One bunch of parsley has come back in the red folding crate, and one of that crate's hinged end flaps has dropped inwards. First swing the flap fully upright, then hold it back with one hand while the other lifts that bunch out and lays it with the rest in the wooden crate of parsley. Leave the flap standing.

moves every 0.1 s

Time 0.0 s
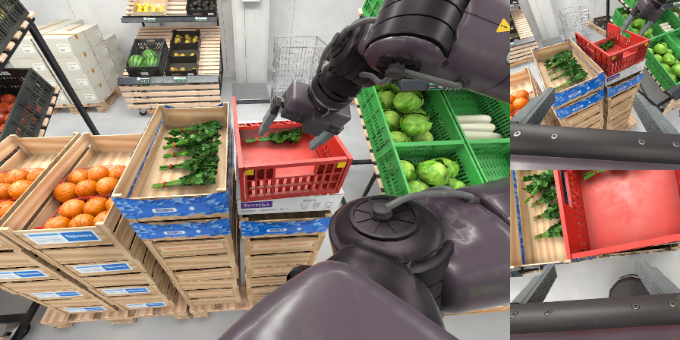C544 R517571346467587536594534503110e602528285 L432547264538540584588513454110e408551134

R501499499 L501499499
R501497499 L501497499
R501490499e500491500 L501490499e500491500
R501482499e500482500 L501482499e500482500
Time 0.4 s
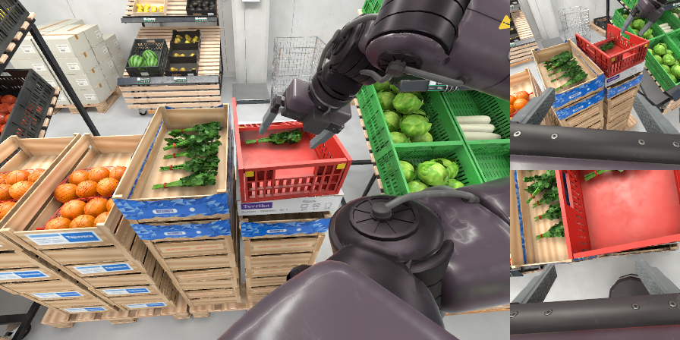C544 R517570346467588536594534503110e602529285 L432547264538540584588513454110e407552134

R501476499e500478501 L501477499e499479501
R501475499e499478501 L501475498e497480502
R500477499e499479501 L501477498e498481502
R500482499e500481500 L501482499e500481500
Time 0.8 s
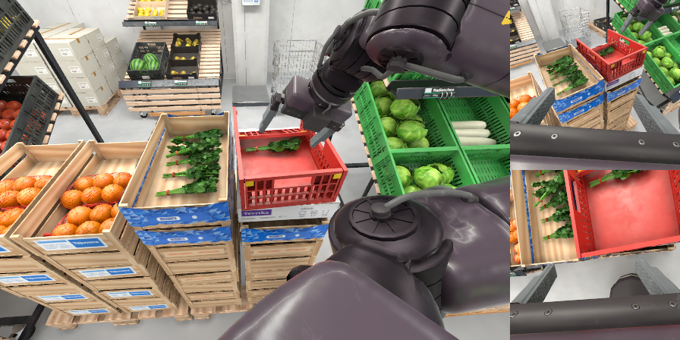C544 R517569346467587536594534503110e602528285 L432545264538540584588513454110e407551135

R501489499e501484500 L501489499e503481497
L501496499e503489497
hold
hold
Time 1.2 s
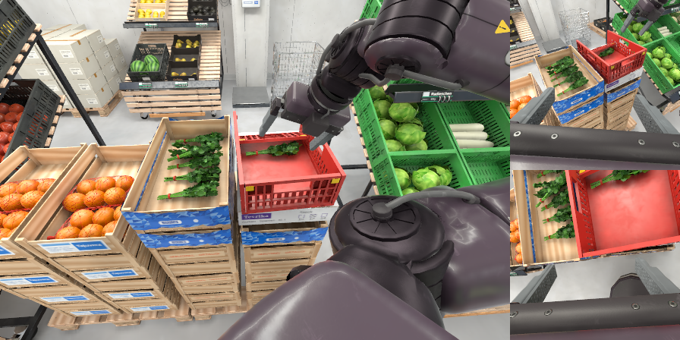C544 R517571346467587536594534503110e602529285 L432548264538540584588513454110e408551134

hold
hold
R500501504501500500460 L503501503499499499460
R499503510502500499460 L507505509498498497460
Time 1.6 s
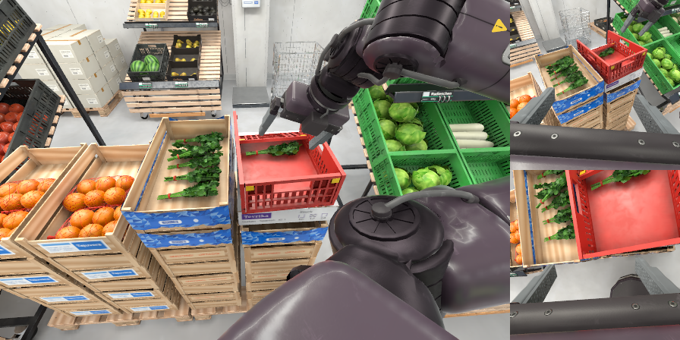C544 R516572348468587537594534504110e602528286 L433548266537540584589512455110e406552136

R497507521503499497460 L512511520497496493460e472515531
R496511531505498496500 L516516529495494490460e462524549
R494515540506498496460 L519520536494493488460e462525562
R494516544507498495460 L522522539493492488460e469520565
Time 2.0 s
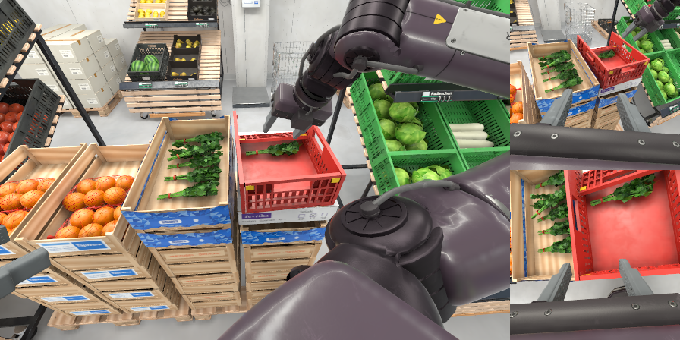C544 R514577363472586542596527508059e599525295 L440556279536541584593493463055e392560155

R494515545508498495460 L523522538493492488460e478516564
R495515544508499495460 L524522536493492488460
R495514542508499495463 L524522535493492487467
R495514542508498495500 L524522536493491487500
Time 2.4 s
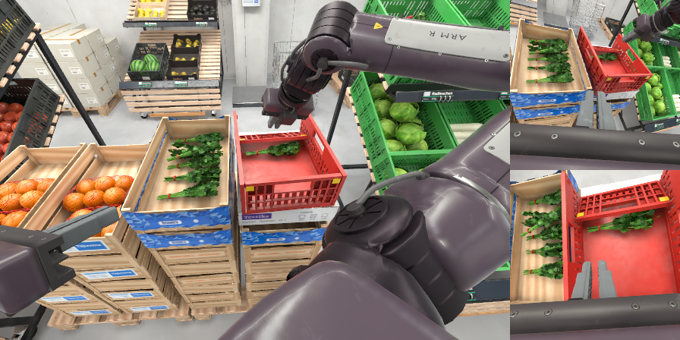C544 R512584380477584549597519513009e592523308 L449565294535543583593474474004e385567182

R493514543508498495500 L522522537493491487500
R493514544508498495500 L521522537493492487500
R492515544508498495500 L521523537493492487500
R492515541508498495500 L521524535493491487500
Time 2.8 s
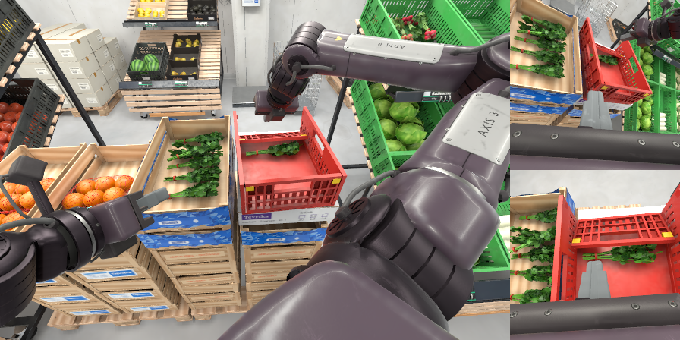C544 R508592403483579559598508518000e584529321 L460576313533546582587452492000e388573205

R495517535508498495500 L518523530493492487500
R496517528507498496500 L514521523495493489500
R497512517505499497500 L509517513496495492500
R499507507504499498500 L504510506498497495500
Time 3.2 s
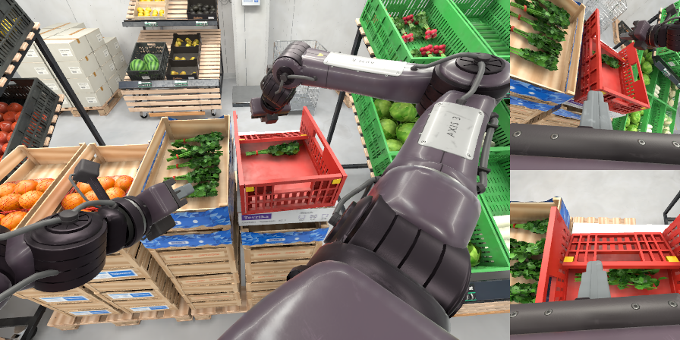C544 R506600414486575564598501520000e579537329 L466585323533548581579439504000e393579215

R499501501 L501504501
R500498498 L500501498
hold
hold
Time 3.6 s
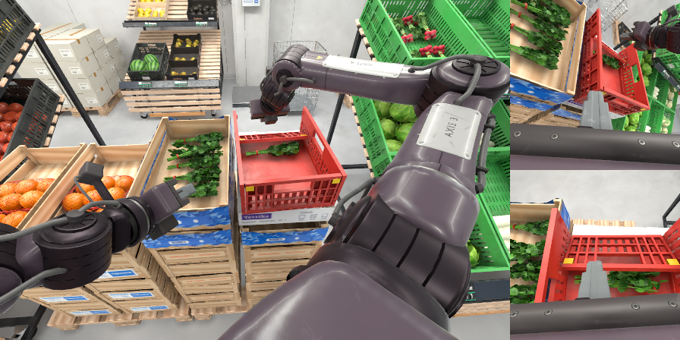C544 R506600415486574565598500521000e579538330 L466586323533547582579438504000e394580216

hold
hold
R502499496 L500498497
R502498495
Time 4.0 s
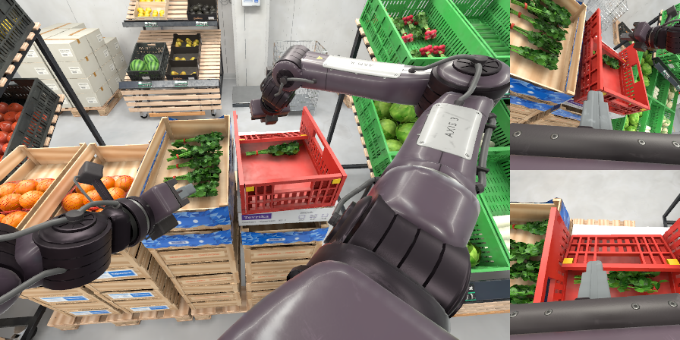C544 R506600414486575565598500521000e579538330 L466586323533547582579439504000e394580216

L500498497
hold
hold
R502504498
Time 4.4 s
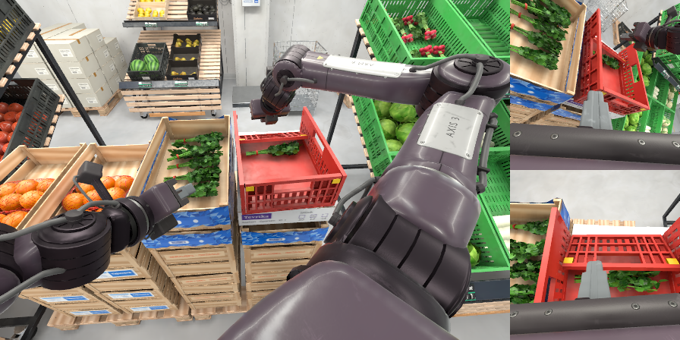C544 R506600414486574565598500521000e579538330 L466586323533547582579439504000e394580216

R502510497
R501520496
R501529495
R502536495
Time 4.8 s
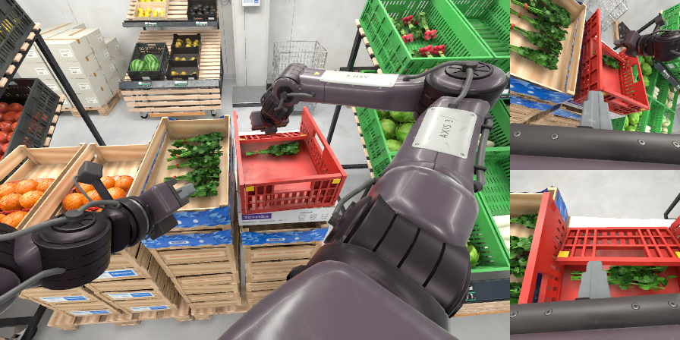C544 R506609414486575565598500521000e579540330 L466586323533547582579439504000e394580216

R502537496
R502533497
R501526498
R501521499
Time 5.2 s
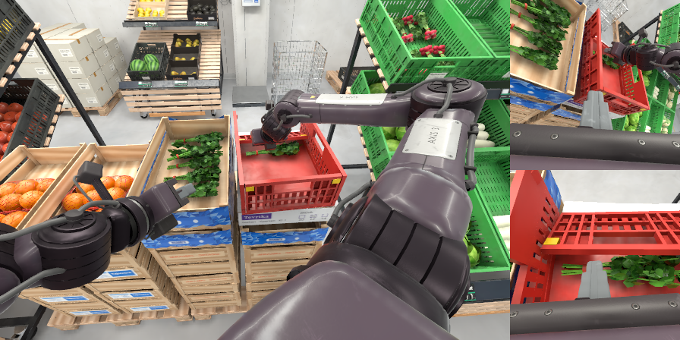C544 R506625413486575565598500521000e579547332 L466586323533547582579439504000e394580216

R500517501
R500511506
R500504510
R502497513
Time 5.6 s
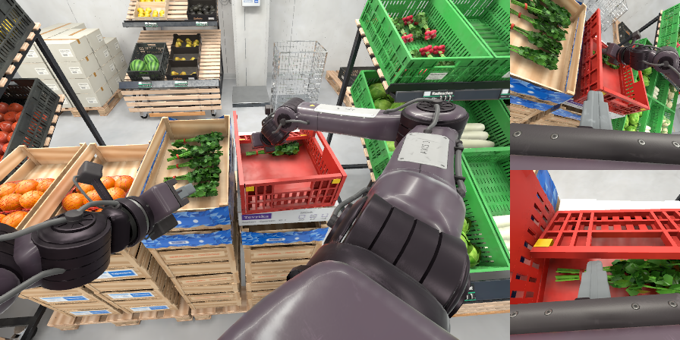C544 R506630418486575565598500521000e579557332 L466586323533547582579439504000e394580216

R505492513
R512488513
R519486514
R525484514
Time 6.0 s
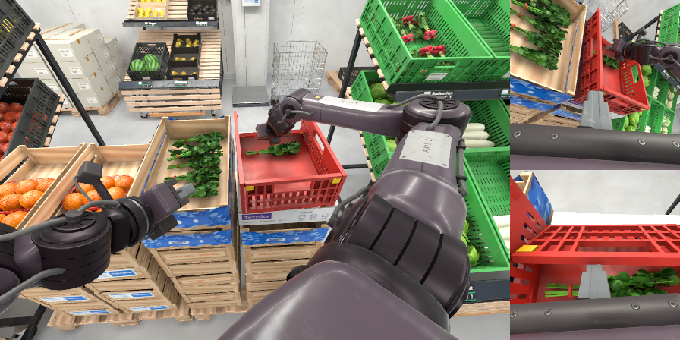C544 R512625425486575565598500521000e579555332 L466586323533547582579439504000e394580216

R528483514
R527482515
R523481518
R518481522
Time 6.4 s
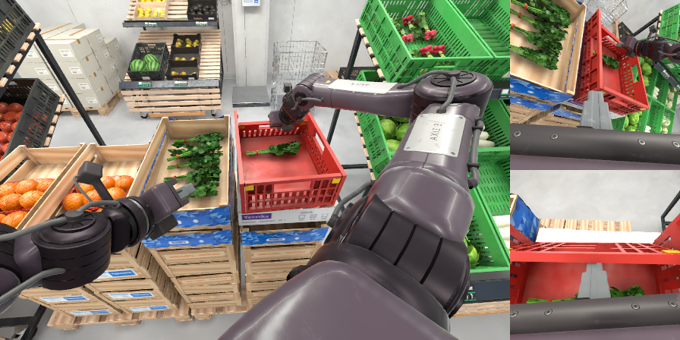C544 R522617434486575565598500521000e579544331 L466586323533547582579439504000e394580216

R516482525501501500500
R517487523
R514493518
R505495512
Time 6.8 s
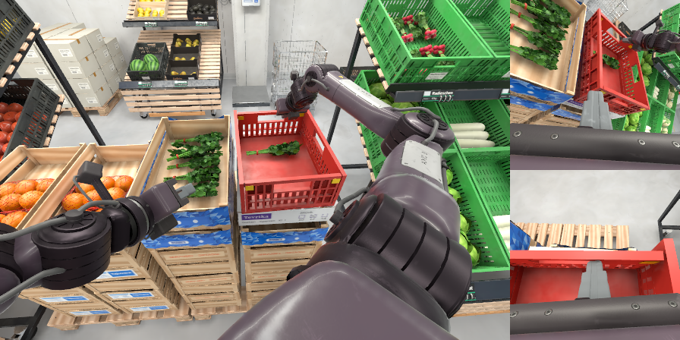C544 R528613444486574565598500521000e576563333 L466586323533547582579439504000e393580216

R502495508
R501496504
R500497501500500500500
hold
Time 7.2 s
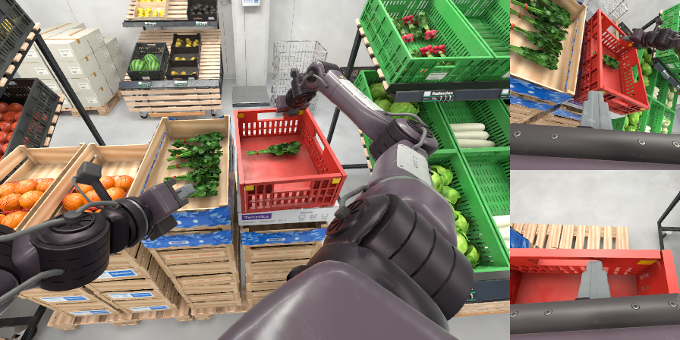C544 R528612447486575565598500521000e573568335 L466586323533547582579439504000e394580216

hold
hold
hold
hold
R501498496
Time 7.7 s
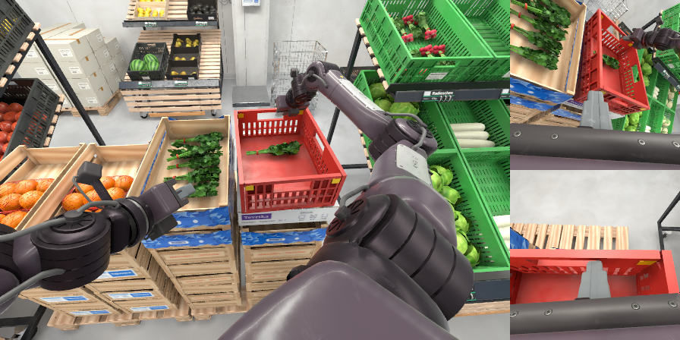C544 R528612447486574565598500521000e573568335 L466586323533547582579439504000e394580216

hold
R502498497
hold
hold
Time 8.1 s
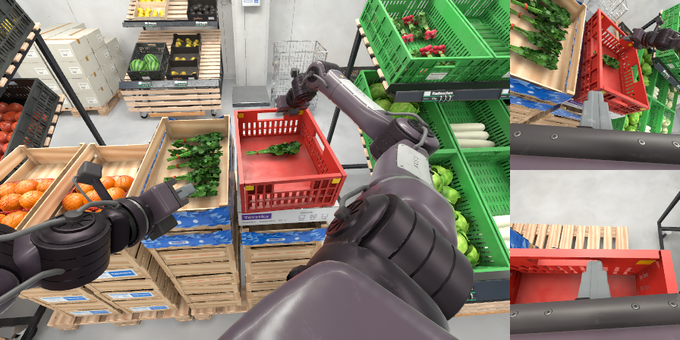C544 R528612447486574565598500521000e573568335 L466586323533547582579439504000e394580216

R502495494500500500540
R504490490498501500500
R509483485497502499500
R513478480495502499500
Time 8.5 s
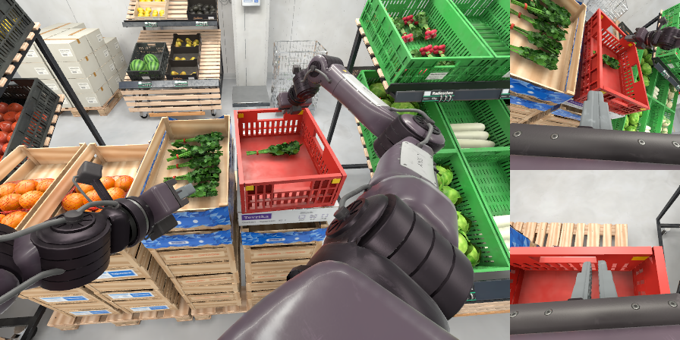C544 R530608444487576564598500519016e575564334 L466586323533547582579439504000e394580216

R522482478494502499500
R525487478494502499500e514450491
R529492476493503499500e511437487
R535493473492503499500e509451484
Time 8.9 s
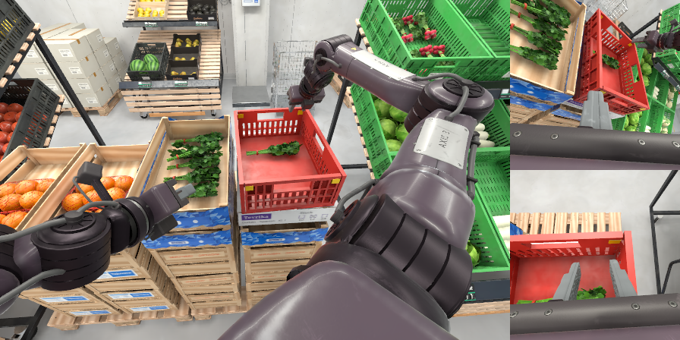C544 R538603437491581557599500516040e580543330 L466586323533547582579439504000e394580216

R537497473492503499500
R535504477492503499500
R525514483494502499500
R512523491497501499500
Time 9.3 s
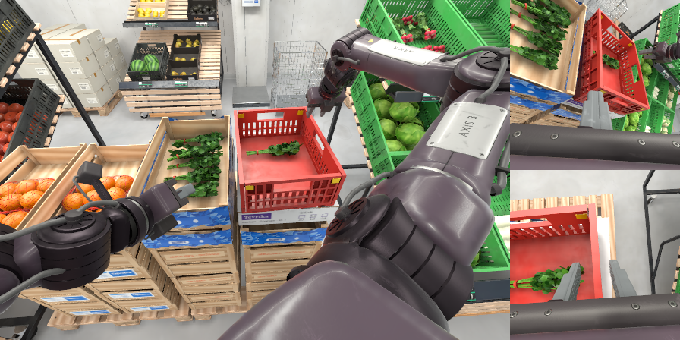C544 R554604427494588547599501511040e584534324 L466586323533547582579439504000e393580216

R503527496
R500526498
R500520498
R500512497
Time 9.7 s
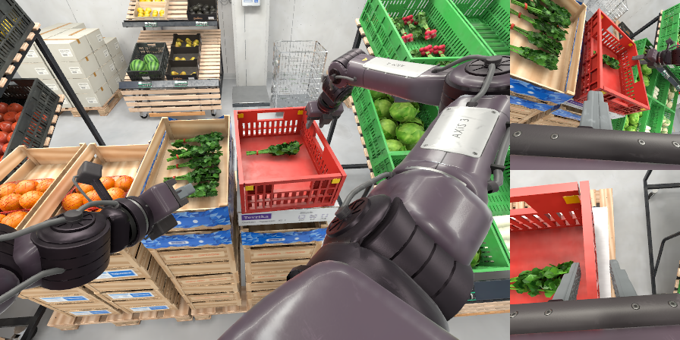C544 R555616427495588546599500511040e584537325 L466586323533547582579439504000e394580216

R500506496
hold
hold
hold
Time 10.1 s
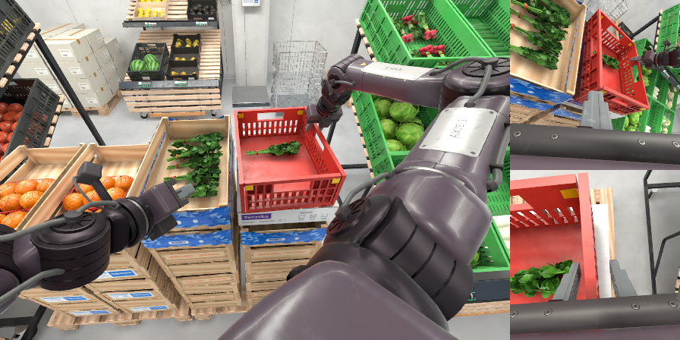C544 R555617427495588547599500511040e583537325 L466586323533547582579439504000e393580216

hold
R500499498
R500499498
R499499498
hold
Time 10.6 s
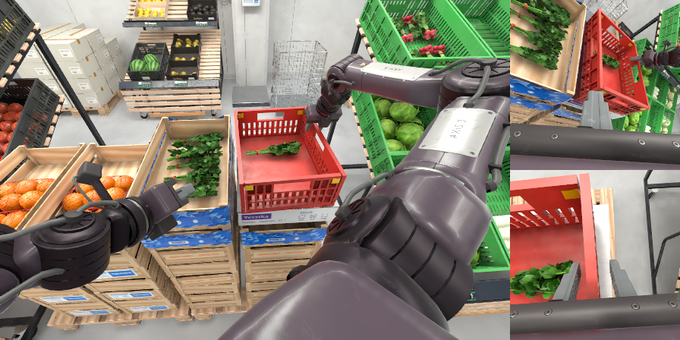C544 R555618427495588547599500511040e583538325 L466586323533547582579439504000e393580216

R500499498
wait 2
R501498498500500500460
L501499499
L503499500499500499500
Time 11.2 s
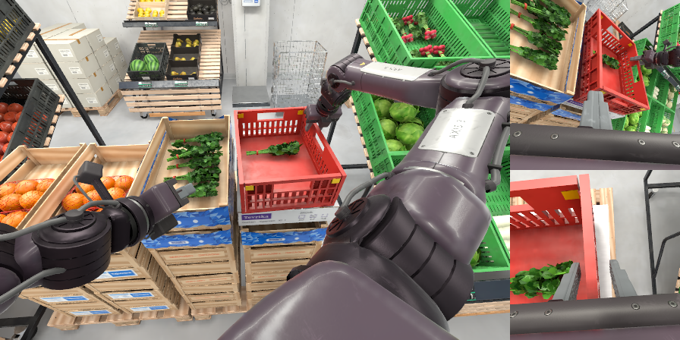C544 R555618427495588546599500511040e583538326 L466586323533547582579439504000e394580216

L504499501
L504499502
L505500503500500499500
L506500503
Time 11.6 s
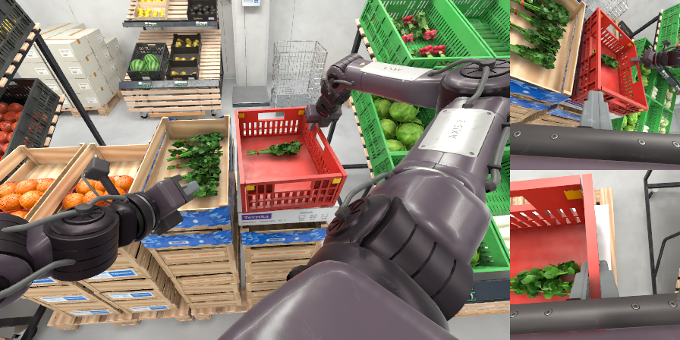C544 R555618427495588546599500511012e583538326 L468586325534548581578437505000e395580218

L508499504499500499500
R501499498500499500500 L509499506499500499500
R502499499500497500500 L510499507499500498500
R504499501500494500500 L511499507499501498500
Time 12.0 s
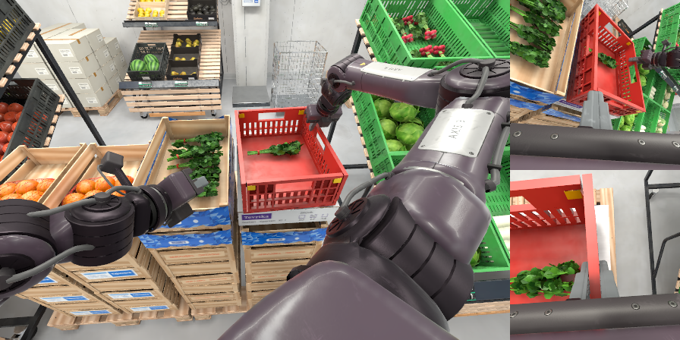C544 R555618428494588546599500513012e583538326 L473586329535548580576436506000e397579223

R505498502501490500500 L512500508499501498500
R504498502501487500500 L512500509499500498500
R504498503500485500500 L512499508499500498500
R504498503500485500500 L513499508499501498500
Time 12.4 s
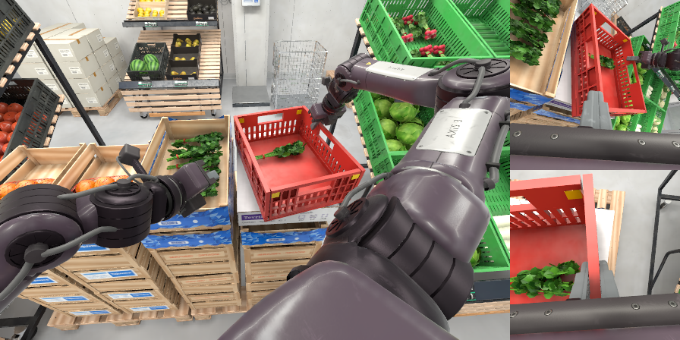C544 R557618430485588544595500531012e583538326 L478586333537549579574433506000e400579228

R503498502500485500500 L512500508499501498500
R500498500500485500500 L511499508499500498500
R498498499500485500500 L512499509499500498500
R496498498501485500500 L512499508499501498500
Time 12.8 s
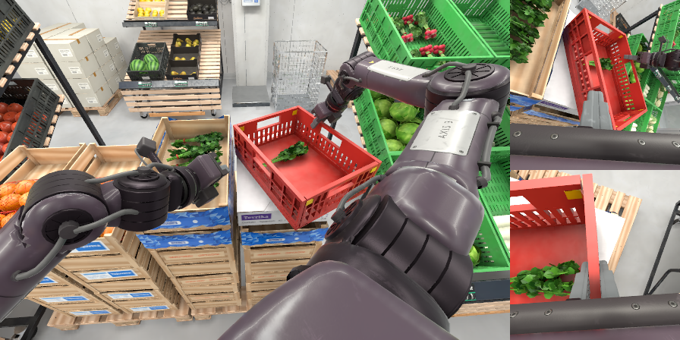C544 R557618432476588540585500553012e581540328 L483586338539549578572431507000e404578234

R495498496501485500500 L512499508499501498500
R492498495501485500500 L513499508499500498500
R490498494500485500500 L513500509498500497500
R487498492500484500500 L512500509
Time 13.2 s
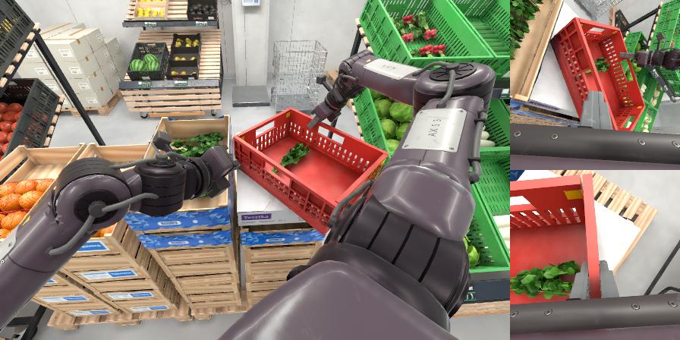C544 R553618431467589533571500571012e578541331 L489587343542550576570429509000e409578239

R484498490500484500500 L512500508499501498500
R482498488500484500500 L512501507499501498500
R481498487500485500500 L511502507499500498500
R479498486500485500500 L510503507499500498500
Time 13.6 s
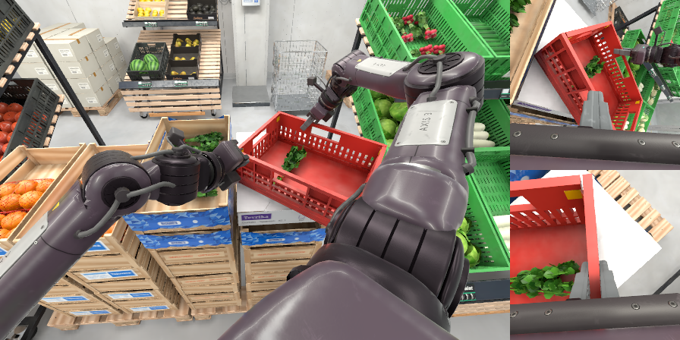C544 R544618428460589524552500585012e574538332 L494588348544550575568427509000e413577243

R477498484500484500500 L510504506499500498500
R476498483500484500500 L507505504
R476498482500485501500 L505506502500501499500
R477498482500485501500 L503506501500501499500
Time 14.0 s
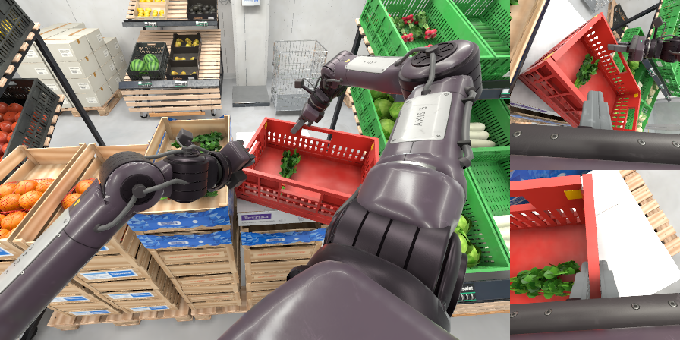C544 R533618422456588514531500595012e571535333 L497591350545550574566426509000e416578245

R478498482500485501500 L503505500500500499500
R482498484500488501500 L503504499
R487498486500491501500e495501503 L502503499
R492498489500493501500 L501502499499500500500
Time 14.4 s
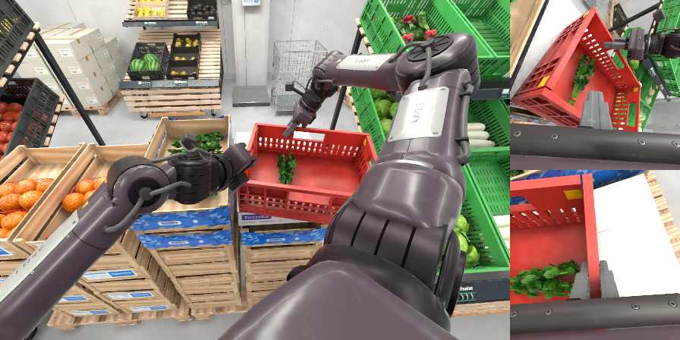C544 R526617417454588507515500599012e569532334 L498593351546550574566425510000e417579245

R496498492500495501500
L501499498
hold
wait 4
R500497496
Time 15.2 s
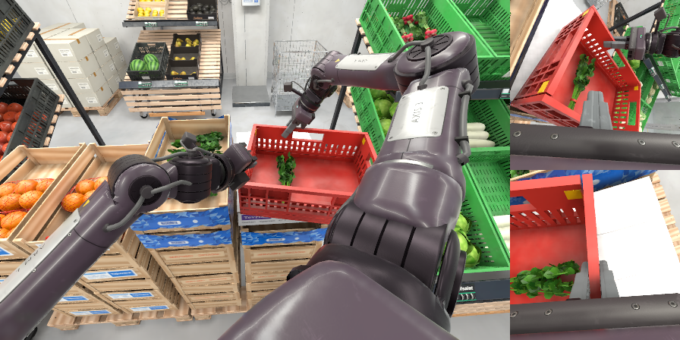C544 R525617416454588506513500599012e569532334 L498593351546551573566425510000e417579245

hold
L500499497
R501497496
hold
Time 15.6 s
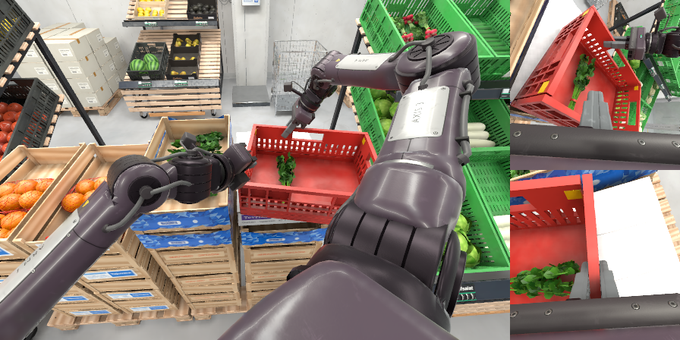C544 R525617416454588506513500599012e569532334 L498593351546551573566425510000e417579245

R501497496500499500540 L500501499
R501497496500499500540 L502504500
R501497496500499500540 L504509503
R501497496500499500540 L505516507
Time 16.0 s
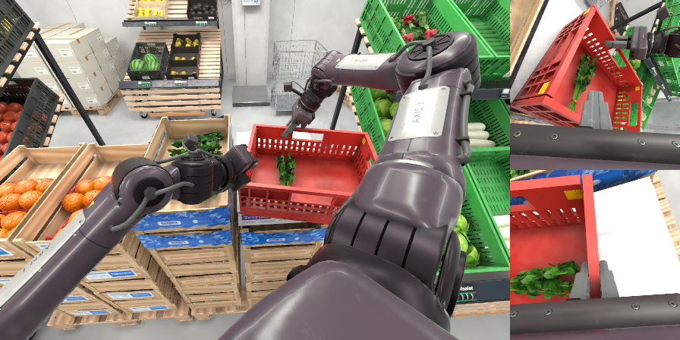C544 R525617416454588506513500599016e569532334 L499595352546551573566425511000e418580246

R501498496500499500540 L506521510501501499500
R501499496500500500540 L506522511
L504521508
L501519503
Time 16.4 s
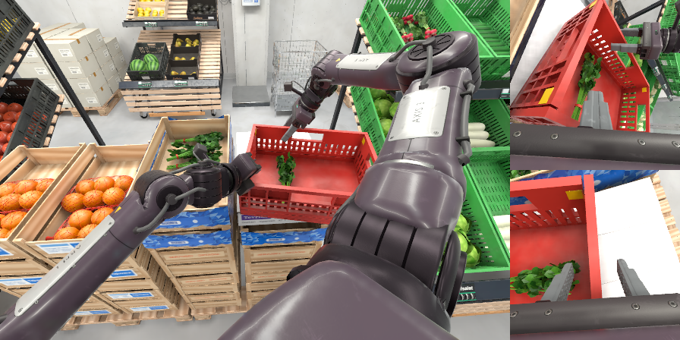C544 R525617416454588506513500599067e569532334 L501605357547550573565425510000e422583247

R500496497 L498513500
R500490497 L495508499
R500480496 L493504498
R500470496 L493501498
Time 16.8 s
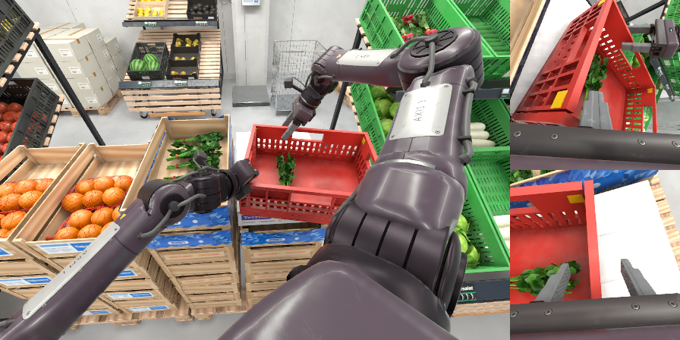C544 R525613416454588506513500599070e569530333 L499610358547549573565425509000e422584246

R501468493499503500500 L494500498
R503474488497508500500 L495500498
R504483483494512499500 L496500498
R505492481493515499500
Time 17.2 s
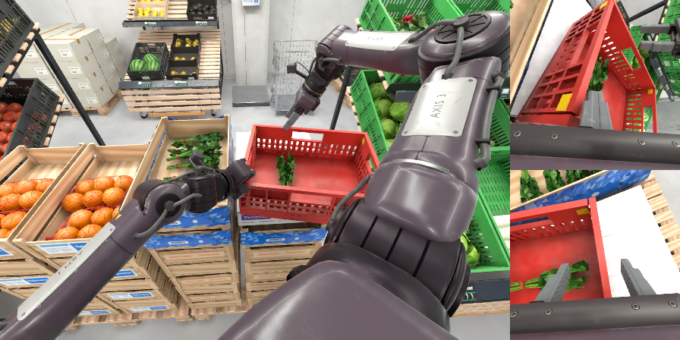C544 R526602412455589507524505597070e572525329 L497610358547549573565425509000e421584245

R505498480493516499500
R505499479493516499500e515509493
R505499479493517499500
R505499479492517499500
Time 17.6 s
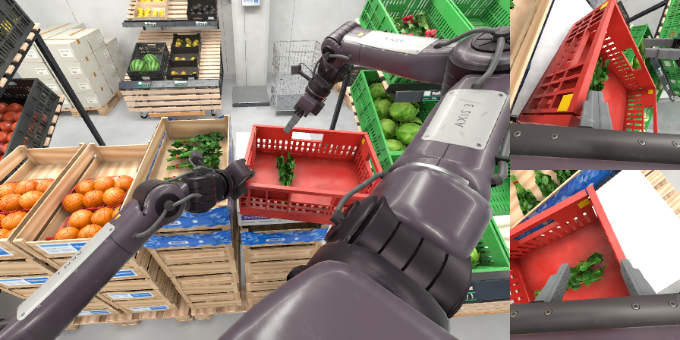C544 R528602404458590509548514587070e580529324 L497610359547550573565425509000e421584245

R505499479492516499500
R505499479493516499500
R505498479493516499500
R505498479493516499500
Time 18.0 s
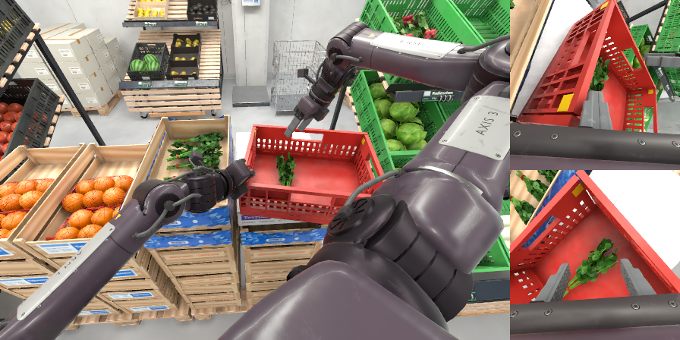C544 R531602396461592508568523569070e586529319 L497610359547550573565425509000e421584245

R505499479493516499500
R505499480493516499500
R505499480492517499500
R504499480492517499500
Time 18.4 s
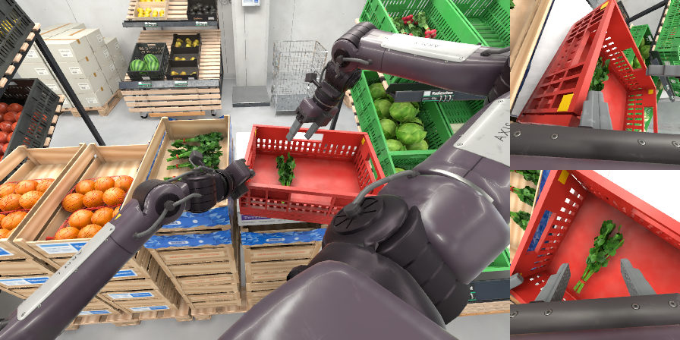C544 R533602388465593508584528546070e590528313 L497610359547550573565425509000e421584246

R503501481493516499500
R503503481493516499500
R502507483493516499500
R499512486493516499500
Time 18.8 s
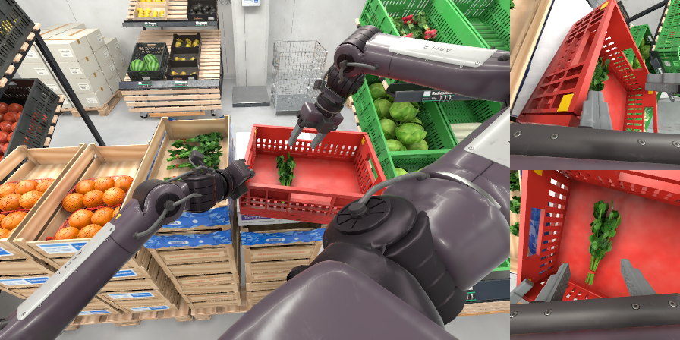C544 R534604381468594506593530520070e592528310 L497610359547550573565425509000e421584246

R496519490493516499500
R493526494494514499500
R493526497495511499500
R494518498497508499500
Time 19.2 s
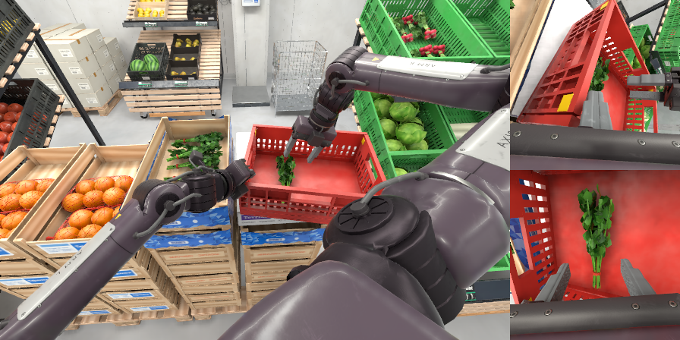C544 R532614378470595503595530497070e592532313 L497610359547550573565425509000e421584246

R497509498498505500500
R499503497
hold
hold
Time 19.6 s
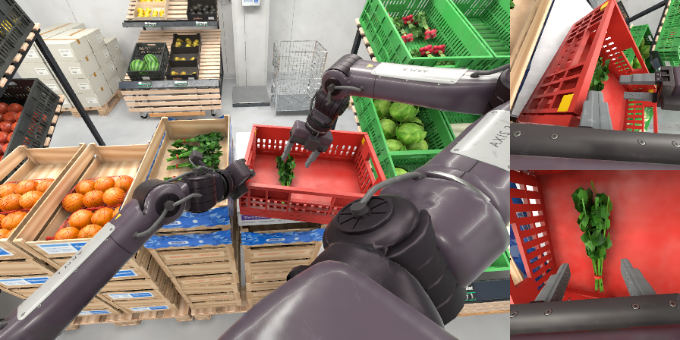C544 R531617378470595503595530492070e591533314 L497610359547550573565425509000e421584246

hold
R500499499
R500499500
hold
hold
R500499498
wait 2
L500500498
hold
L500501498
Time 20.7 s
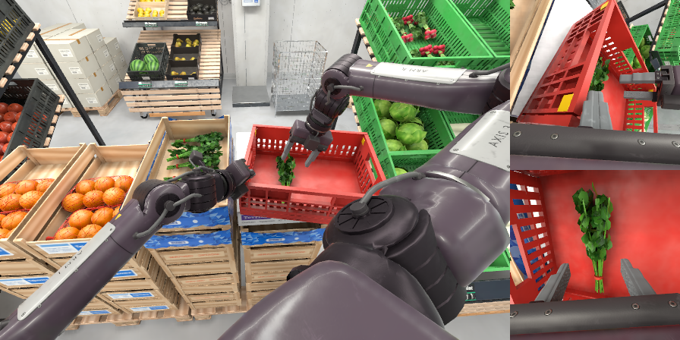C544 R531617379470595503595530492070e591534314 L497610359547550573565425509000e421584246

hold
hold
R499504498 L500500498
R498510499 L501500499
R495519499 L501499500
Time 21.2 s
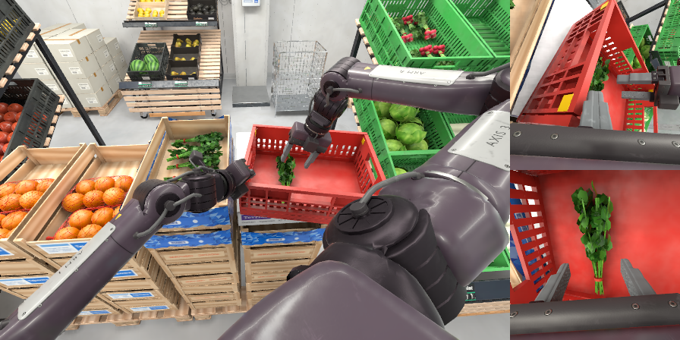C544 R530619379470595503595530492070e591534315 L497610359547550573565425509000e421584246

R494528499 L501500501
R492531499 L501500502
R491529499 L501499502
R493522499 L500499503
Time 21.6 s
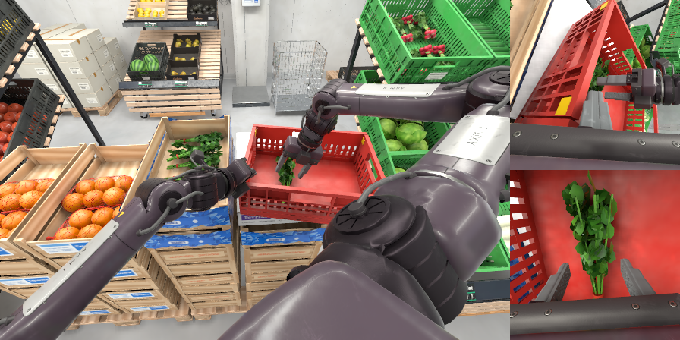C544 R527631379470595503595530492070e589539320 L498610360547550573565425509000e422584247

R495514499 L499499502
R498508498 L499500500
R499504498 L499500500
hold
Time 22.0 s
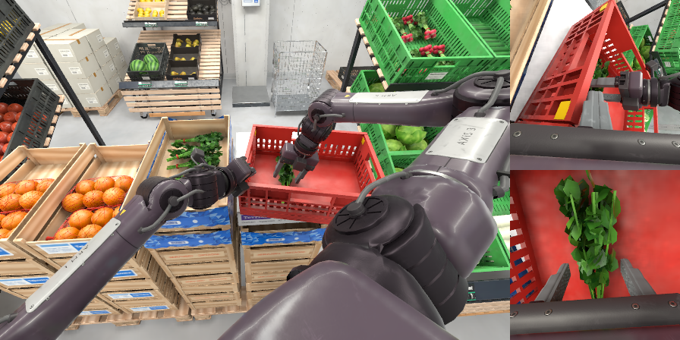C544 R525637379470595503595530492070e587540322 L497610361547550573565425509000e422584247

R499500499
hold
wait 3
L499501498
hold
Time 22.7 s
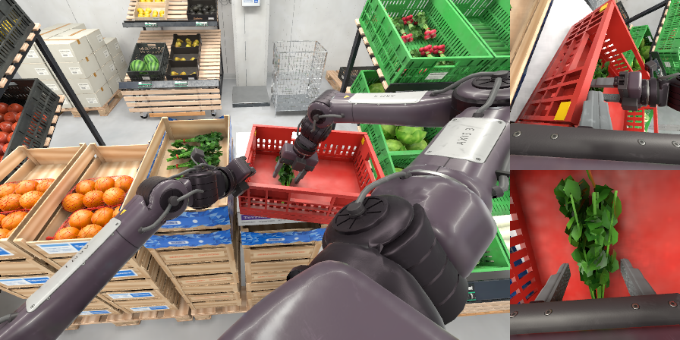C544 R525638380470595503595530492070e587541322 L497610361547549573565425509000e422584247

hold
hold
R500499498500500500495 L499501498
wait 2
R500499499501500500495
hold
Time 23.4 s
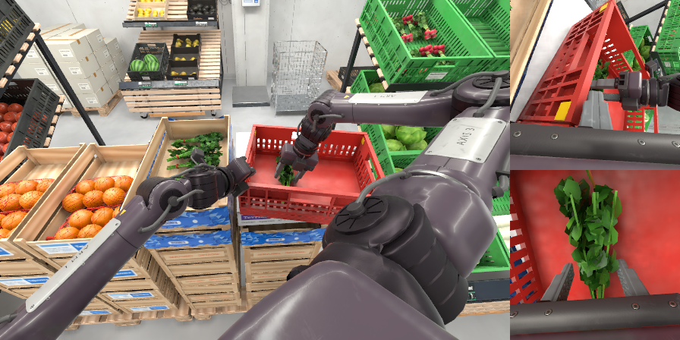C544 R525638380470595503595530492060e587541322 L497610361547549573565425509000e422584247

R500499498500500500495
hold
R500499498500500500495
hold
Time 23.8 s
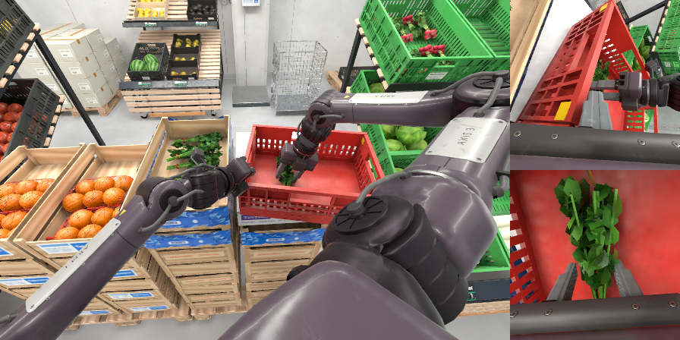C544 R525638379470595503595530492050e587540322 L497610361547549573565425509000e422584247

R500499499500500500495
hold
hold
R500497498
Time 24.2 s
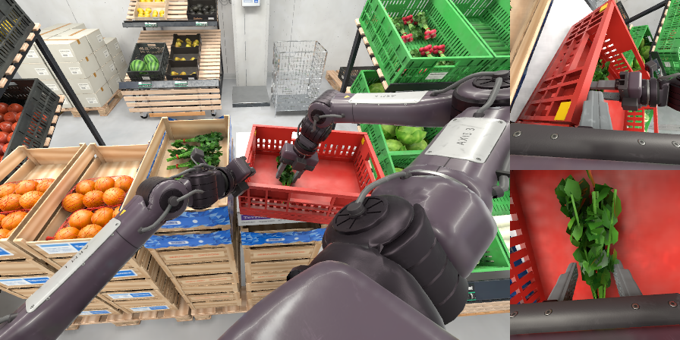C544 R525638380470595503595530492048e587541322 L497610361547549573565425509000e422584247

R501493498500500500495
R503486498
R506478497
R511472496
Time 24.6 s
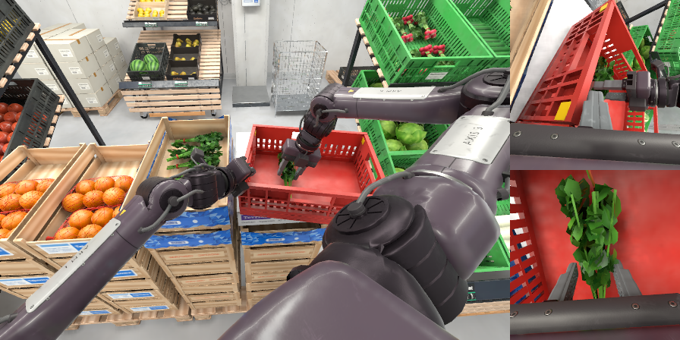C544 R527632379470595503595530492048e589538319 L497610361547549573565425509000e422584247

R514469494
R513472494e506493489
R509481495
R504490497
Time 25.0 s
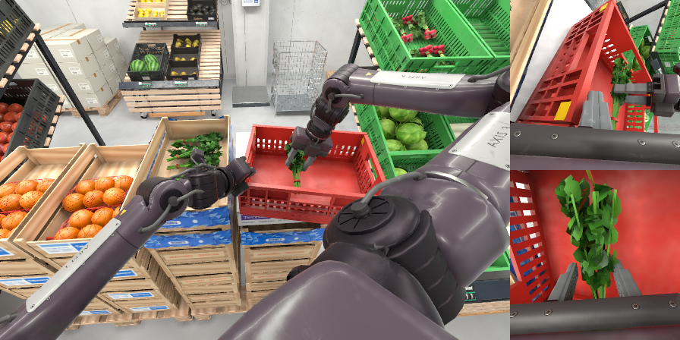C544 R532621378470595503595530492048e591534314 L497610362547549573565425509000e422584247

R502496498
hold
R500499498
hold
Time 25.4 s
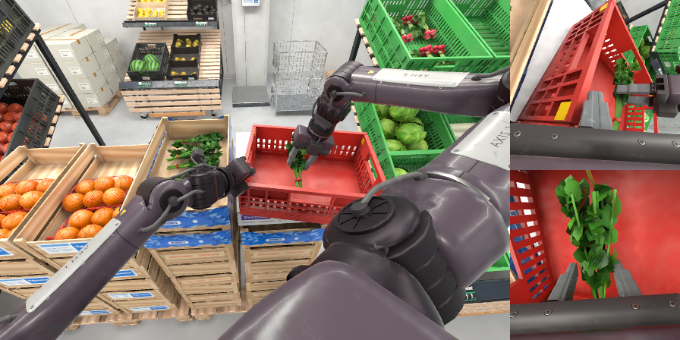C544 R532620377470595503595530492048e592533313 L497610361547549573565425509000e422584247

R500495499
R499489500501500502500
R499479502501500504500
R499467504501500507500
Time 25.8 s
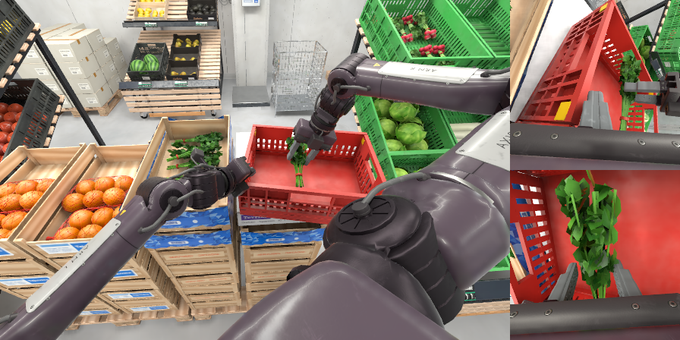C544 R532616378467594504594533492048e592532312 L497610361547549573565425509000e422584247

R496459508501501509500
R489455512501503511500
R478462517501506510500
R465478521502511507500
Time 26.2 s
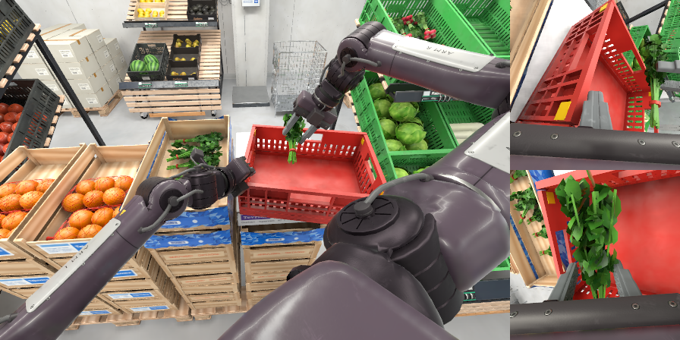C544 R525597386453588508587547486048e593532311 L497610362547549573565425509000e422584247

R457492524502514505500
R454497525502515504500
R455499525502516504500
R455499524502516503500
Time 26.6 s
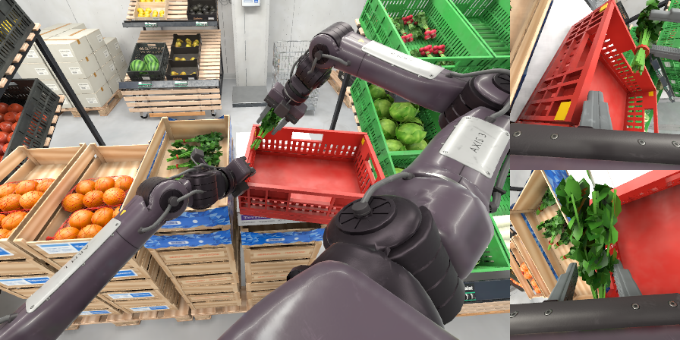C544 R507596396451585520580553470048e587542322 L497610361547549573565425509000e422584247

R454500521501516503500
R453502516501516502500
R452504509501517501500
R451505502500518500500e455531525 L499501498
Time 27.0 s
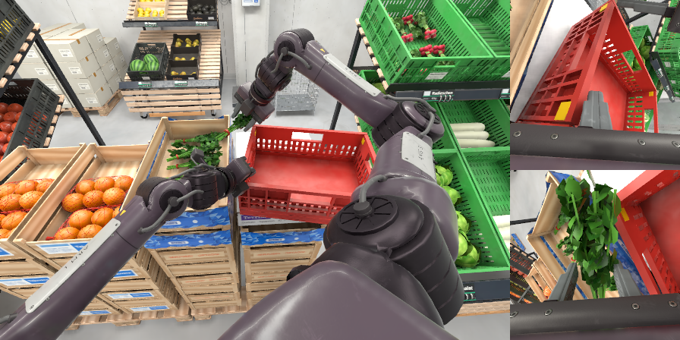C544 R484598404456583534566555449048e572560336 L497610361547549573565425509000e422584247

R452506494499517499500e455516521
R453506487499516498500e456504518
R455509482498516498500e456499515
R456509480497516498500e455492513
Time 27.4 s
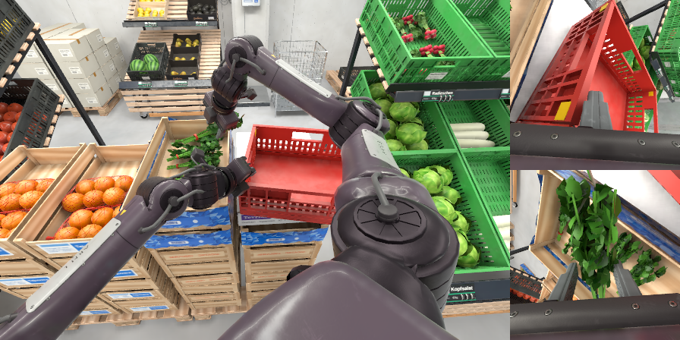C544 R463601399468586541552552432048e553563344 L497610361547549573565425509000e423584247

R456510478497516498500e454482511
R457510479497516498500e450474507
R461515480497517497500e448476503 Le502499501
R466524482496516497500e448483499
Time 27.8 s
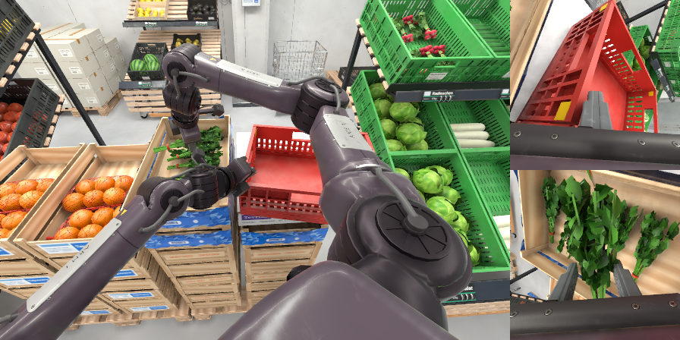C544 R445608390482589543535546419048e531554348 L498610361547549573565425509000e423584247

R475533486495515498500e456490496
R485539491494513498500e465493494
R494544495494511498500e472500494 L499502498
R499545498494510499500e478511495
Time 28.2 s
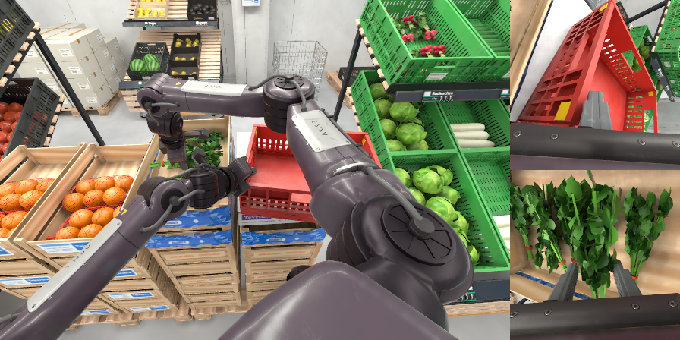C544 R439627388493593537519537409048e516551345 L498610361547549573565425509000e424584247

R501540498495508499500e481515496 L499501498
R501531498497505499500
R500522498498502500500
R500517497
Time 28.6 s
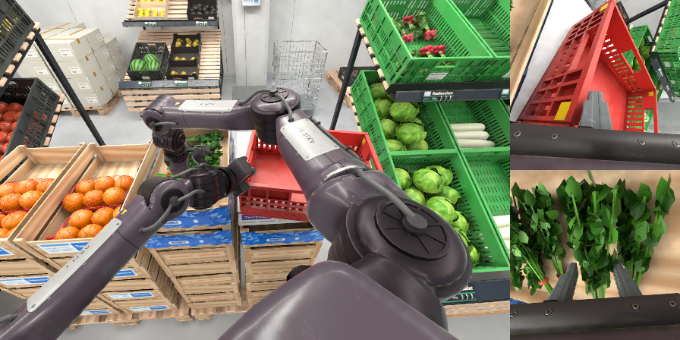C544 R439640388496595532513533406048e511556344 L498610361547549573565425509000e423584247

R500512498
R501507498
R500503498
R500501498
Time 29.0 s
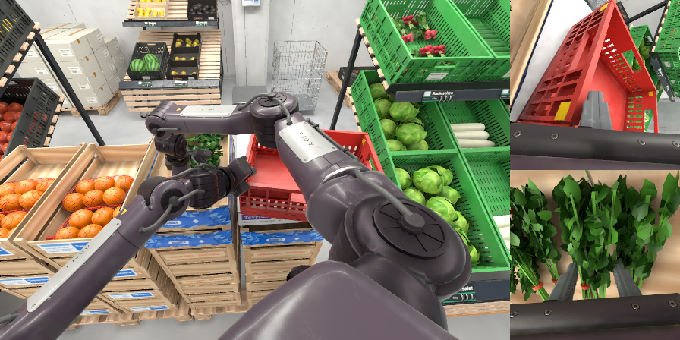C544 R439643388496594532513533406048e510558344 L498610361547549573565425509000e423584247

hold
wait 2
R501499498500500500518
hold
hold
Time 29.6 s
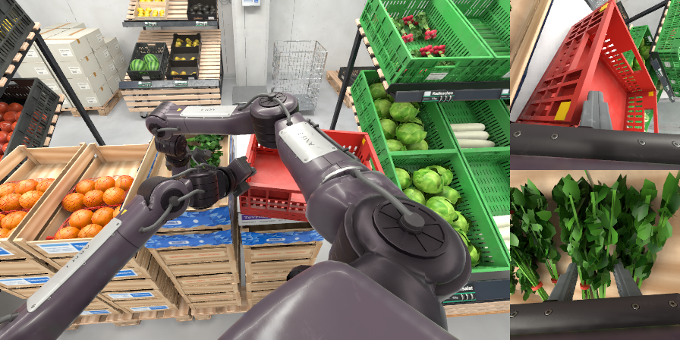C544 R439644388496595532514533406054e510558344 L498610361547549573565425509000e423584247

hold
hold
hold
hold
hold
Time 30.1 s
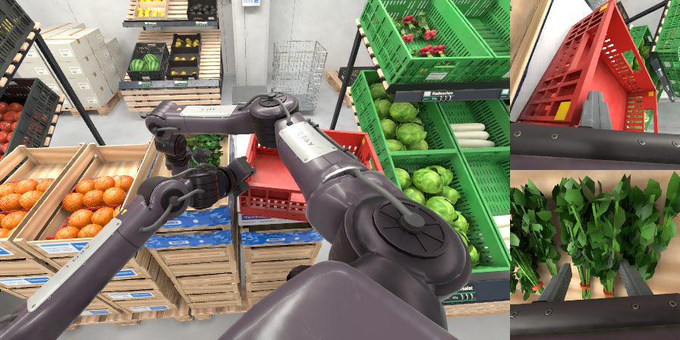C544 R439643388496595532514532406066e510558344 L498610361547549573565425509000e423584247

R500495498 L503493498
R501488497 L505486494
R503477497 L498482480
R508468497500501501500 L486485465
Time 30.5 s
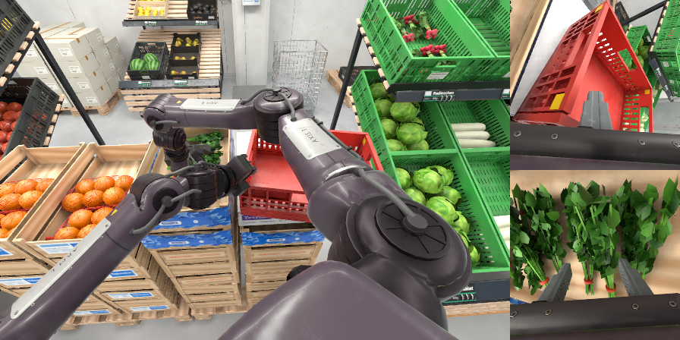C544 R440637387496595532513533406066e512556344 L497605355547550573565425510000e421583245

R513460500500501502500e514480504 L479489456
R519456504499501503500e520474504 L475491454
R522455506498502504500e523471502 L474494454
R524456508498502504500e523469499 L476496456
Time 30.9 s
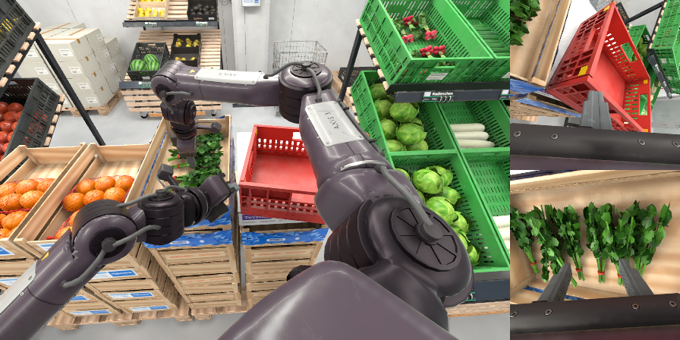C544 R449618390491595531509532406066e523545346 L486602337546549574565425509000e407586232

R526457509498501504500e524469497 L481495465
R530461510498502505500e528474496 L486497474
R536470511497502506500e534481495 L493498486
R542480512495502507500e539493495
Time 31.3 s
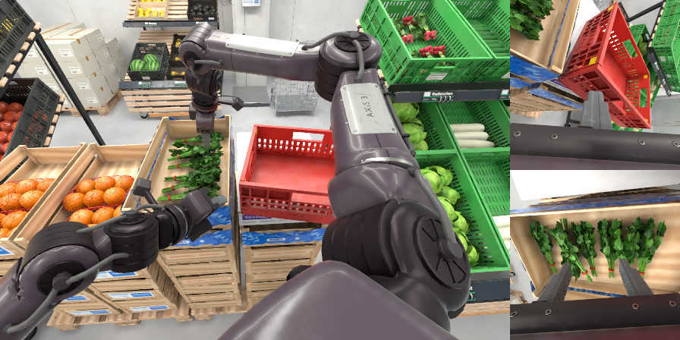C544 R463603396484595527504528404066e539534345 L481601328547549573565425509000e401587223

R545489514494502508500e540506496
R546496514495503508500e539513495 L501500499
R546498513495503508500
R545497512495502508500
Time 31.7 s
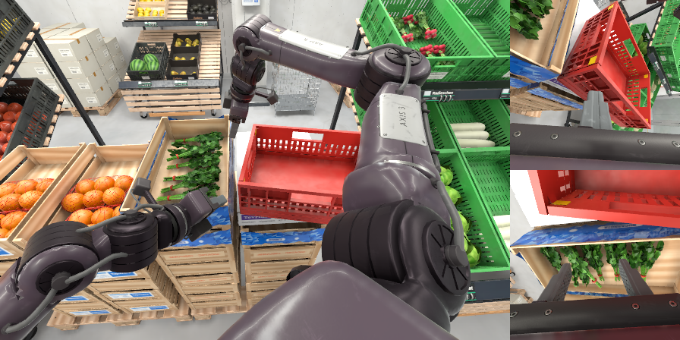C544 R483601402473594520497520402066e557538341 L481601328547550573565425509000e400587222

R545497512495503508500
R546498512495503507500
R547498513494503507500
R547498514494503507500
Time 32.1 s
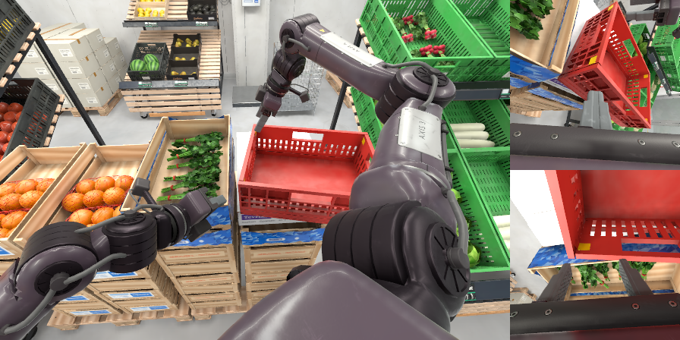C544 R504600409462592513491510401066e568545338 L480601328547550573565425509000e400587222

R547499514495502506500
R546499513495502505500
R540504510495503504500
R532511508497502504500
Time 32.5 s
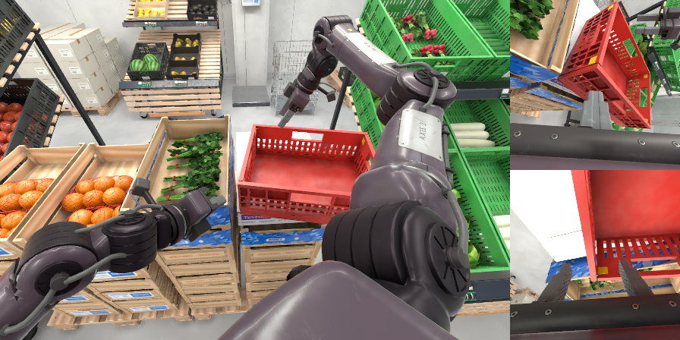C544 R523602415455589507487502401066e569546337 L480601328547550573565425509000e400587222

R518520504498501502500
R506527499499501501500
R500527497
R500524497 L500499498
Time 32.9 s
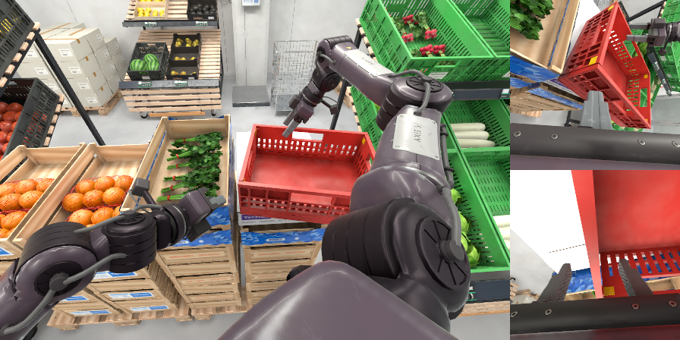C544 R526613416453588506487500401066e570548338 L480601328547550573565425509000e400587221

R500517497
R500509497
R500503497
hold
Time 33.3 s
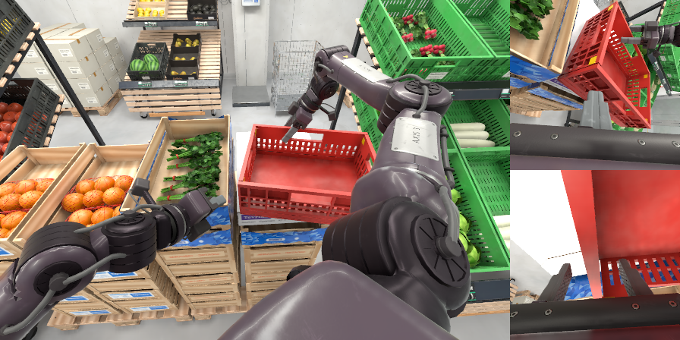C544 R526618416453588506486500401066e570550337 L480601328547550573565425509000e400587222

hold
R500499498500500500460 L500499498500500501540
R500499498500500500460 L500499498500500501540
R500499498500500500460 L501499498500500500540
L500499498500500499540
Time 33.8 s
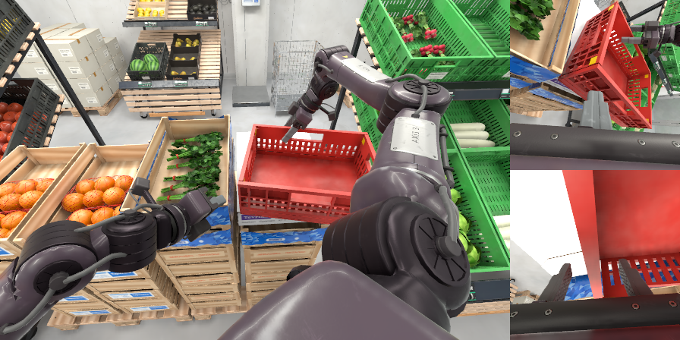C544 R526618416454588506486500401059e570550337 L480601328546550573566425510000e400586222

R500498497500500500460 L500499498500500500540
R500498497500500500460 L500500498500500500540
R500498497500500500470 L500500498500500500538
L500499498
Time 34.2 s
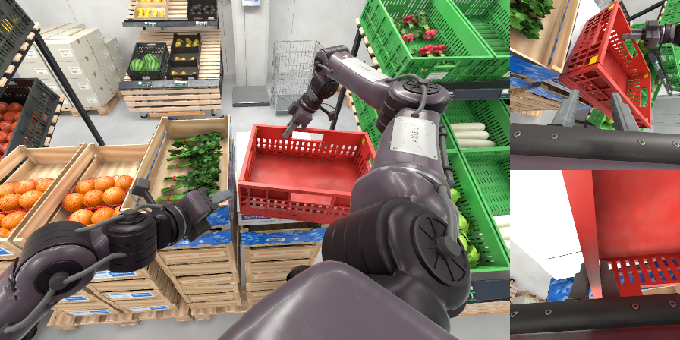C544 R526618416454588506486500401012e570550338 L480601328547550573565425510051e400586222

hold
hold
hold
R502499499500501500500
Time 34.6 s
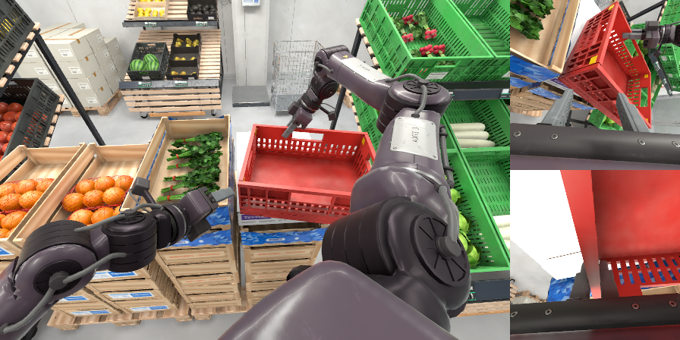C544 R526618416454588506486500401012e570550338 L480601328546550573566425510060e400586222

R504499501500503500500
R508498504500506500500
R512498507500509500500
R516498509500512500500
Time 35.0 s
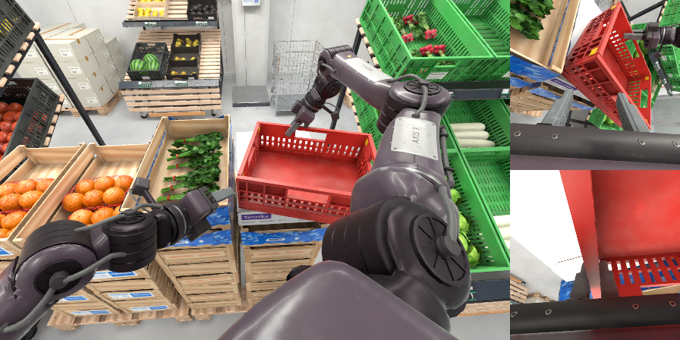C544 R530618420454588510477500403012e570550337 L480601328546550573566425510060e400586222

R520498510500514500500
R523498510500515500500
R524498510500515500500
R524498509500515500500
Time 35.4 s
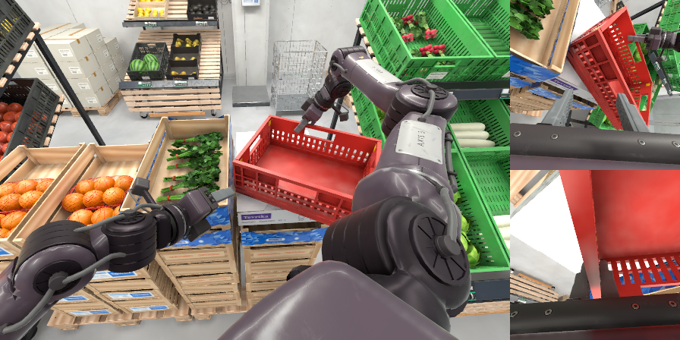C544 R540618425458588520456500410012e572551336 L480601328546550573566425510060e400586222

R523498508500515500500
R521498507500515500500
R519498505500515500500
R517498503500515500500
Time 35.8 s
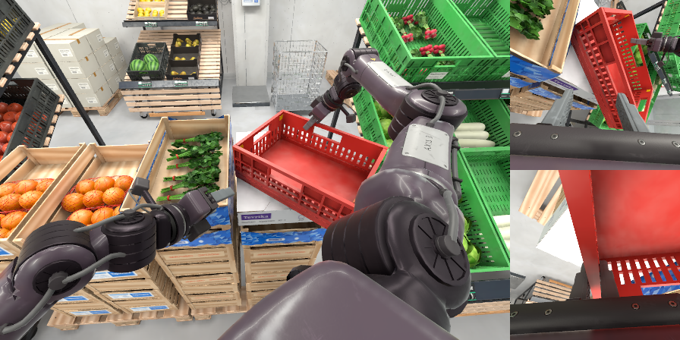C544 R549618429464588530436500423012e576553334 L480601328547550573566425510060e399586222

R515498502500515500500
R513498501500516500500
R511498500500515500500
R509498499500515500500
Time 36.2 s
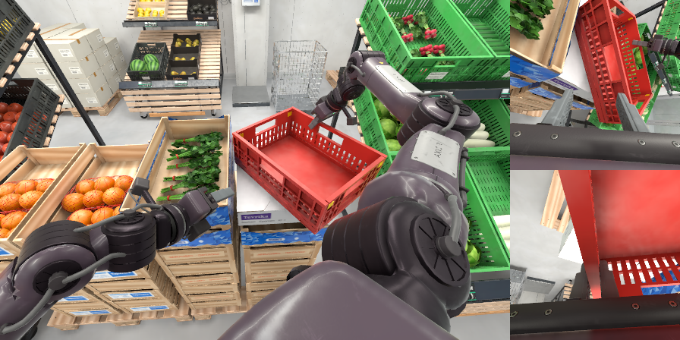C544 R555618431472588537420500440012e580555331 L480601328547550573566425510060e399586222

R507498497500515500500
R504498496500515500500
R502498495500515500500
R500498494500515500500e503507496 Le501500502
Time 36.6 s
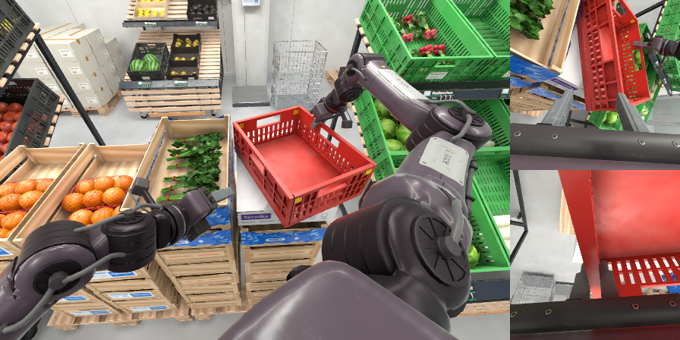C544 R557618430482588543408500461012e583557327 L480601328546550573566425510060e399586222

R498498493500515501500
R496498492500514501500
R495498491500513500500
R496498492500511500500
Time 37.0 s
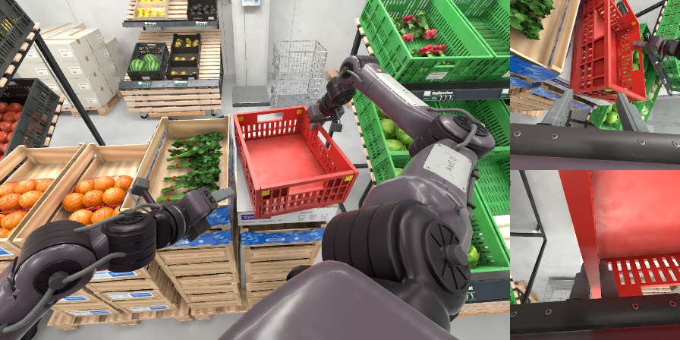C544 R555617427491588546402500481012e585560325 L480601328546550573566425510060e399586222

R497498493500509501500
R497498495500507501500
R498498496500505500500
R499498497
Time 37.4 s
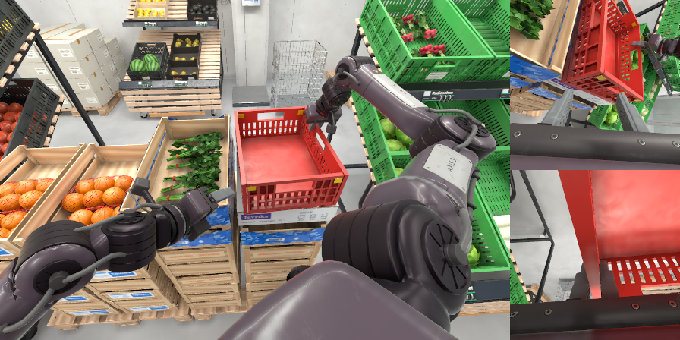C544 R554618426495588547401500489012e586561325 L480601328546550573566425510060e399586222

hold
hold
R500498498500501500538
hold
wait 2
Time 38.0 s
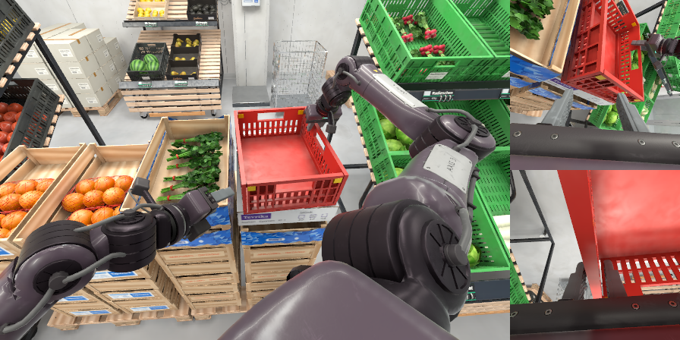C544 R554617426495588547401500489031e586561325 L480601328546550573566425510060e400586222

hold
hold
R501496498
R500491498
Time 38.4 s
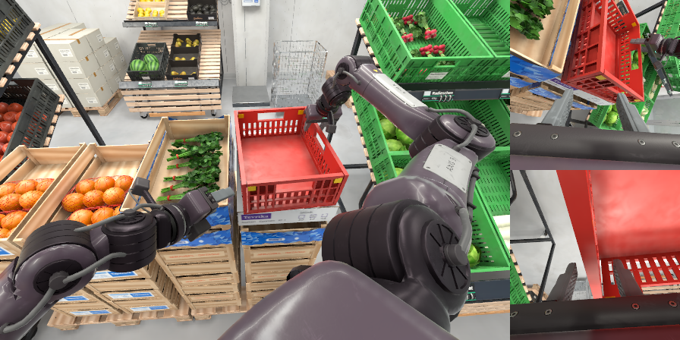C544 R554617426495588546401500489050e586561325 L480601328546550573566425510060e400586222

R500482497
R500471497
R507465495501500500500
R519465491503500500500
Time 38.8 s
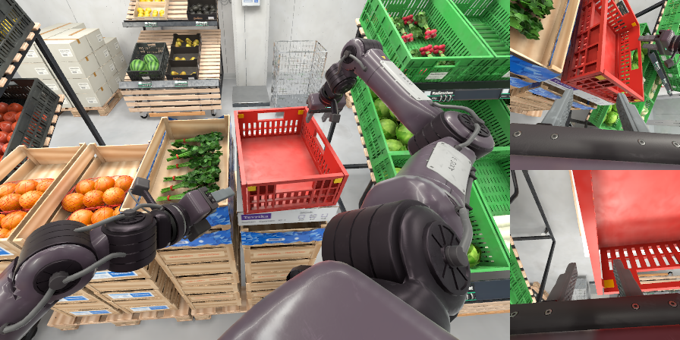C544 R556606426495588547401500489050e585560326 L480601328547550573565425510060e400586222

R529469489504500501500
R531472488505500501500
R526478490504500500500e509499490
R517486493503500500500e508492492
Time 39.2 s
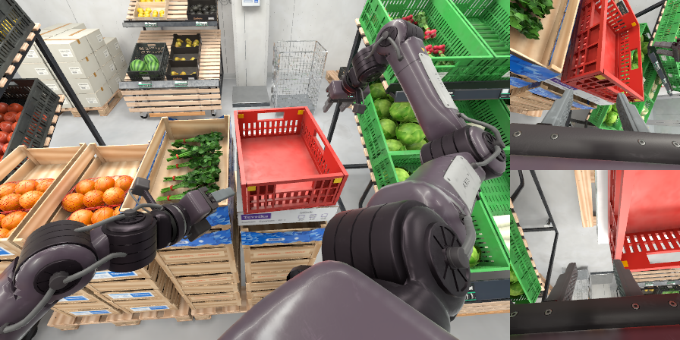C544 R568594422494585553401499489050e590563320 L480601328546550573566425510060e399586222

R507492496
R502496498
hold
hold
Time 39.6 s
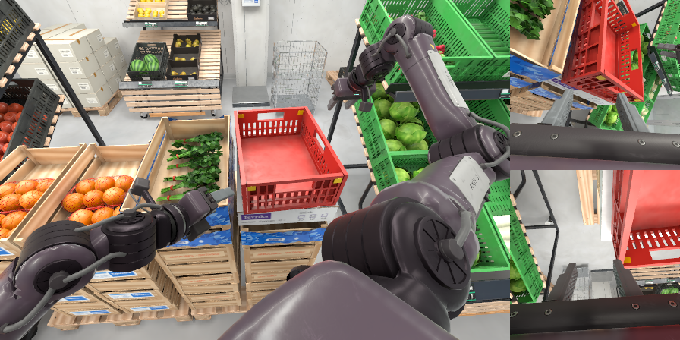C544 R570592422494584554401500489050e591562319 L480601328547550573565425510060e400586222

hold
hold
hold
R500499497
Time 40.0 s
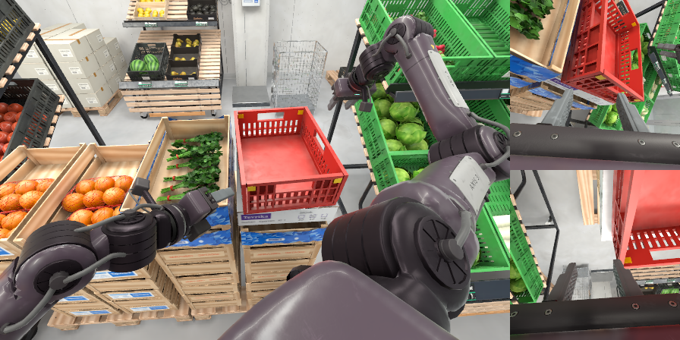C544 R570592421494584554401500489050e591562319 L480601328546550573566425510060e399586222

R500499497
hold
hold
hold
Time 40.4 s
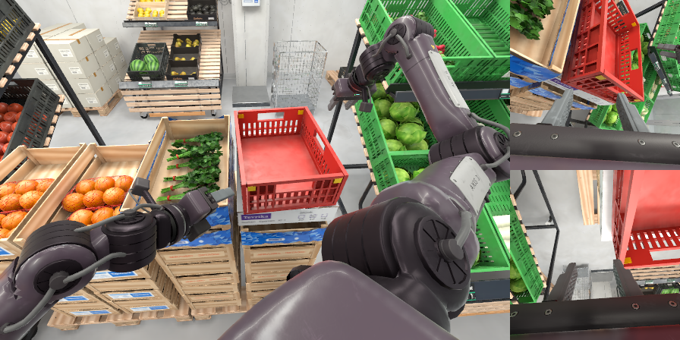C544 R570592421494584554401500489050e592562318 L480601328547550573566425510060e400586222

hold
hold
hold
hold
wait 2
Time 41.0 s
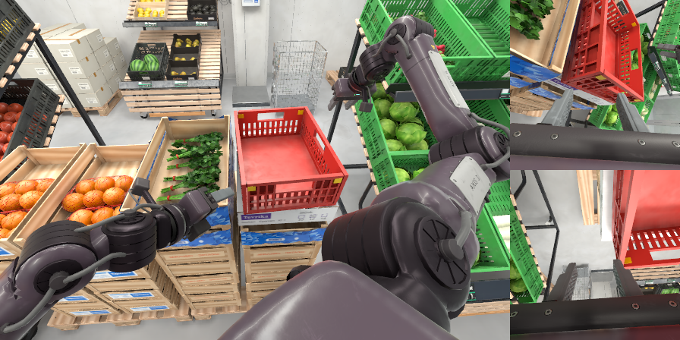C544 R570592421494584554401500489050e591562318 L480601328547550573566425510060e400586222

hold
hold
hold
hold
hold
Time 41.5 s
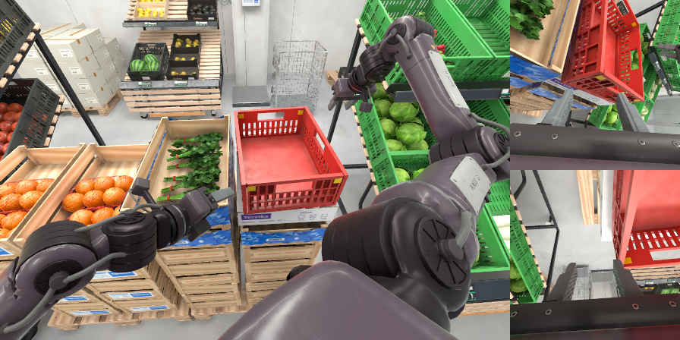C544 R570592421494584554401500489050e591562318 L480601328547550573566425510060e399586222

done
